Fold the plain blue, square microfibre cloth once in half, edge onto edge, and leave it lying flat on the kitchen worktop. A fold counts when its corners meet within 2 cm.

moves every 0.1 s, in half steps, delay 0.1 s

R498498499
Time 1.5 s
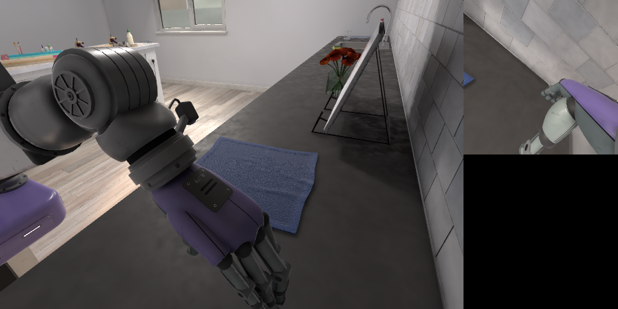C530 R500563297500600500589500454093t515490622i521603619m504605623r487605619l472601598e451522313

R497502515t500504500i500497501m500496500r500496500l500498501
R495506540t500507500i500494502m500493500r500493500l500495503
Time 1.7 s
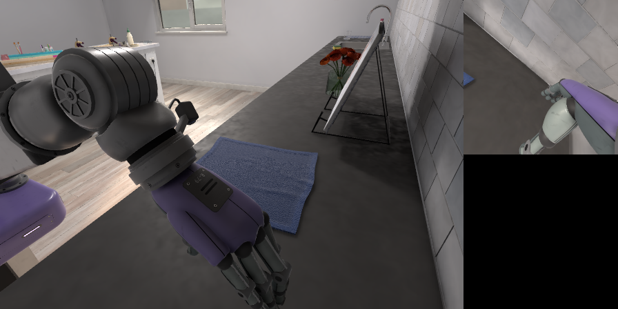C530 R500563297500600500589500454093t515490622i521603619m504605623r487605619l472601598e451522313

R493512572t500510500i500491503m500490500r500490500l500493504
R491518597t500511500i500490503m500489500r500489500l500494503
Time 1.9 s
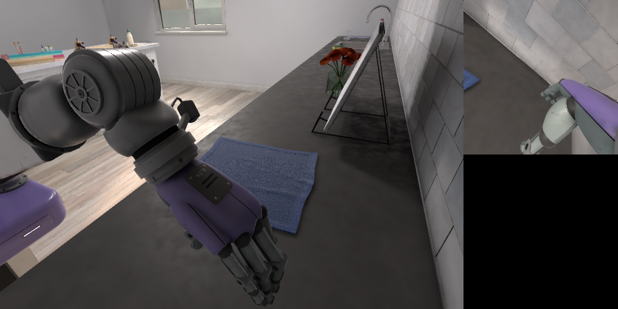C530 R500564302500600500589500453090t515495622i521600620m504600623r488600620l472598600e451522316

R490520616499498497500t500511500i500489502m500489500r500489500l501493503
R490520628t500511500i500489501m500488500r500489500l501492503
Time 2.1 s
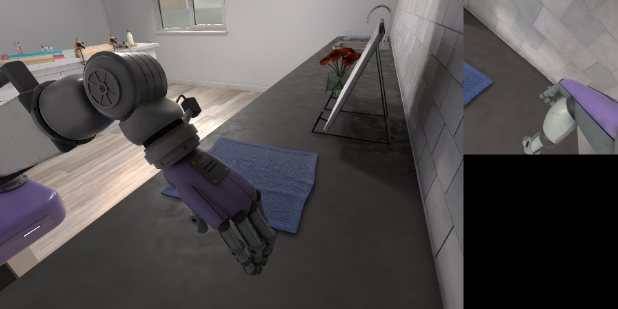C530 R499566312500600500589500454077t515502622i521593622m504594623r488593620l472594602e450524324

R489518632t500510500i500489501m500488500r500489500l501491503
R490518635500498500500t500508500i500490500m500488500r500489500l500491503
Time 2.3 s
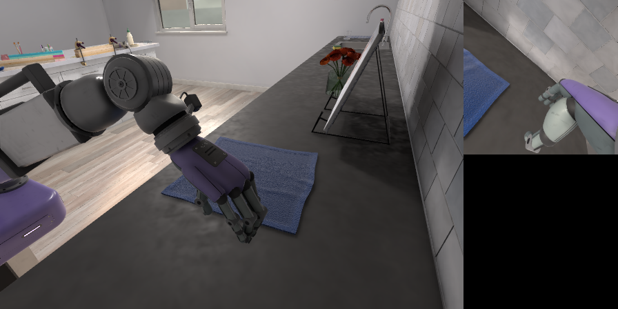C530 R498567321501600499589499454067t515507622i521588623m504588623r488588620l472591604e448526334

R490516635t500506500i500489500m500489500r500489500l500491502
R490516635t500505500i500490500m500495500r500490500l500491502
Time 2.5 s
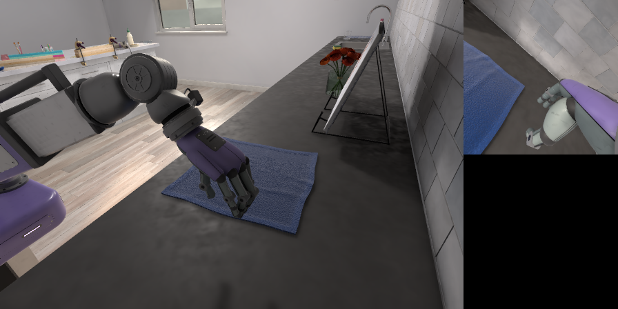C530 R497570338501600499589498455052t515513622i521580623m504579623r488580620l472584606e447528345

R491514633503498499500t500505500i500495500m500495500r500495500l500491502
R491514633t500507500i500496500m500496500r500496500
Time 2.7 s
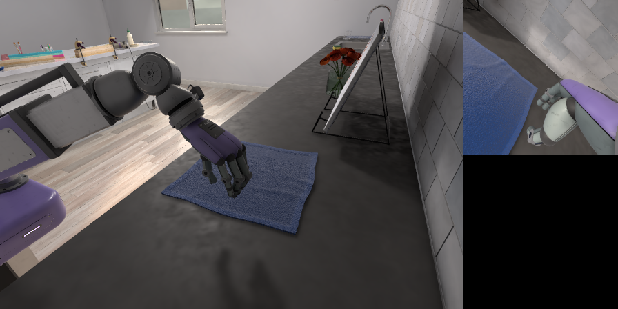C530 R496571352501600498589498455043t515516622i521573623m504575623r488574620l472578607e446530357

R491514633501498498500t500501500i500499500m500499500
R490514635t501507498i500493499m500497499
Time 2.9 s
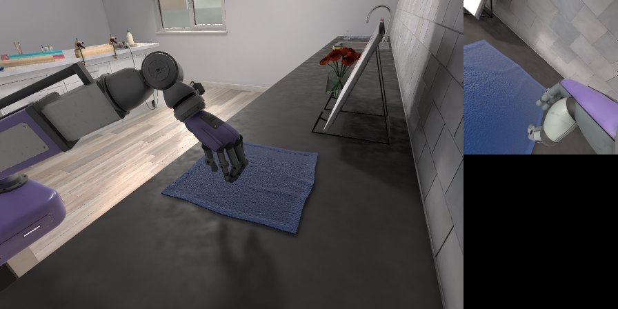C530 R496573365502600499589498455038t515520622i521572623m504572623r488572620l472574608e445531367

R490514635500498500500t500501500i500499500m500499500
R490514635t500504500
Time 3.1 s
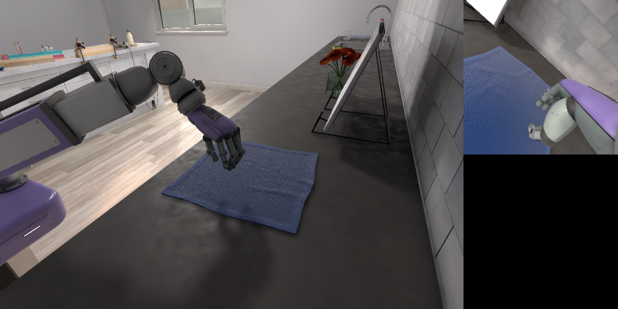C530 R495575378502600498590497456034t515522622i521569623m504572623r488571620l472573608e444532378

R490516635501496498500t500509498i500497499m500498499
R490516635t501521494i499490498m500494498
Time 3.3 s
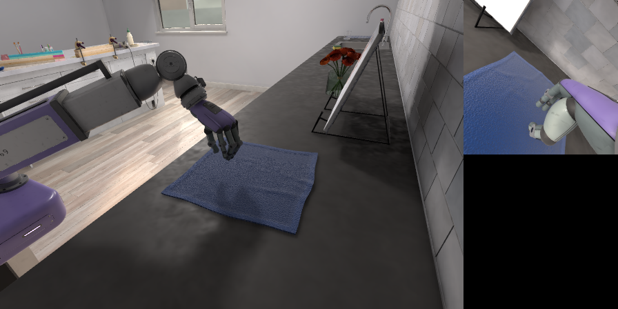C530 R494576392502600498590497456033t515523622i521570623m504571623r488571620l472573608e444534390

R490516635t499500500i500502500m500501500
R491518633t499493502m500502501
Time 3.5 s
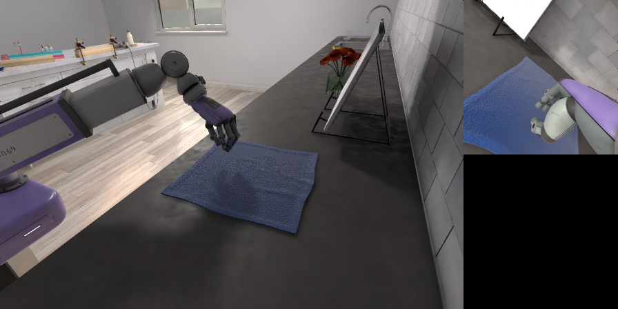C530 R493578405503600498590497457016t516535619i521564622m504568622r488571620l472573608e443535401

R492522624500498500500
R493520608
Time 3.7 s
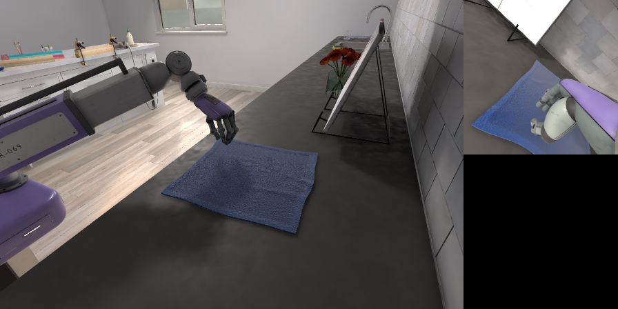C530 R492580419503600498590497457028t515527621i521570623m504571623r488571620l472573608e443537412

R493520587
R494516563503498499500
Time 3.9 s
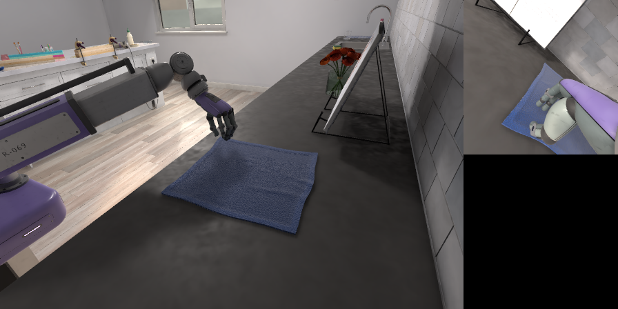C530 R492582429503600498590496458032t515524622i521571623m504571623r488571620l472573608e443538422

R496510538
hold
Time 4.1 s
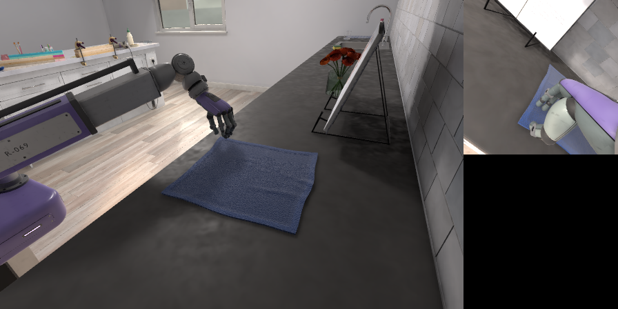C530 R491584435503600498591496458032t514524622i521571623m504571623r488571620l472573608e443540428

R499500502
hold
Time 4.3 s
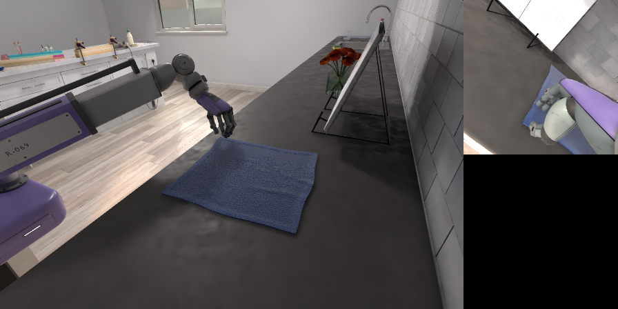C530 R491584436503600499591497458032t514524622i521571623m504571623r488571620l472573608e443540430

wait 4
R498496496
hold
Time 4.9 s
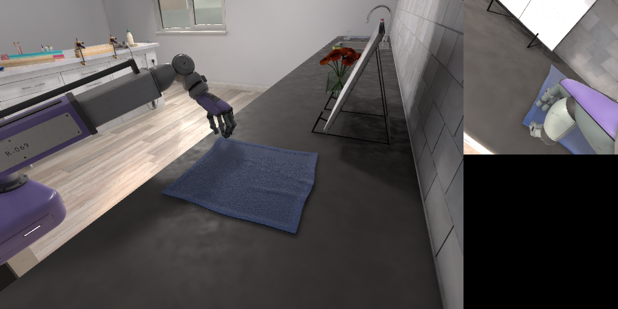C530 R491585436503600499591497458032t514524622i521571623m504571623r488571620l472573608e443540430

hold
hold
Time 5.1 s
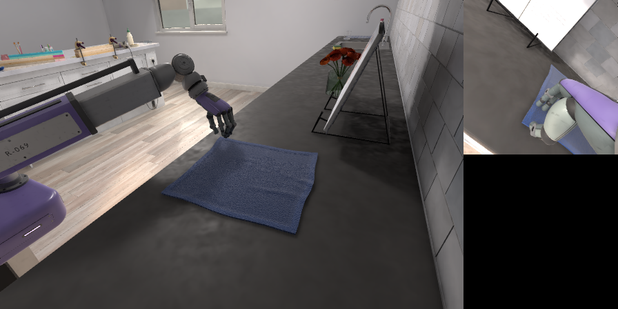C530 R491584436503600499591497458032t514524622i521571623m504571623r488571620l472573608e443540430

R499500497
R498510496
R496518495
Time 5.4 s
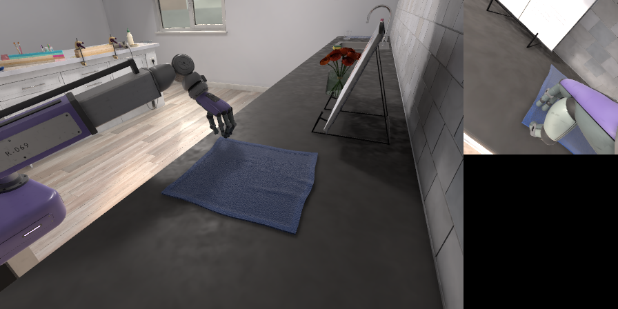C530 R491585436503600499591497458032t514524622i521571623m504571623r488571620l472573608e443540430

R496522495
R498518496
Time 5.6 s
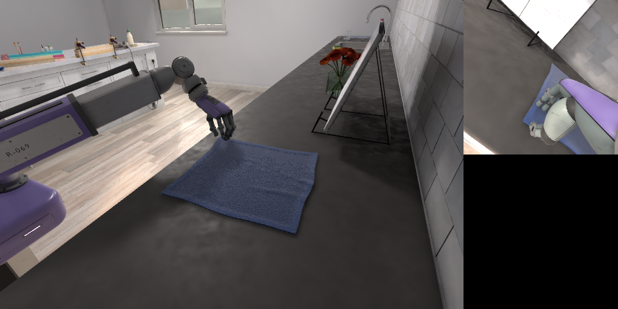C530 R491587435503600499591497458032t514524622i521571623m504571623r488571620l472573608e443542429

R499512497
R499506497
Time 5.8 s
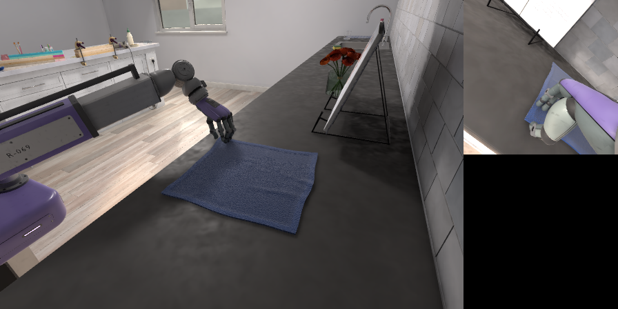C530 R491589435503600499591497458032t514524622i521571623m504571623r488571620l472573608e442544429

R499504497
R498504499
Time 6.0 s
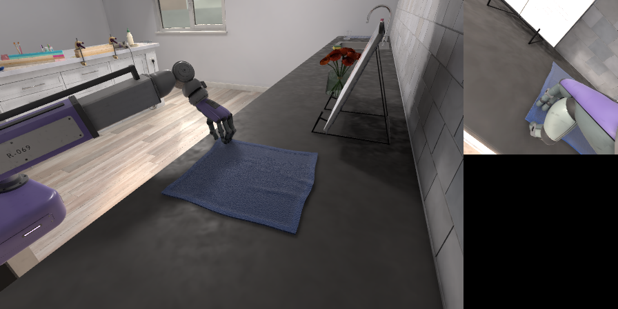C530 R491589435503600499591496458032t515524622i521571623m504571623r488571620l472573608e442544429

hold
Rt501500500
hold
R501504498
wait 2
Ri500502501r500499500l500502500
Rt501503500i500498500m500497500r500495500l500498500
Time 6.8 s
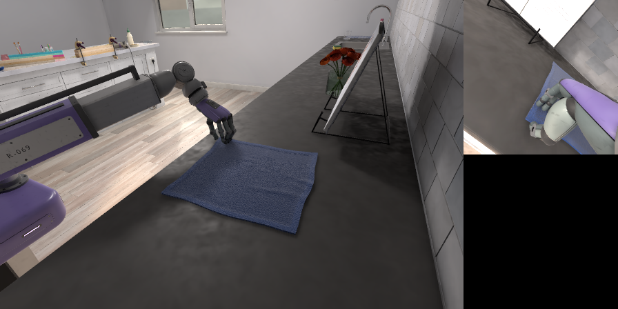C530 R491589435503600499591497458032t514524622i521571623m504571623r488571620l472573608e443545429

Rt501504500i500496500m500496500r500494500l500497500
Ri500492499m500496500r500494500l500496500
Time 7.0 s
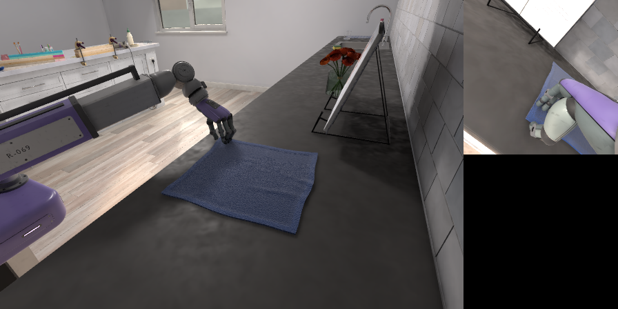C530 R491589435503600499591497458032t515524622i521571623m504570623r488570620l472574608e443545429

R498504499t500504500i500494500m500496500r500494500l500495500
Rt500504500i500495500m500496500r500494500l500495500
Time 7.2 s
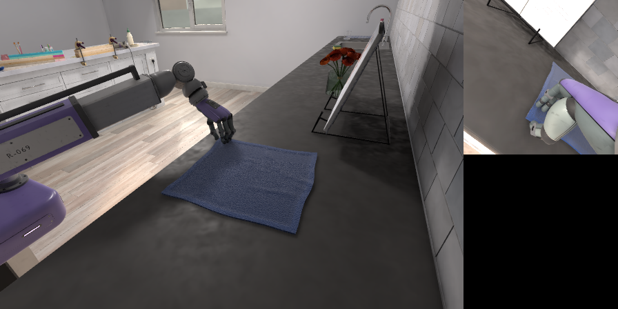C530 R491589435503600499591496458027t515526622i521568623m504568623r488566620l472571608e443545429

Rt500504500i500496499m500496500r500494500l500495500
Rt500504500i500494499m500496500r500494500l500495500
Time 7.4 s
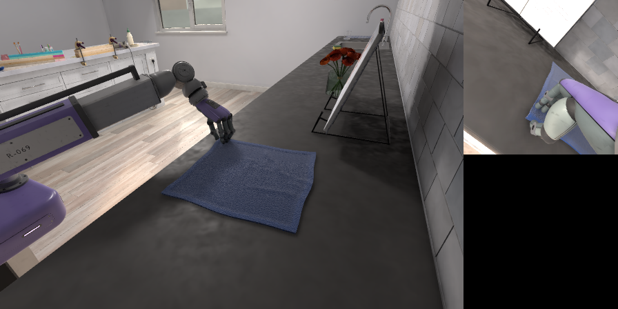C530 R491589435503600499591496458024t515527622i521565623m504566623r488562620l472568608e442545429

Rt500505500m500496500r500494500l500495500
Rt500505500i500498500m500496500r500494500l501495500
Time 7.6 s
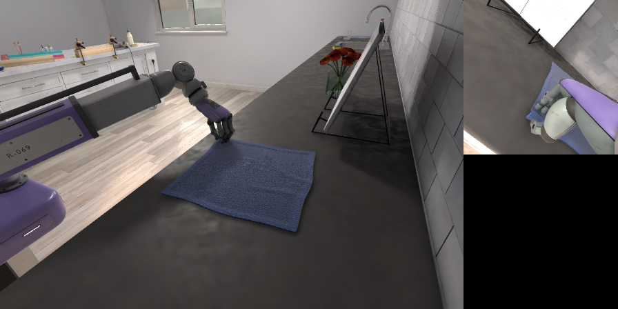C530 R491589435503600499591496458020t515528622i521562622m504563622r488558620l472565608e442545429

Rt500505500i500498500m500496501r500494500l501495500
Rt500506500i500496499m500496500r500494499l500494499
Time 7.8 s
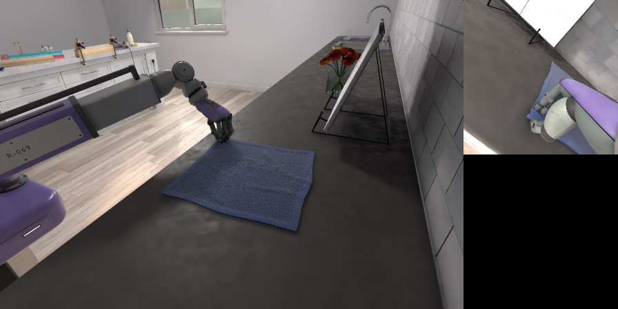C530 R491589435503600499591497458016t515530622i521560622m504561622r488555620l472562608e442545429

Rt500506500i500495499m500496500r500495499l500494499
Rt500506500m500495500l500495499
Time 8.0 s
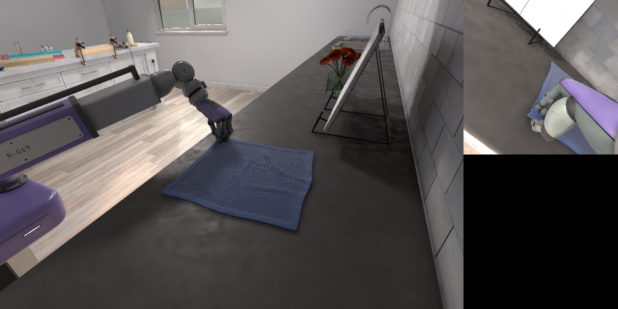C530 R491589435503600499591497458012t515532622i521559622m504559623r487551620l473559608e442545429

Rt500507499r500498500l500499500
Rt500508499i500496499m500495500
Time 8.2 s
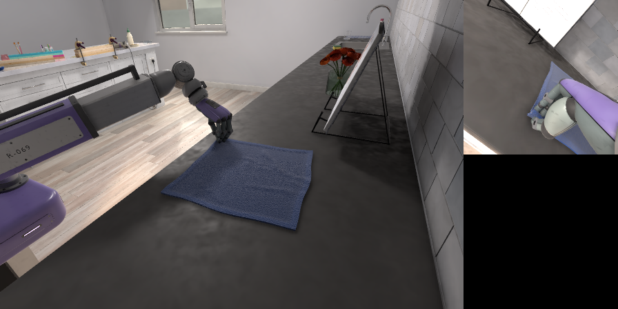C530 R491589435503600499591497458009t515533623i521556621m504557623r487549619l472556607e442544429

Rt500508499i500496499m500495500
Rt500508499i500496499m500495500l500499500
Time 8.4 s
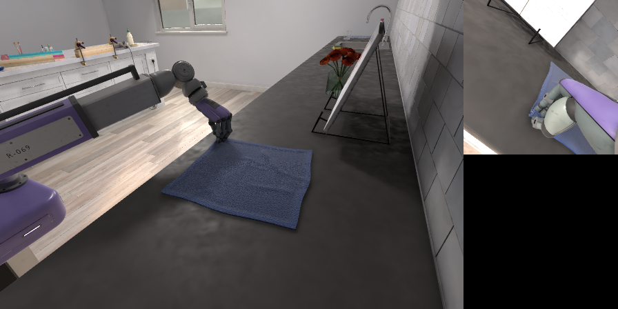C530 R491589435503600499591497458005t515535623i521555621m504555623r487548619l472555607e442544429

Rt500504499i500496499m500500499
Ri500495498l500498500
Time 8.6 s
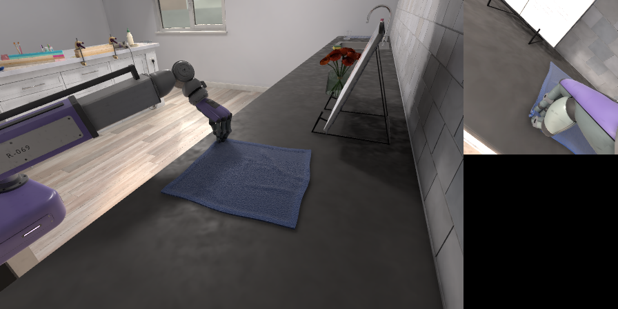C530 R491589435503600499591497458003t515535624i521554621m504553624r487548619l472555607e442544429

Rl500495499
hold
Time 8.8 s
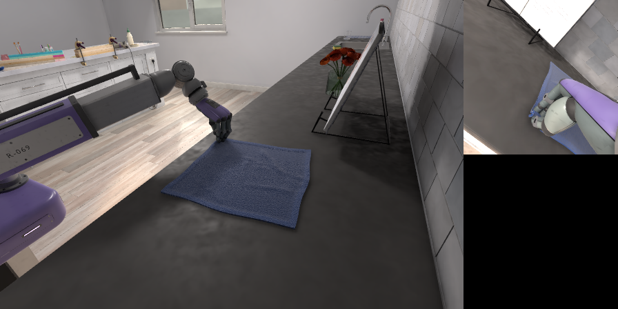C530 R491589435503600499591497458003t515535623i521553621m504554623r487548619l472554607e443544429

Ri500499500
Ri499506502
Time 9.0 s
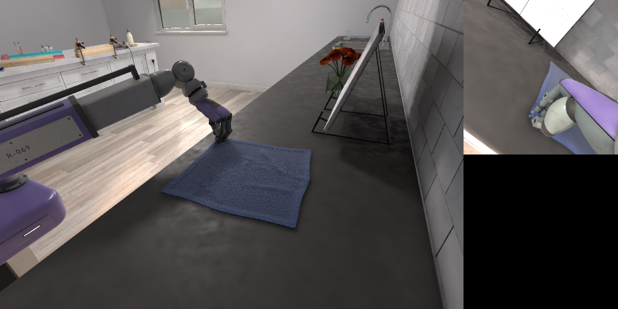C530 R491589435503600499591497458004t515535623i522553620m504554623r487548619l472551606e443544429

hold
Ri499501500
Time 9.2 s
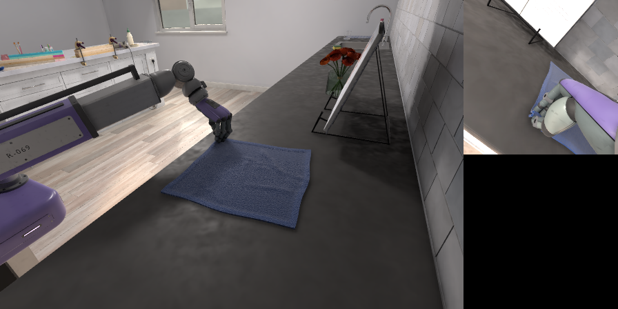C530 R491589435503600499591497458004t515535623i522555621m504554623r487548619l472550606e443544429

Ri500496499
Ri500497499
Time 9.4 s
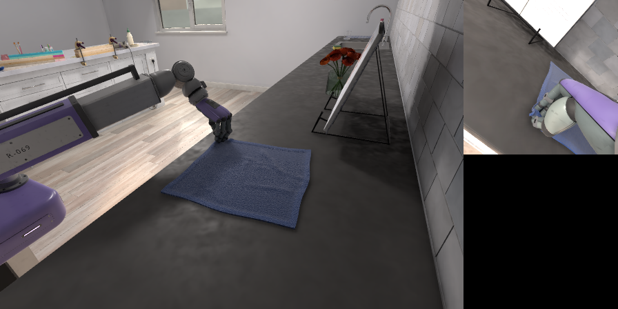C530 R491589435503600499591497458006t515536623i521558622m504554623r487548619l472550606e442544429

Ri500499500
Ri500497499
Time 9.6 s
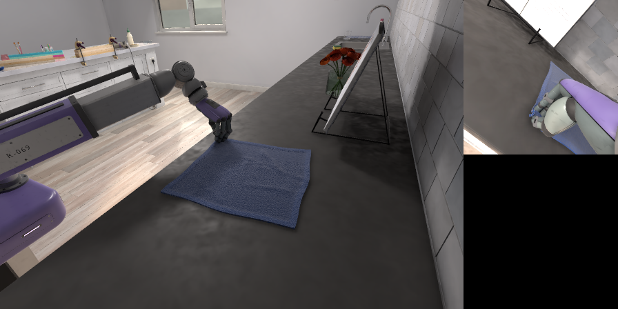C530 R491589435503600499591497458005t515536623i521555621m504554623r487548619l472550606e442544429

Ri500496499
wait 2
Ri500496499
Ri500496499
Ri500496499
Ri500495499
Rt501508498i500498499l500501500
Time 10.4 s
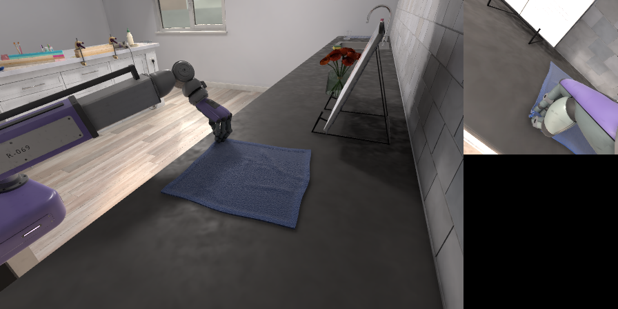C530 R491589435503600499591497458004t515535623i522553621m504554623r487548619l472550606e443544429

Rt501515495i499495498m500498499
Rt502521491i499491496m500496498
Rt503523490i499490496m500495498
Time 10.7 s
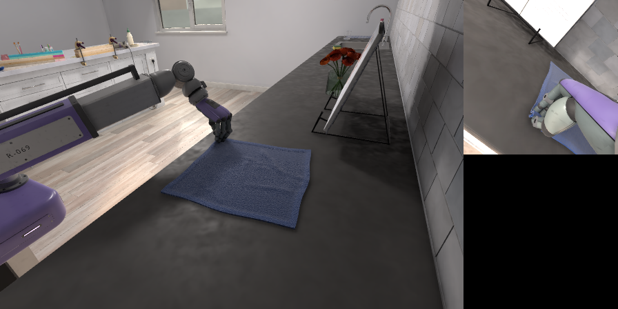C530 R491589435503600499591497458003t515536623i522553621m504554623r487548619l472550606e443544429

R502500497
R505490496
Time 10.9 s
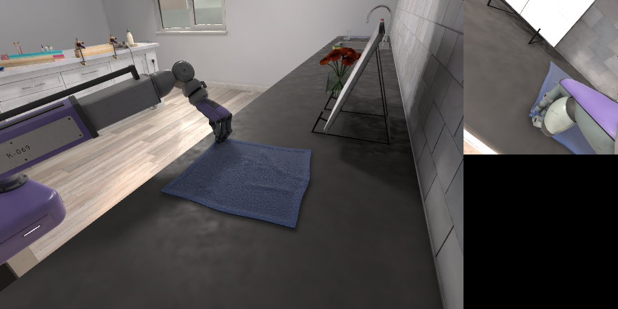C530 R491589435503600499591497458002t515537623i522554621m504554622r487548619l472550606e442544429

R509472494
R514456490
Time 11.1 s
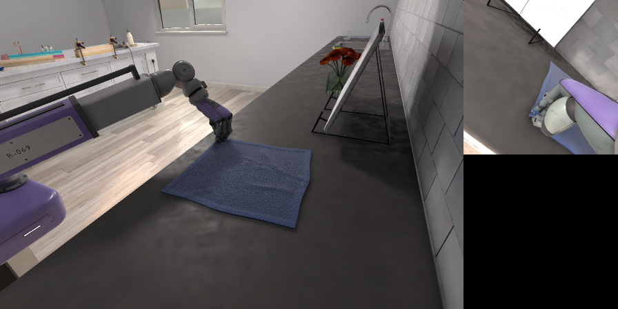C530 R491589435503600499591497458001t515538623i522554621m504554622r487548619l472550606e443544429

R513458492
R507476493
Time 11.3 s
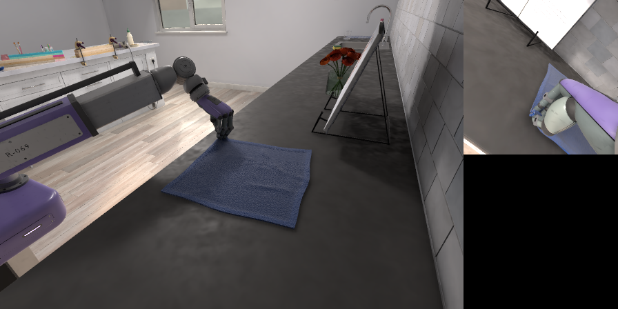C530 R492585434503600499591497458001t515538622i522554621m504554622r487548619l472550606e444541428

R501492498
hold
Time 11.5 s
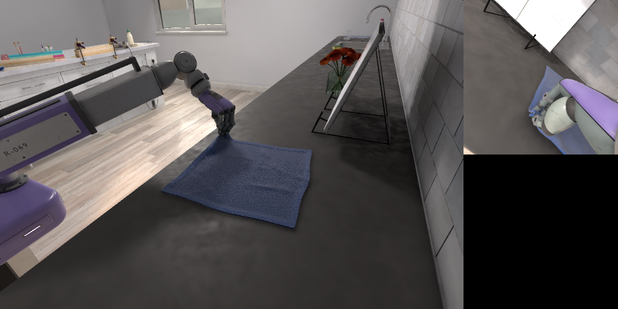C530 R493582434503600499591497458001t515538622i522554621m504554622r487548619l472550606e445538428

hold
hold
R502494497
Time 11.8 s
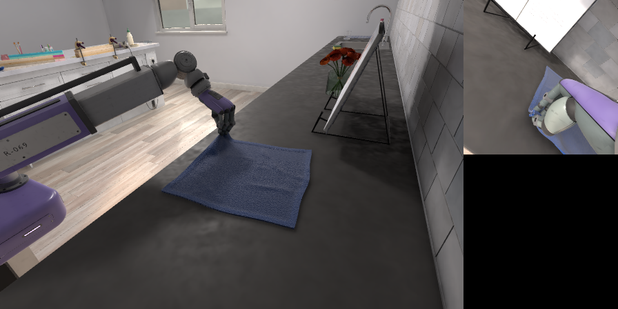C530 R493582434503600499591497458001t515538622i522554621m504554622r487548619l472550606e445538428

R511478491
R523456484498500499500
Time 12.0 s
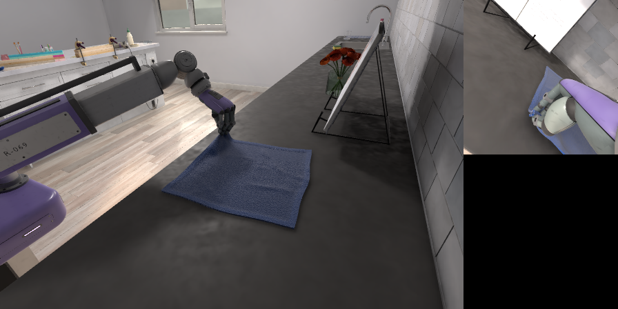C530 R494582434503600499591497458001t515538622i522554621m504554622r487548619l472550606e445538428

R534436474
R544424469499500497500
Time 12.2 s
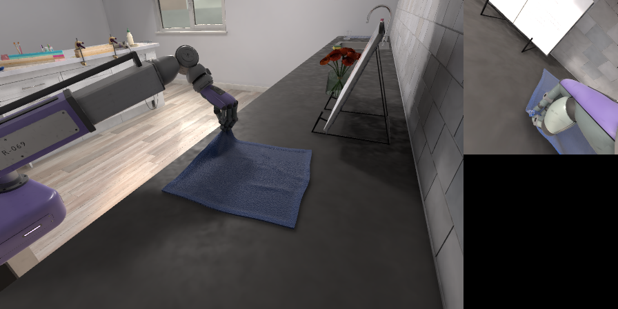C530 R497577432503600498591496458001t515538622i522554621m504554623r487548619l472550606e447535427

R553416460499500497500
R559412458
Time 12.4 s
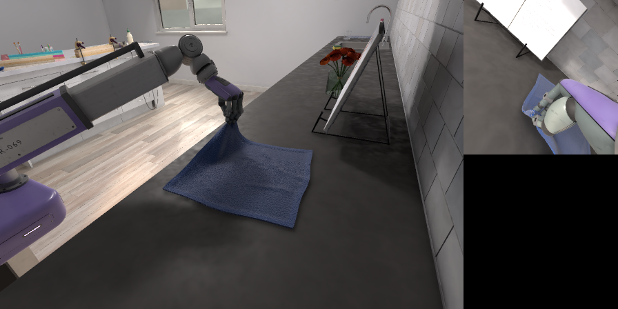C530 R501569429504600498591495458001t515538622i522554621m504554623r487548619l472550606e451529425

R566412450499500497500
R575424449498500496500
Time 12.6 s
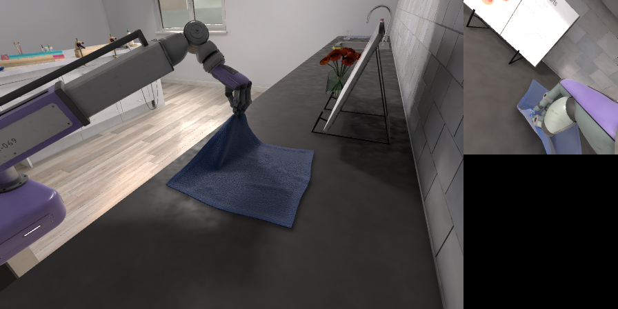C530 R507560425504600498591495458001t515538622i522554621m504554623r487548619l472550606e456522422

R585456451
R594490457498500496500
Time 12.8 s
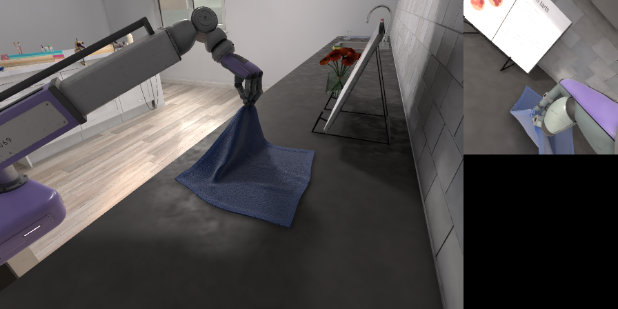C530 R515554420505600497591494459001t515538622i522554621m503554623r487548619l472550606e463515419

R593534468
R587564481501500496500
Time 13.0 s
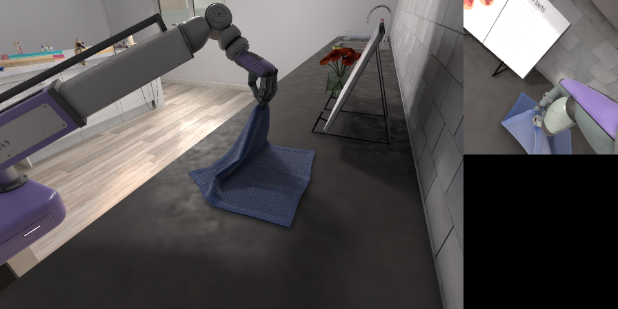C530 R522553417506600497591493458001t515538622i522554621m503554623r487548619l472550606e471513416

R579588490
R570592496498500496500
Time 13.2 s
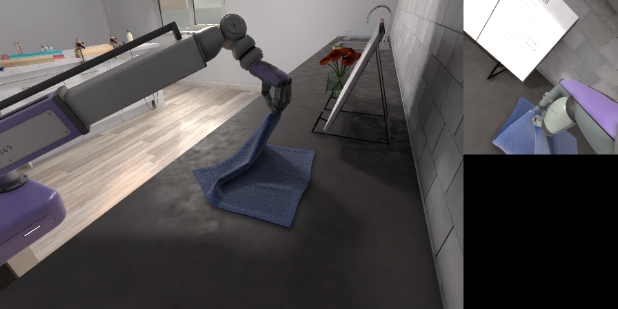C530 R534561414507600497591492458001t515538622i522554621m503554623r487548619l472550606e479518414

R558590495498500496500
R548580496
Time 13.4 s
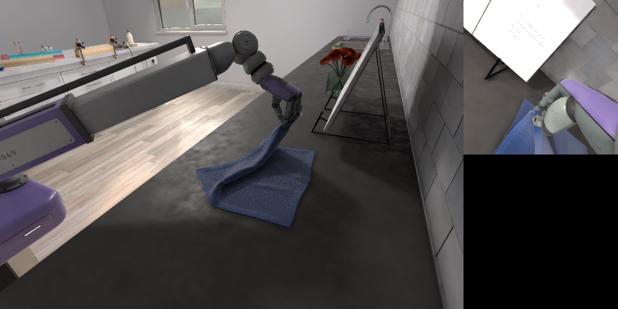C530 R541570414507600496591491459001t515538622i522554621m503554623r487548619l472550606e486526414

R537570495
R527556496499500497500
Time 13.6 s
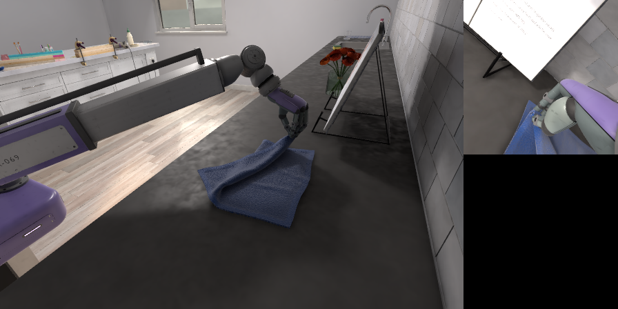C530 R545578413508600496591491459001t515538622i522554621m503554623r487548619l472550606e490534414

R517538497
R509526497
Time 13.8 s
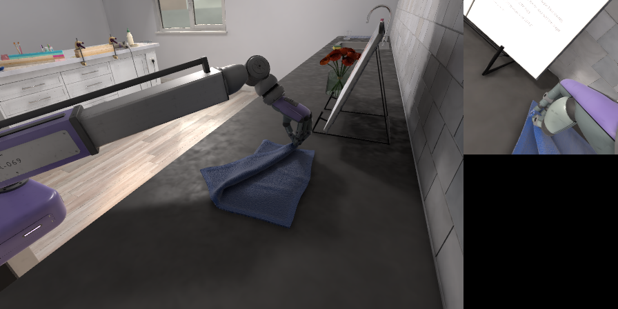C530 R548584413509599495590490459001t515538622i522554621m503554623r487548619l472550606e493539414

R506512499
hold
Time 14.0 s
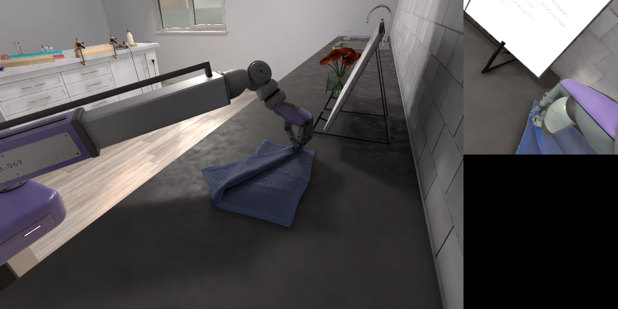C530 R549586413509599495590490459001t515538622i522554621m503554623r487548619l472550606e494542414

hold
Rt502520491
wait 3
R497496501
hold
hold
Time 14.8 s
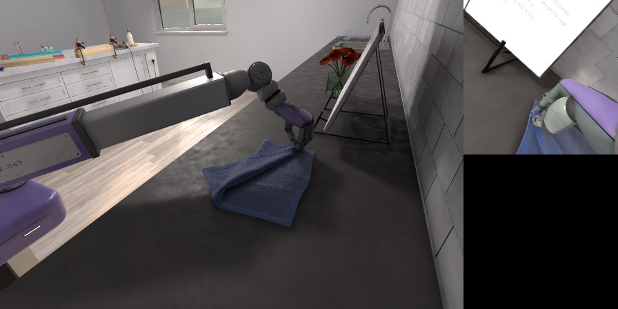C530 R549586413509599495590490459001t515538622i522554621m503554623r487548619l472550606e495543414

hold
Rt502517492i499491497m501497498r500502501l500501501
R501496498t501505497i499501500m501505500r500505500l498509502
R502496497t500491499i499513502m500514500r499519501l500516502
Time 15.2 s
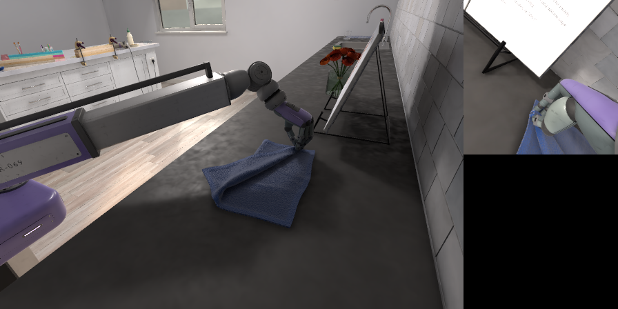C530 R549586413509599495590490459001t515538622i522554621m504554622r487548619l472551606e495543414

R505494496t500486500i499515502m500514501r500519500l501519501
R506490494t500484500i499516501m500513500l501512500
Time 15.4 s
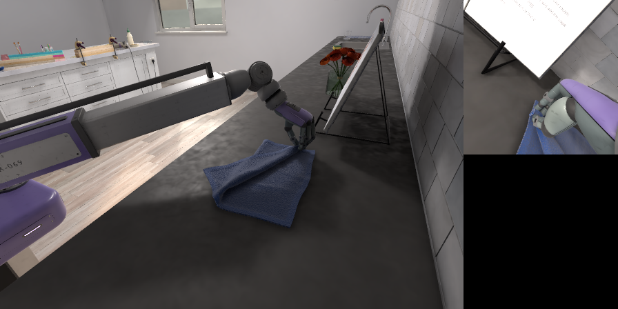C530 R550586413509599495590490459011t515536621i521561622m504562623r487558620l471562608e495542414

R506484494t500491500i500508500m500506500r501507499l501507500
R503472495t500497500i500503500r500505499l501504500
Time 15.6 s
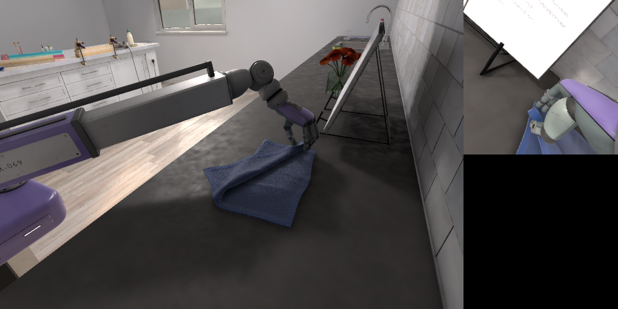C530 R550586413509599495590490459027t515527622i521568623m504568623r487567620l472569608e496542414

R499462494
R479458488501508498500
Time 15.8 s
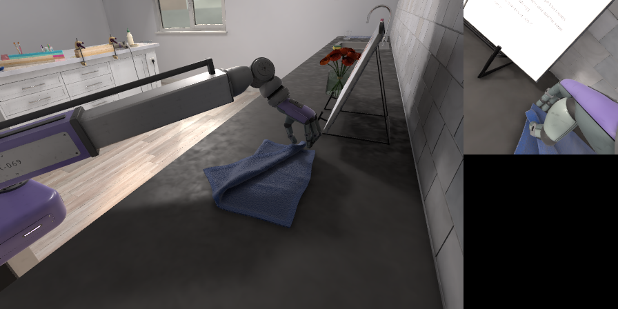C530 R551583412509599495590490459033t515524622i521572623m504571623r488570619l472572608e496540413

R454462482502516501500
R422468472502526501500
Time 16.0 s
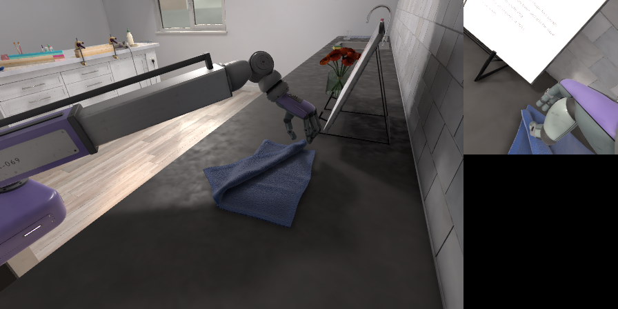C530 R549579411509599495589490456033t515524622i521572623m504571623r487571619l473573608e496537413

R399474464502532501500
R380484456502536501500
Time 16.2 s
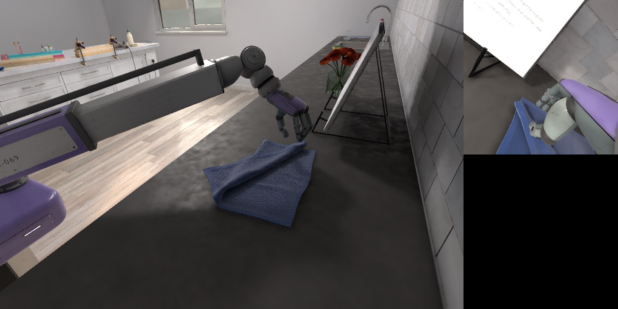C530 R541576408509600495585490448033t515524622i521571623m504571623r487572619l473573608e490534412

R370492454502540504500
R366498452502540504500
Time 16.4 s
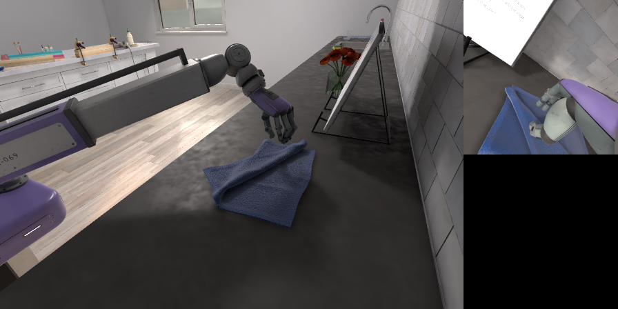C530 R532575405508600495580491440033t515524622i521571623m504571623r487572619l473573608e481533411

R365504451502542504500
R365514451504542505500
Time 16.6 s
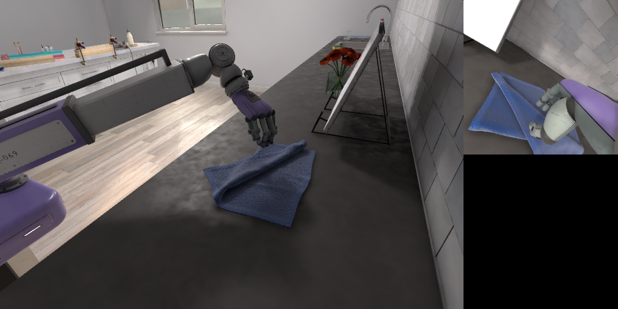C530 R520575401507600495571492430033t515524622i521571623m504571623r487572619l473573608e471533410

R371520453504540505500
R385524457502536504500
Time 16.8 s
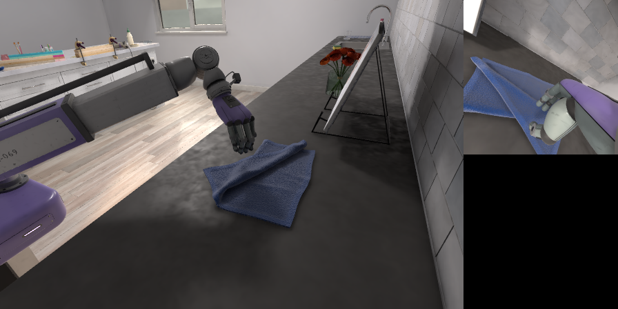C530 R503576395505600496557494418033t515524622i521571623m504571623r487572619l473573608e462534407

R400526463501532506500
R423526471499526504500
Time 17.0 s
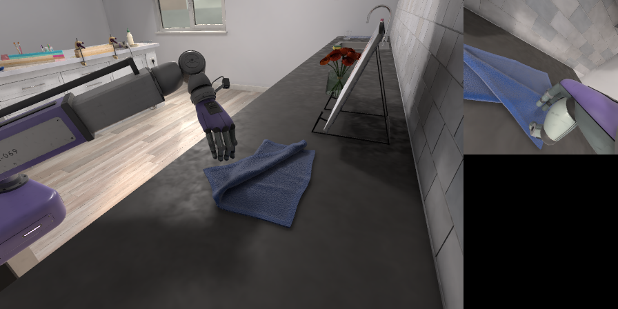C530 R495578392504600497550495414033t515524622i521571623m504571623r487572619l473573608e453536405

R446524481501518503500
R471516490501510503500
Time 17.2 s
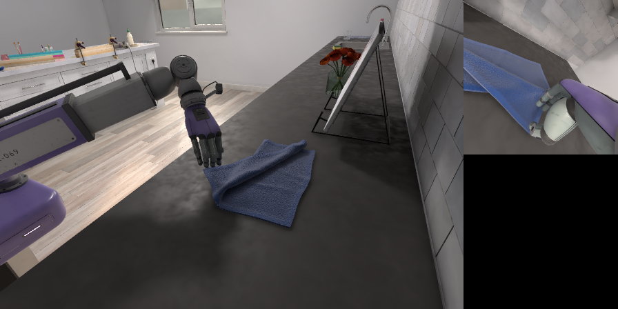C530 R485581388503600497540496409033t515524622i521571623m504571623r487572619l473573608e448538403

hold
hold
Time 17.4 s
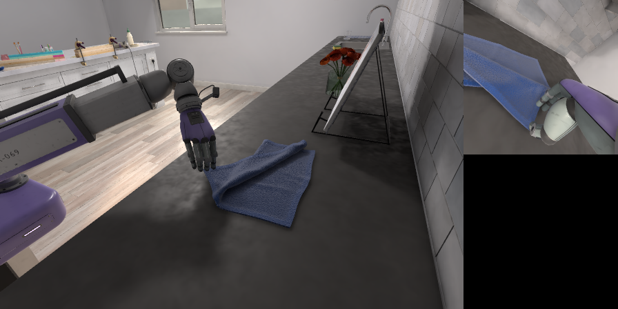C530 R483583387502600497538496407033t515524622i521571623m504571623r487572619l473573608e446540402

R499498497500500500500
hold
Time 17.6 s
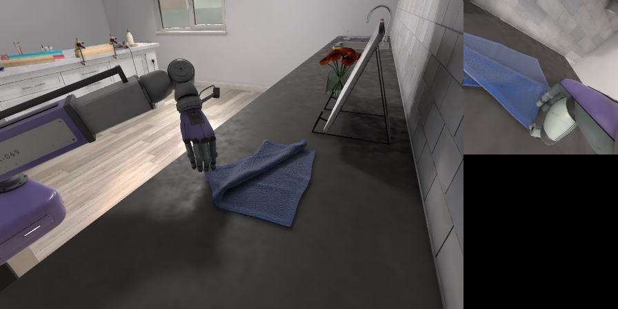C530 R483583387501600497538497407033t515524622i521571623m504571623r487572619l473573608e446540402

R502504501
R507516504
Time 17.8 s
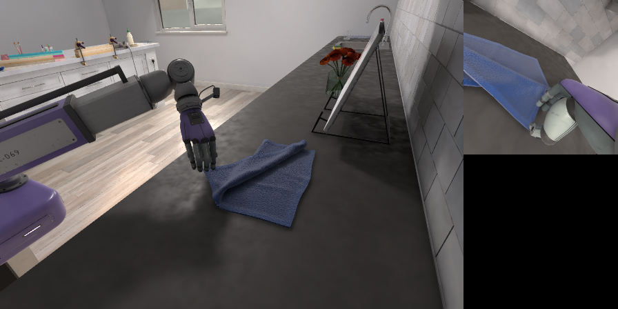C530 R483583387502600497538496407033t515524622i521571623m504571623r487572619l473573608e446540402

R508524506
R505526503
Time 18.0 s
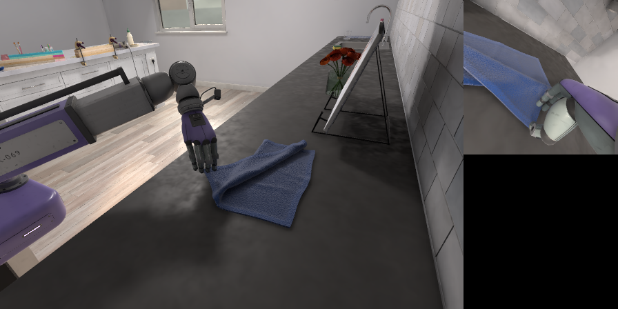C530 R484585388502600497538496407033t515524622i521571623m504571623r487572619l473573608e447541403

R501518503
R500512500
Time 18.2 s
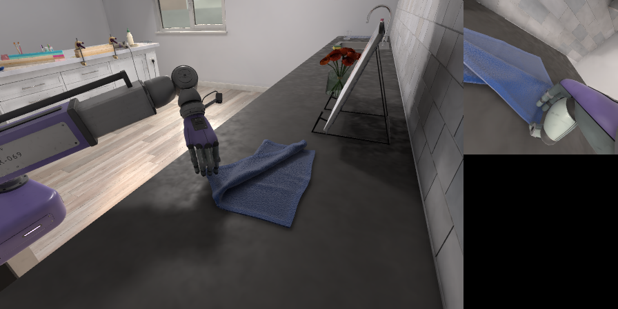C530 R484588388502600497538496407033t515524622i521571623m504571623r487572619l473573608e447543403

R498506499
R499504497
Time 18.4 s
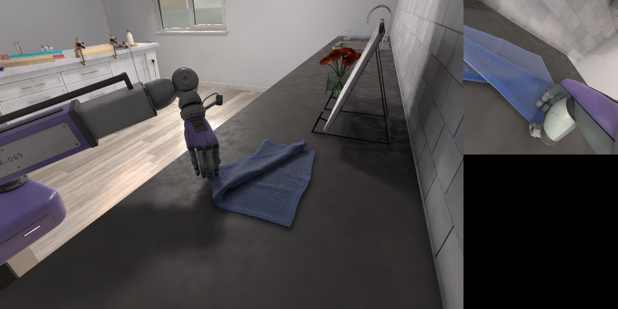C530 R485589389502600497538496407033t515524622i521571623m504571623r487572619l473573608e447544404

R498502499
R498504499
hold
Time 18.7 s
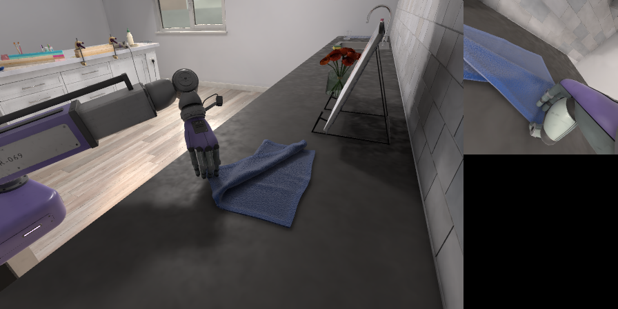C530 R484589388502600497538496407032t515524622i521571623m504571623r487572619l473573608e447545403

hold
Rt500504500i500497500m500497500r500497500l500499500
Rt500505500i500496500m500496500r500496500l500497500
Ri500496500r500496500
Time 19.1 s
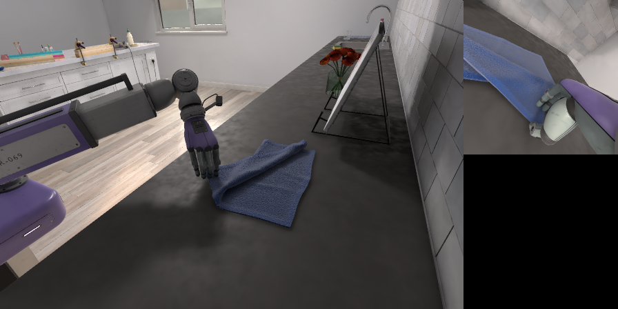C530 R484589389502600497538496407032t515524622i521571623m504571623r487571619l473573608e447545403

Rt500505500i500495500m500496500r500496500l500496500
Rt500505500i500495500m500496500r500496500l500496500
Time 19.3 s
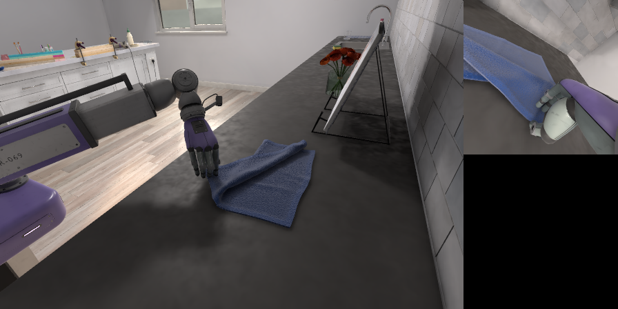C530 R484589389502600497538496407027t515526622i521568623m504568622r487568619l473571608e447545403

Ri500495500r500496500l500496500
Rt500505500i500494499m500496500r500496500l500496500
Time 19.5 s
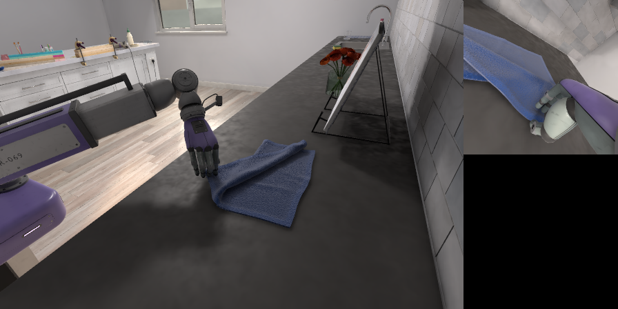C530 R484589389502600497538496407023t515528622i521566623m504566622r487566619l473568608e447545403

Rt500505500i500494499m500496501r500496500l500495500
Rt500505500r500496500l500494500
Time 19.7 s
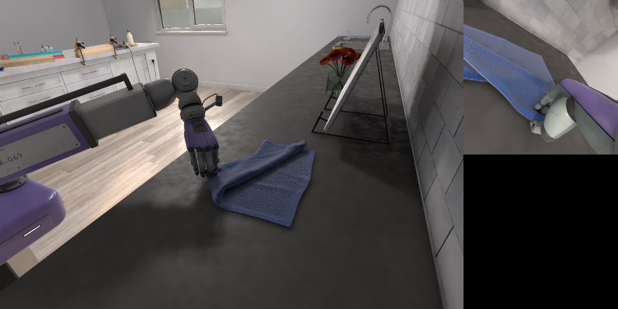C530 R484589389502600497538497407019t515529622i521563623m504564622r487563619l473566608e447545403

Rt500506500m500496501r500496500l500494500
Rt500506500i500497500m500495500r500496500l500494499
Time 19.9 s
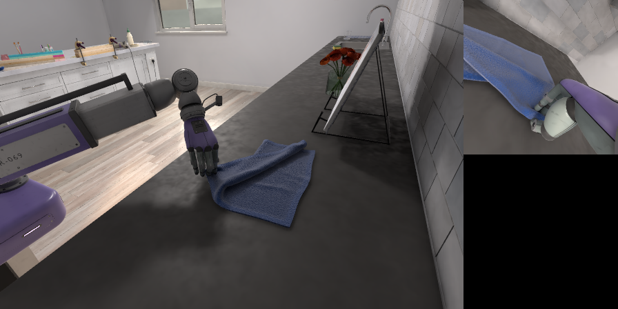C530 R484589389502600497538497407015t515531622i521560622m504562623r487562619l472564608e447545403

Rt500505500i500496499m500495500r500496500l500494499
Rt500506500i500495499m500495500r500496500l500495499
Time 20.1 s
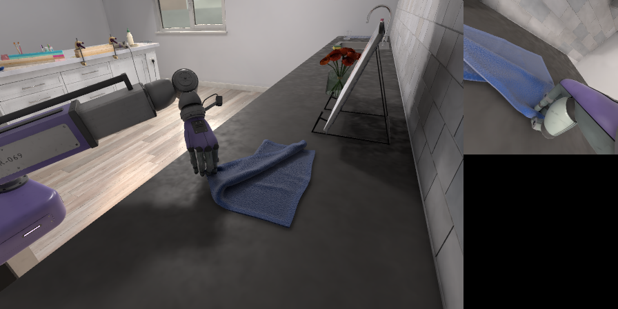C530 R484589388502600497538496407009t515534622i521559622m504558623r487559619l472559608e447545403

Rt500506499m500495500r500496500l500499500
Rt499507499i500496499m500495500r500496500
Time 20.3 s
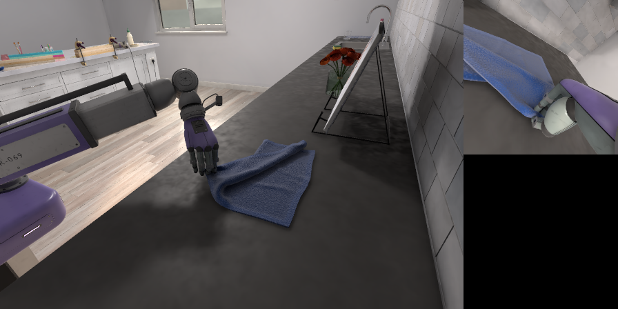C530 R484589389502600497538496407006t516536623i521556621m504556623r487556619l472555607e447545403

Rt499508499i500496499m500495500r500496500l500500501
Rt500504499i500496499m500499500r500496500l500499500
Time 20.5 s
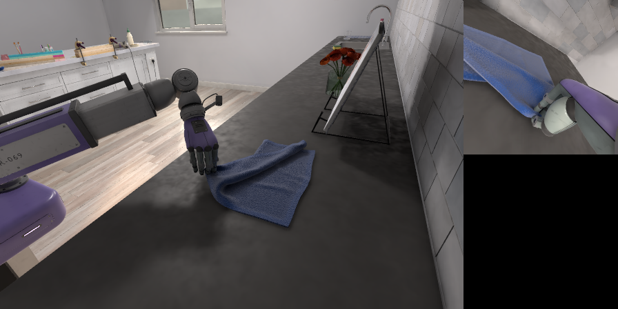C530 R484589389502600497538496407004t516536623i521556621m504554623r487554619l472555607e447545403

Ri500495498r500495500l500498500
Rt500503498l500496499
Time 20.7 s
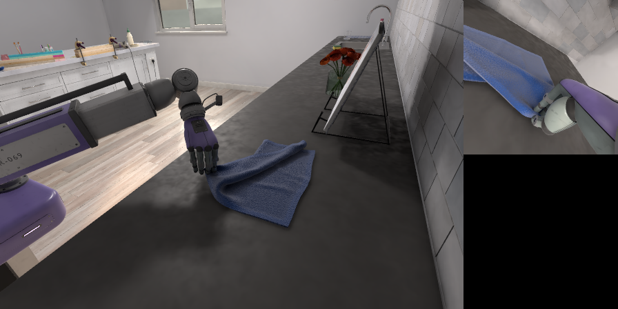C530 R484589389502600497538496407002t515537624i521555621m504553624r487551619l472555607e447545403

Rl500495499
Ri500505502
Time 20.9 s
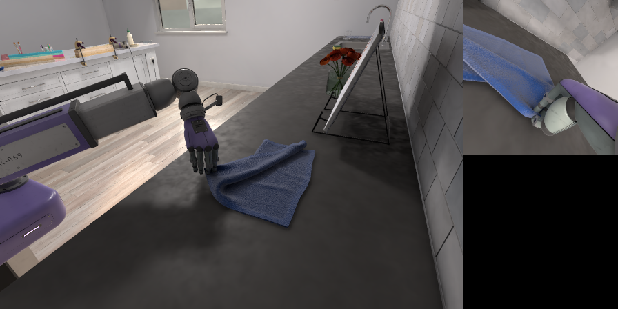C530 R484589389502600497538496407003t515536623i521554621m504553623r487549619l472554607e447545403

hold
hold
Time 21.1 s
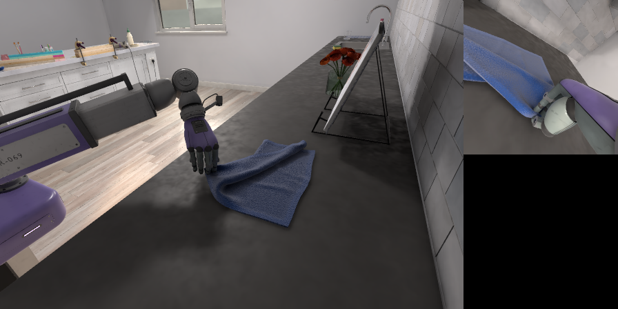C530 R484589388502600497538496407003t515536623i522554621m504553623r487548619l472551606e447545403

Ri499499500
Ri500495499
hold
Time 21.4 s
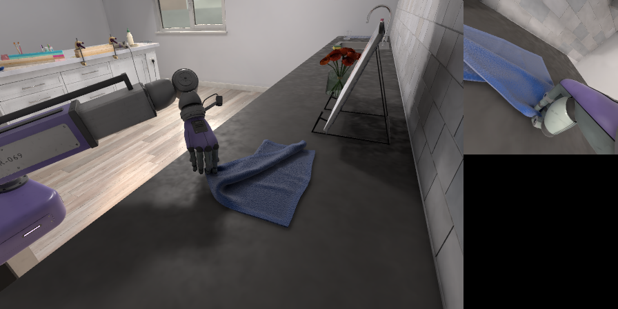C530 R484589388502600497538496407005t515536623i521559622m504553623r487548619l472550606e447545403

Ri500495499
Ri500495498
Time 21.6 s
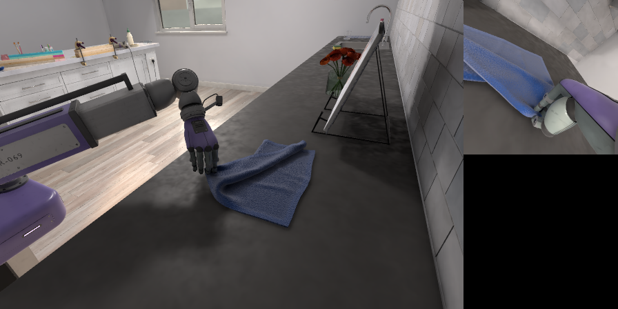C530 R484589388502600497538496407003t515536623i522556621m504553623r487548619l472550606e447545404

Ri500495498
Ri500496499
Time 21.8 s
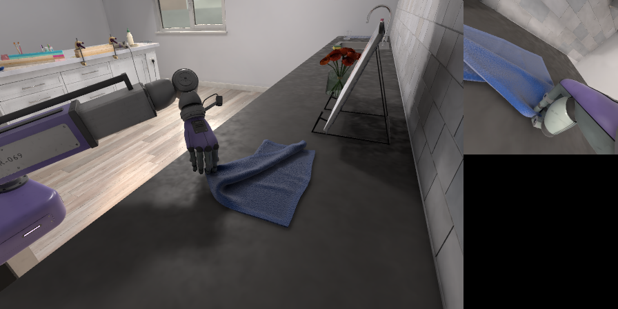C530 R484589388502600497538496407003t515536623i522555621m504553623r487548619l472550606e447545403

Ri499505501
hold
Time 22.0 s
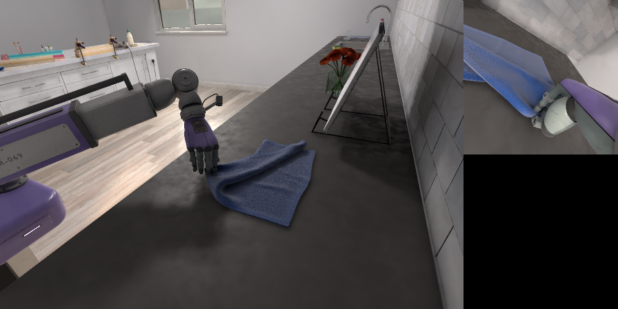C530 R484589388502600497538496407003t515536623i522554621m504553623r487548619l472550606e447545403

Ri499501500
Ri500496499
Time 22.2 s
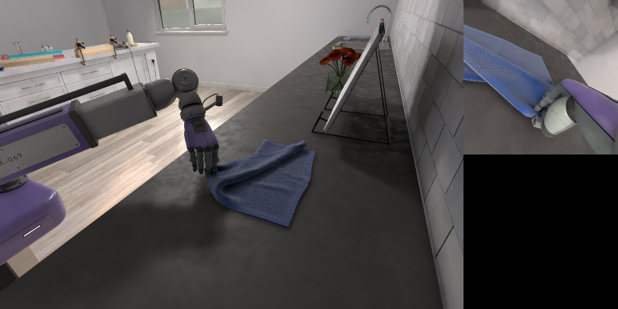C530 R484589388502600497538496407004t515536623i521557622m504553623r487548619l472550606e447545403

Ri500497499
Ri500501500
Ri500499500
Ri500503501
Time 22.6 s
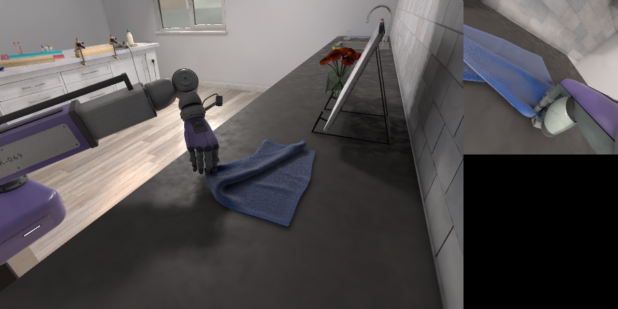C530 R484589388502600497538496407004t515536623i521556621m504553623r487548619l472550606e447545404

hold
Ri500499500
Ri500496499
hold
Ri500495499
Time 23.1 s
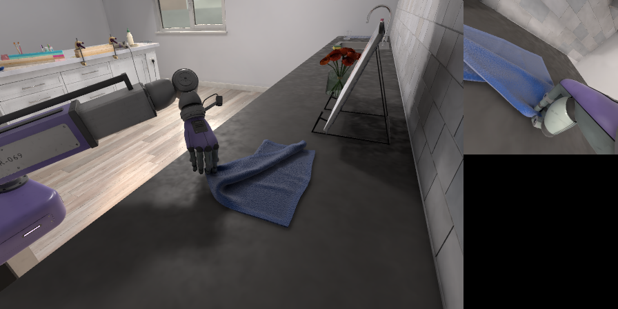C530 R484589388502600497538496407003t515536623i521556621m504553623r487548619l472550606e447545404

hold
Ri500496499
Ri500495498
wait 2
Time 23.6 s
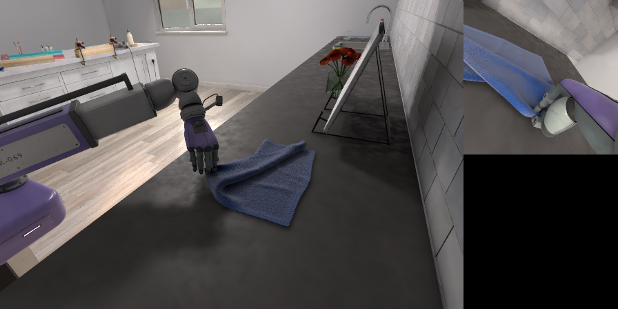C530 R484589388502600497538496407003t515536623i522554621m504553623r487548619l472550606e447545403

Ri499502501
Ri499506502
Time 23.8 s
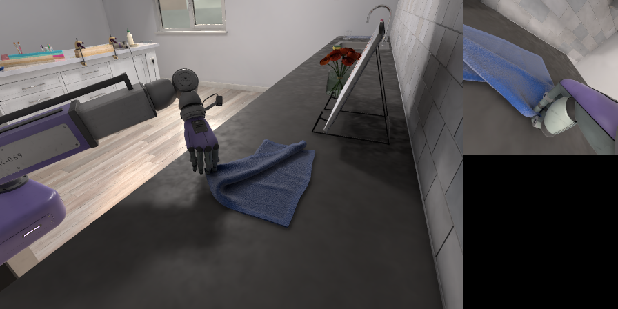C530 R484589388502600497538496407003t515536623i522554621m504553623r487548619l472550606e447545403

R501500498i499505501
R502490497i499500500
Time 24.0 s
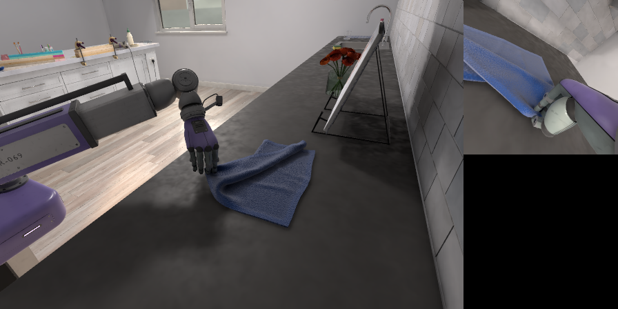C530 R484589388502600497538496407004t515536623i521558622m504553623r487548619l472550606e447545403

R506474492i500497499
R508456484i500501500
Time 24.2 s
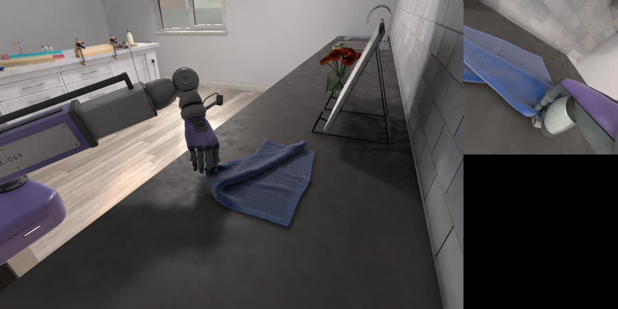C530 R485588388501600497538496407004t515537623i521558622m504553624r487548619l472550606e448544403

R508458484i501501500
R504476491
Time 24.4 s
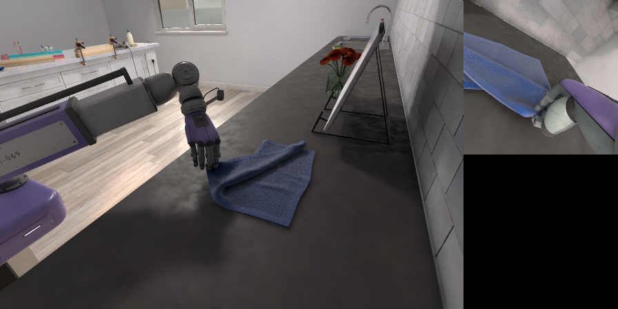C530 R486584387502600497538497407004t515537623i521558622m504553624r487548619l472550606e449541402

R501492498i500501500
hold
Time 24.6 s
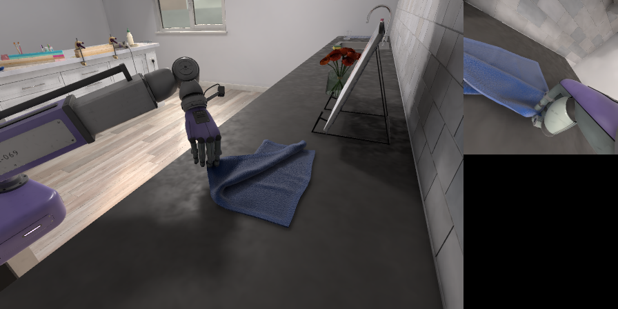C530 R486582386502600497538497407004t515537623i521559622m504554624r487548619l472550606e449539402

hold
Ri500501500
Rt500505498i500504501m500497499r500506500l500505501
R499500497t501512496i500501500m500495498l500506501
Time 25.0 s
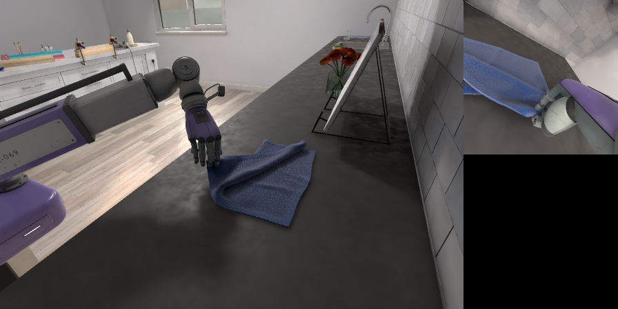C530 R487582386502600497538496407005t515537623i521560622m504554624r487548619l472550606e449539402

Rt502518493i500496499m501494497
Rt502519492i500493498m501493496
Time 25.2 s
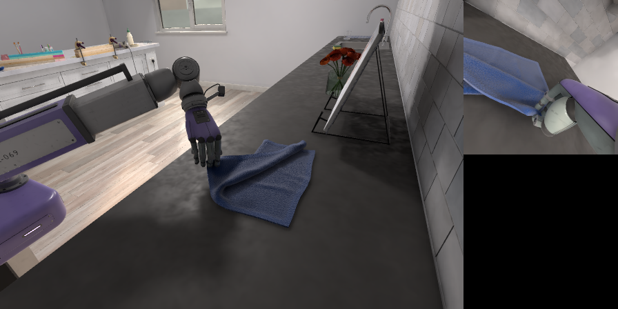C530 R487582386502600497538496407004t516539622i521562622m504553624r487552619l472553607e449539402

hold
Rt501515493
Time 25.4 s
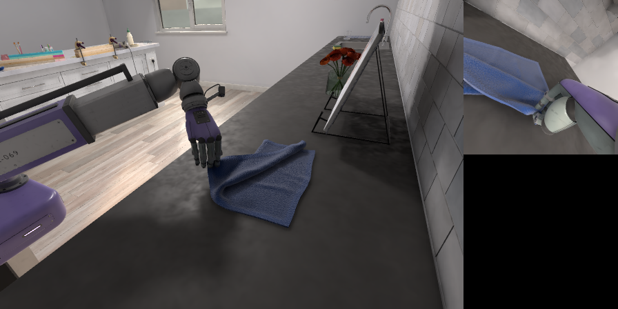C530 R487582386502600497538496407000t517543621i521560622m504555624r487553619l472555607e450539402

hold
R499496497500498500500
R504478491500494500500
R512458482500488500500
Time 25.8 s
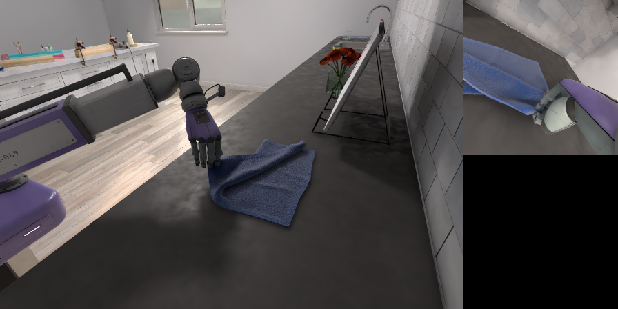C530 R487582386502600497538496408000t517543621i521560622m504555624r487553619l472555607e449539402

R522438471500482500500
R530430462502478501500
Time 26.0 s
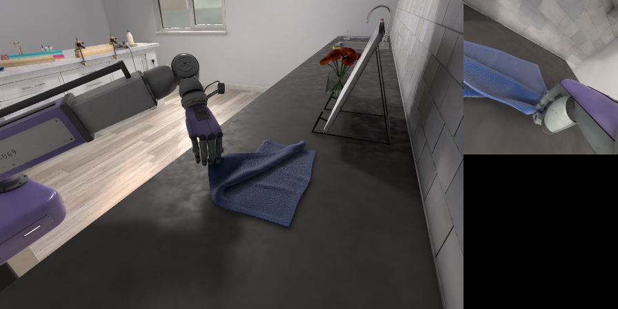C530 R487580385502600497540496408000t517543621i521560622m504555624r487553619l472555607e450536400

R543430449502476501500
R554434437502472501500
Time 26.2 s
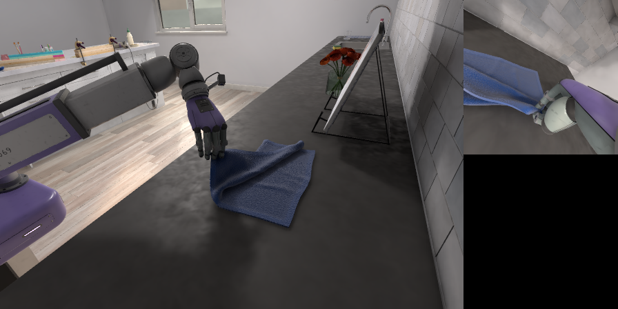C530 R491572381501600497548497412000t517543621i521560622m504554624r487553619l472555607e451530396

R563450427500472500500
R567470420500472500500
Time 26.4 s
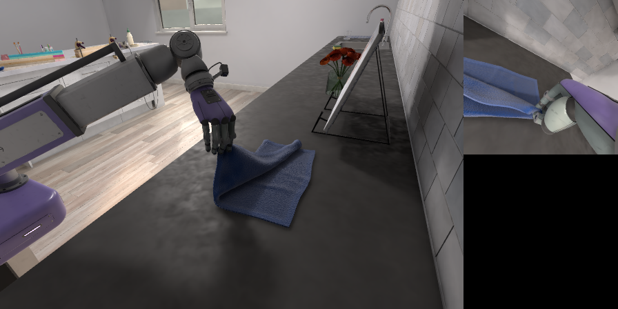C530 R496565376501600498556498417000t517543621i521560622m504554624r487553619l472555607e454524390

R569498418501472498500
R566524419501470498500
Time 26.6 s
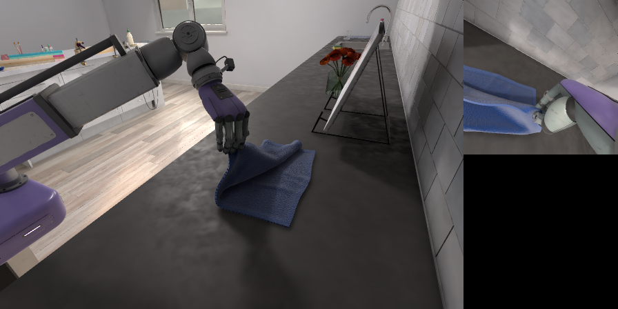C530 R503562368500600498563498423000t517544621i521561622m504554624r487554619l472555607e459521382

R557552425500470500500
R547568433500472500500
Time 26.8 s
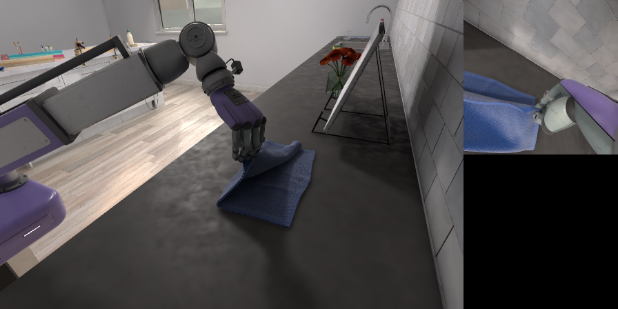C530 R509564360500600499571499429000t517544621i521561622m504554624r487554619l472555607e463522373

R535574447503474499500
R528574458503478499500
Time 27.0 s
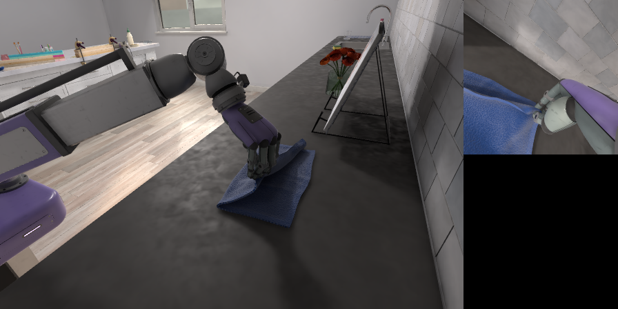C530 R515570354500600499578499437000t518544621i521561622m504554623r487554619l472555607e467527366

R520562470501482498500
R513552477500486500500
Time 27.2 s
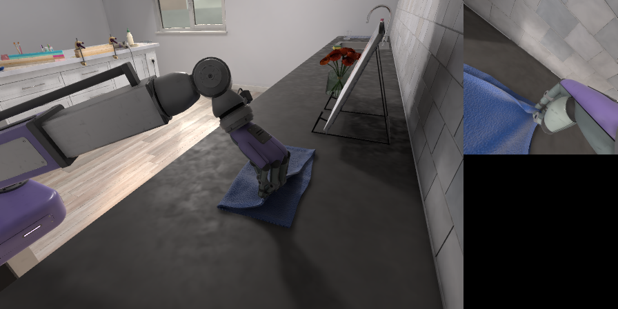C530 R518577349500600500582500443000t518544621i521561622m504554623r487554619l472555607e469533360

R507538483500490500500
R505526489500492500500
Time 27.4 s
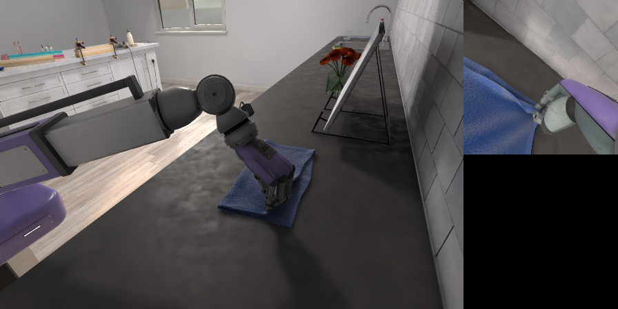C530 R520583347500600500585500448000t518544621i521561622m504554623r487554619l472555607e469538357

R502512494
hold
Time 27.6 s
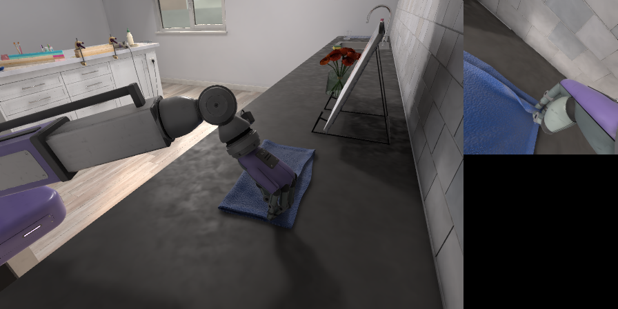C530 R520586346499600499587500450000t518544621i521561622m504554623r487554619l472555607e470541355

hold
hold
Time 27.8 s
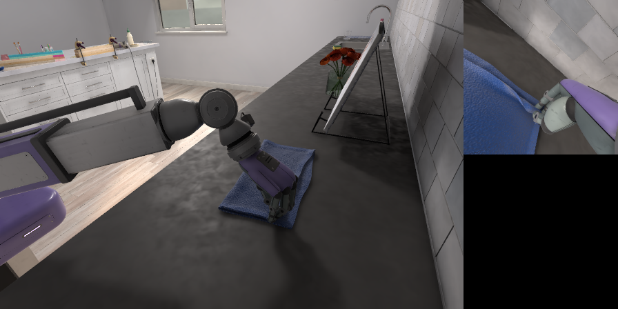C530 R520587345499600499587500451000t518544621i521561622m504554623r487554619l472555607e470541355

hold
hold
R498496499
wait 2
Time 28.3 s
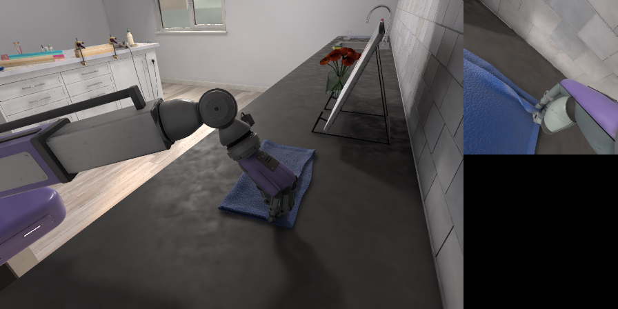C530 R521586345500600499587500451000t518544621i521561622m504554623r487554619l472555607e470541355

R497498501
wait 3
R499498497t499511494i499496499m500494497r500501501l500501500
R502498497t498497499i500505501m500506500r500511502l498511501
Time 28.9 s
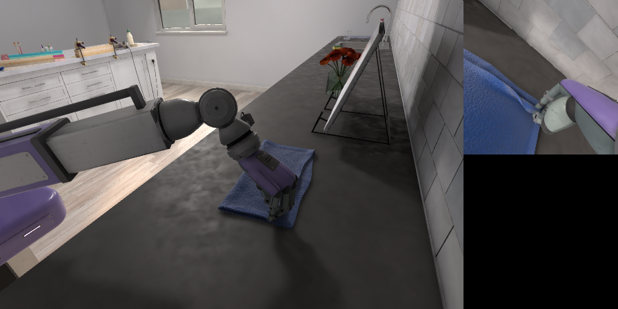C530 R520586346500600499587500451000t518544621i521561622m504554623r487554619l472555607e470541355

R503496495t497475502i500518501m500524501r500521501l499523500
R503494495t497466502i500523501m500529501r500529499l500526498
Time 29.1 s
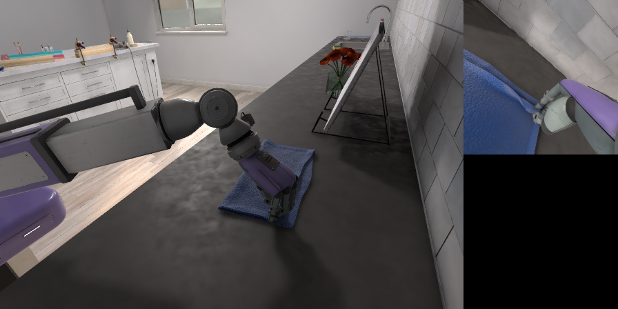C530 R521586345500600499587500451000t518544620i521562622m504555623r487556620l472558608e470541355

R503490495t498467502i500519500m500521499l501516498
R505486496t499483500m500512499l502509498
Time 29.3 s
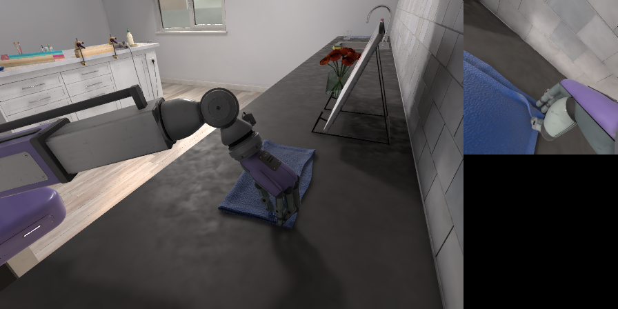C530 R521586345500600499587500451021t516533622i521571623m504567624r487568621l470570608e471541355

R505476496t500495499i500503500m500505499r500505500l501506498
R502462497
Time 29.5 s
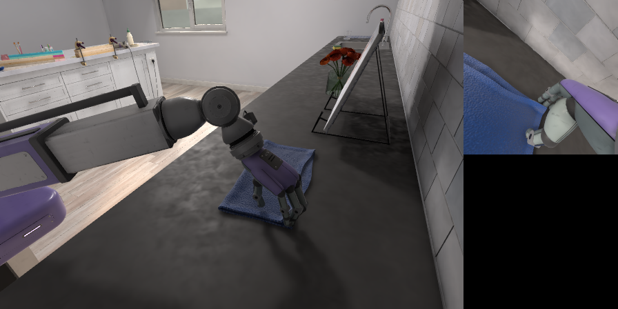C530 R522585345500600499587500451059t515510623i521585623m504582623r487584619l472582606e471540354

R492444497
R482428498l500501500
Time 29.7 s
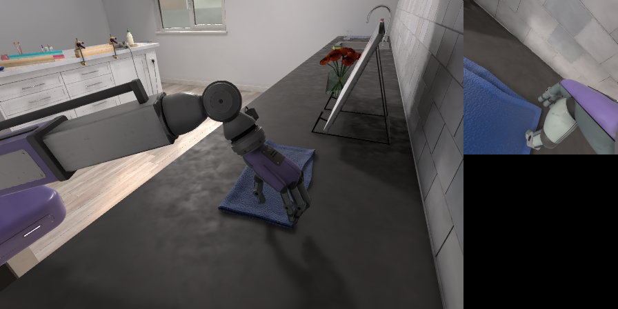C530 R523582345499600499587500451060t515510622i521585623m504585623r487586620l472586605e472537354

R460418500
R440414501
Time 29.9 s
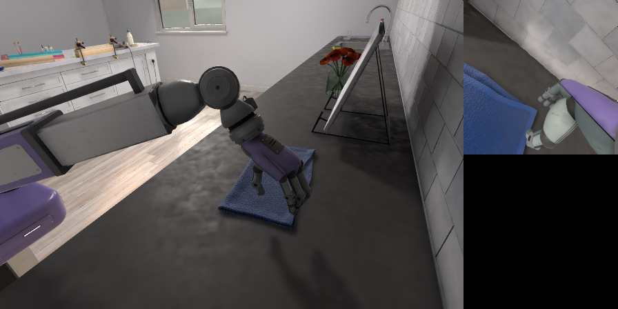C530 R521576344500600499587500451060t515510622i521585623m504585623r487586620l472587605e471532354

R427428502
R428444500
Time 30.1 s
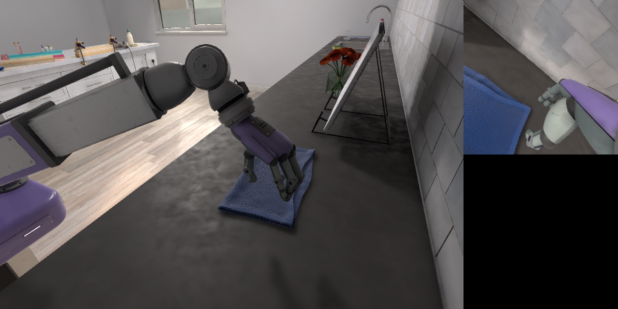C530 R518569345500600500587500451060t515510622i521585623m504585623r487586620l472587605e466525354

R438460500
R450472500
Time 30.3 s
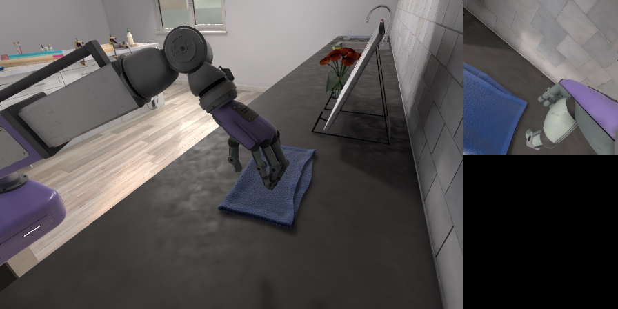C530 R509562345500600499587500451060t515510622i521585623m504585623r487586620l472587605e459520354

R471486500
hold
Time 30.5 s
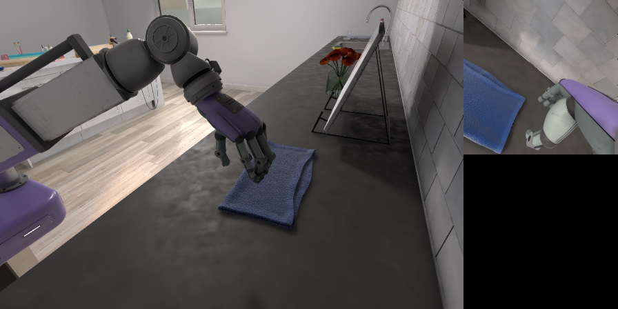C530 R504559345500600499587500451060t515510622i521585623m504585623r487586620l472587605e455518354

hold
hold
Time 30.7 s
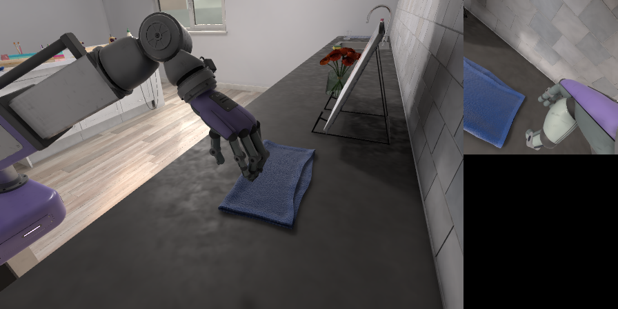C530 R503558345500600499587500451060t515510622i521585623m504585623r487586620l472587605e453518354

hold
hold
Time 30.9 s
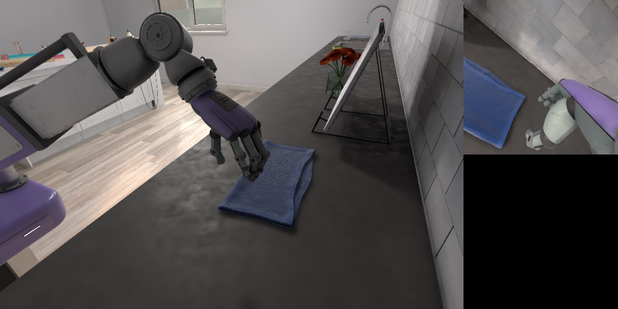C530 R503558345500600499587500451060t515510622i521585623m504585623r487586620l472587605e454518354

hold
hold
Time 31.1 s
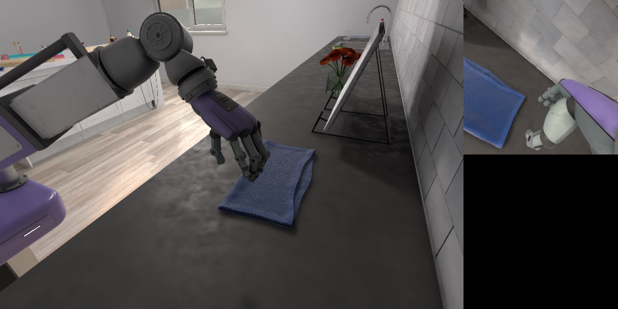C530 R503558345500600499587500451060t515510622i521585623m504585623r487586620l472587605e454518354

hold
hold
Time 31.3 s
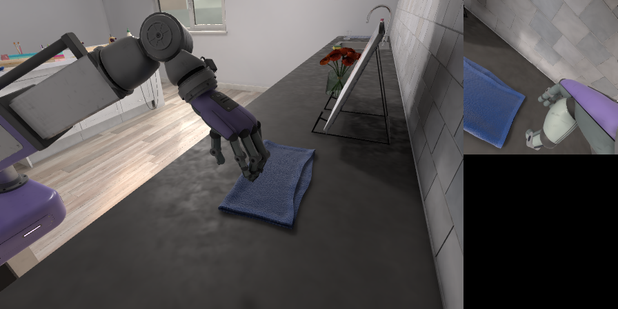C530 R503558345500600499587500451060t515510622i521585623m504585623r487586620l472587605e454518354

hold
hold
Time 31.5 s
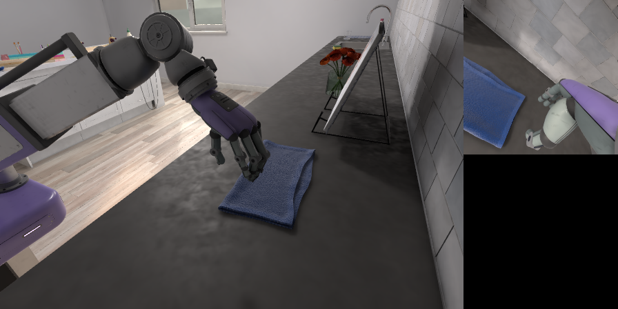C530 R503558345500600499587500451060t515510622i521585623m504585623r487586620l472587605e454518354

done
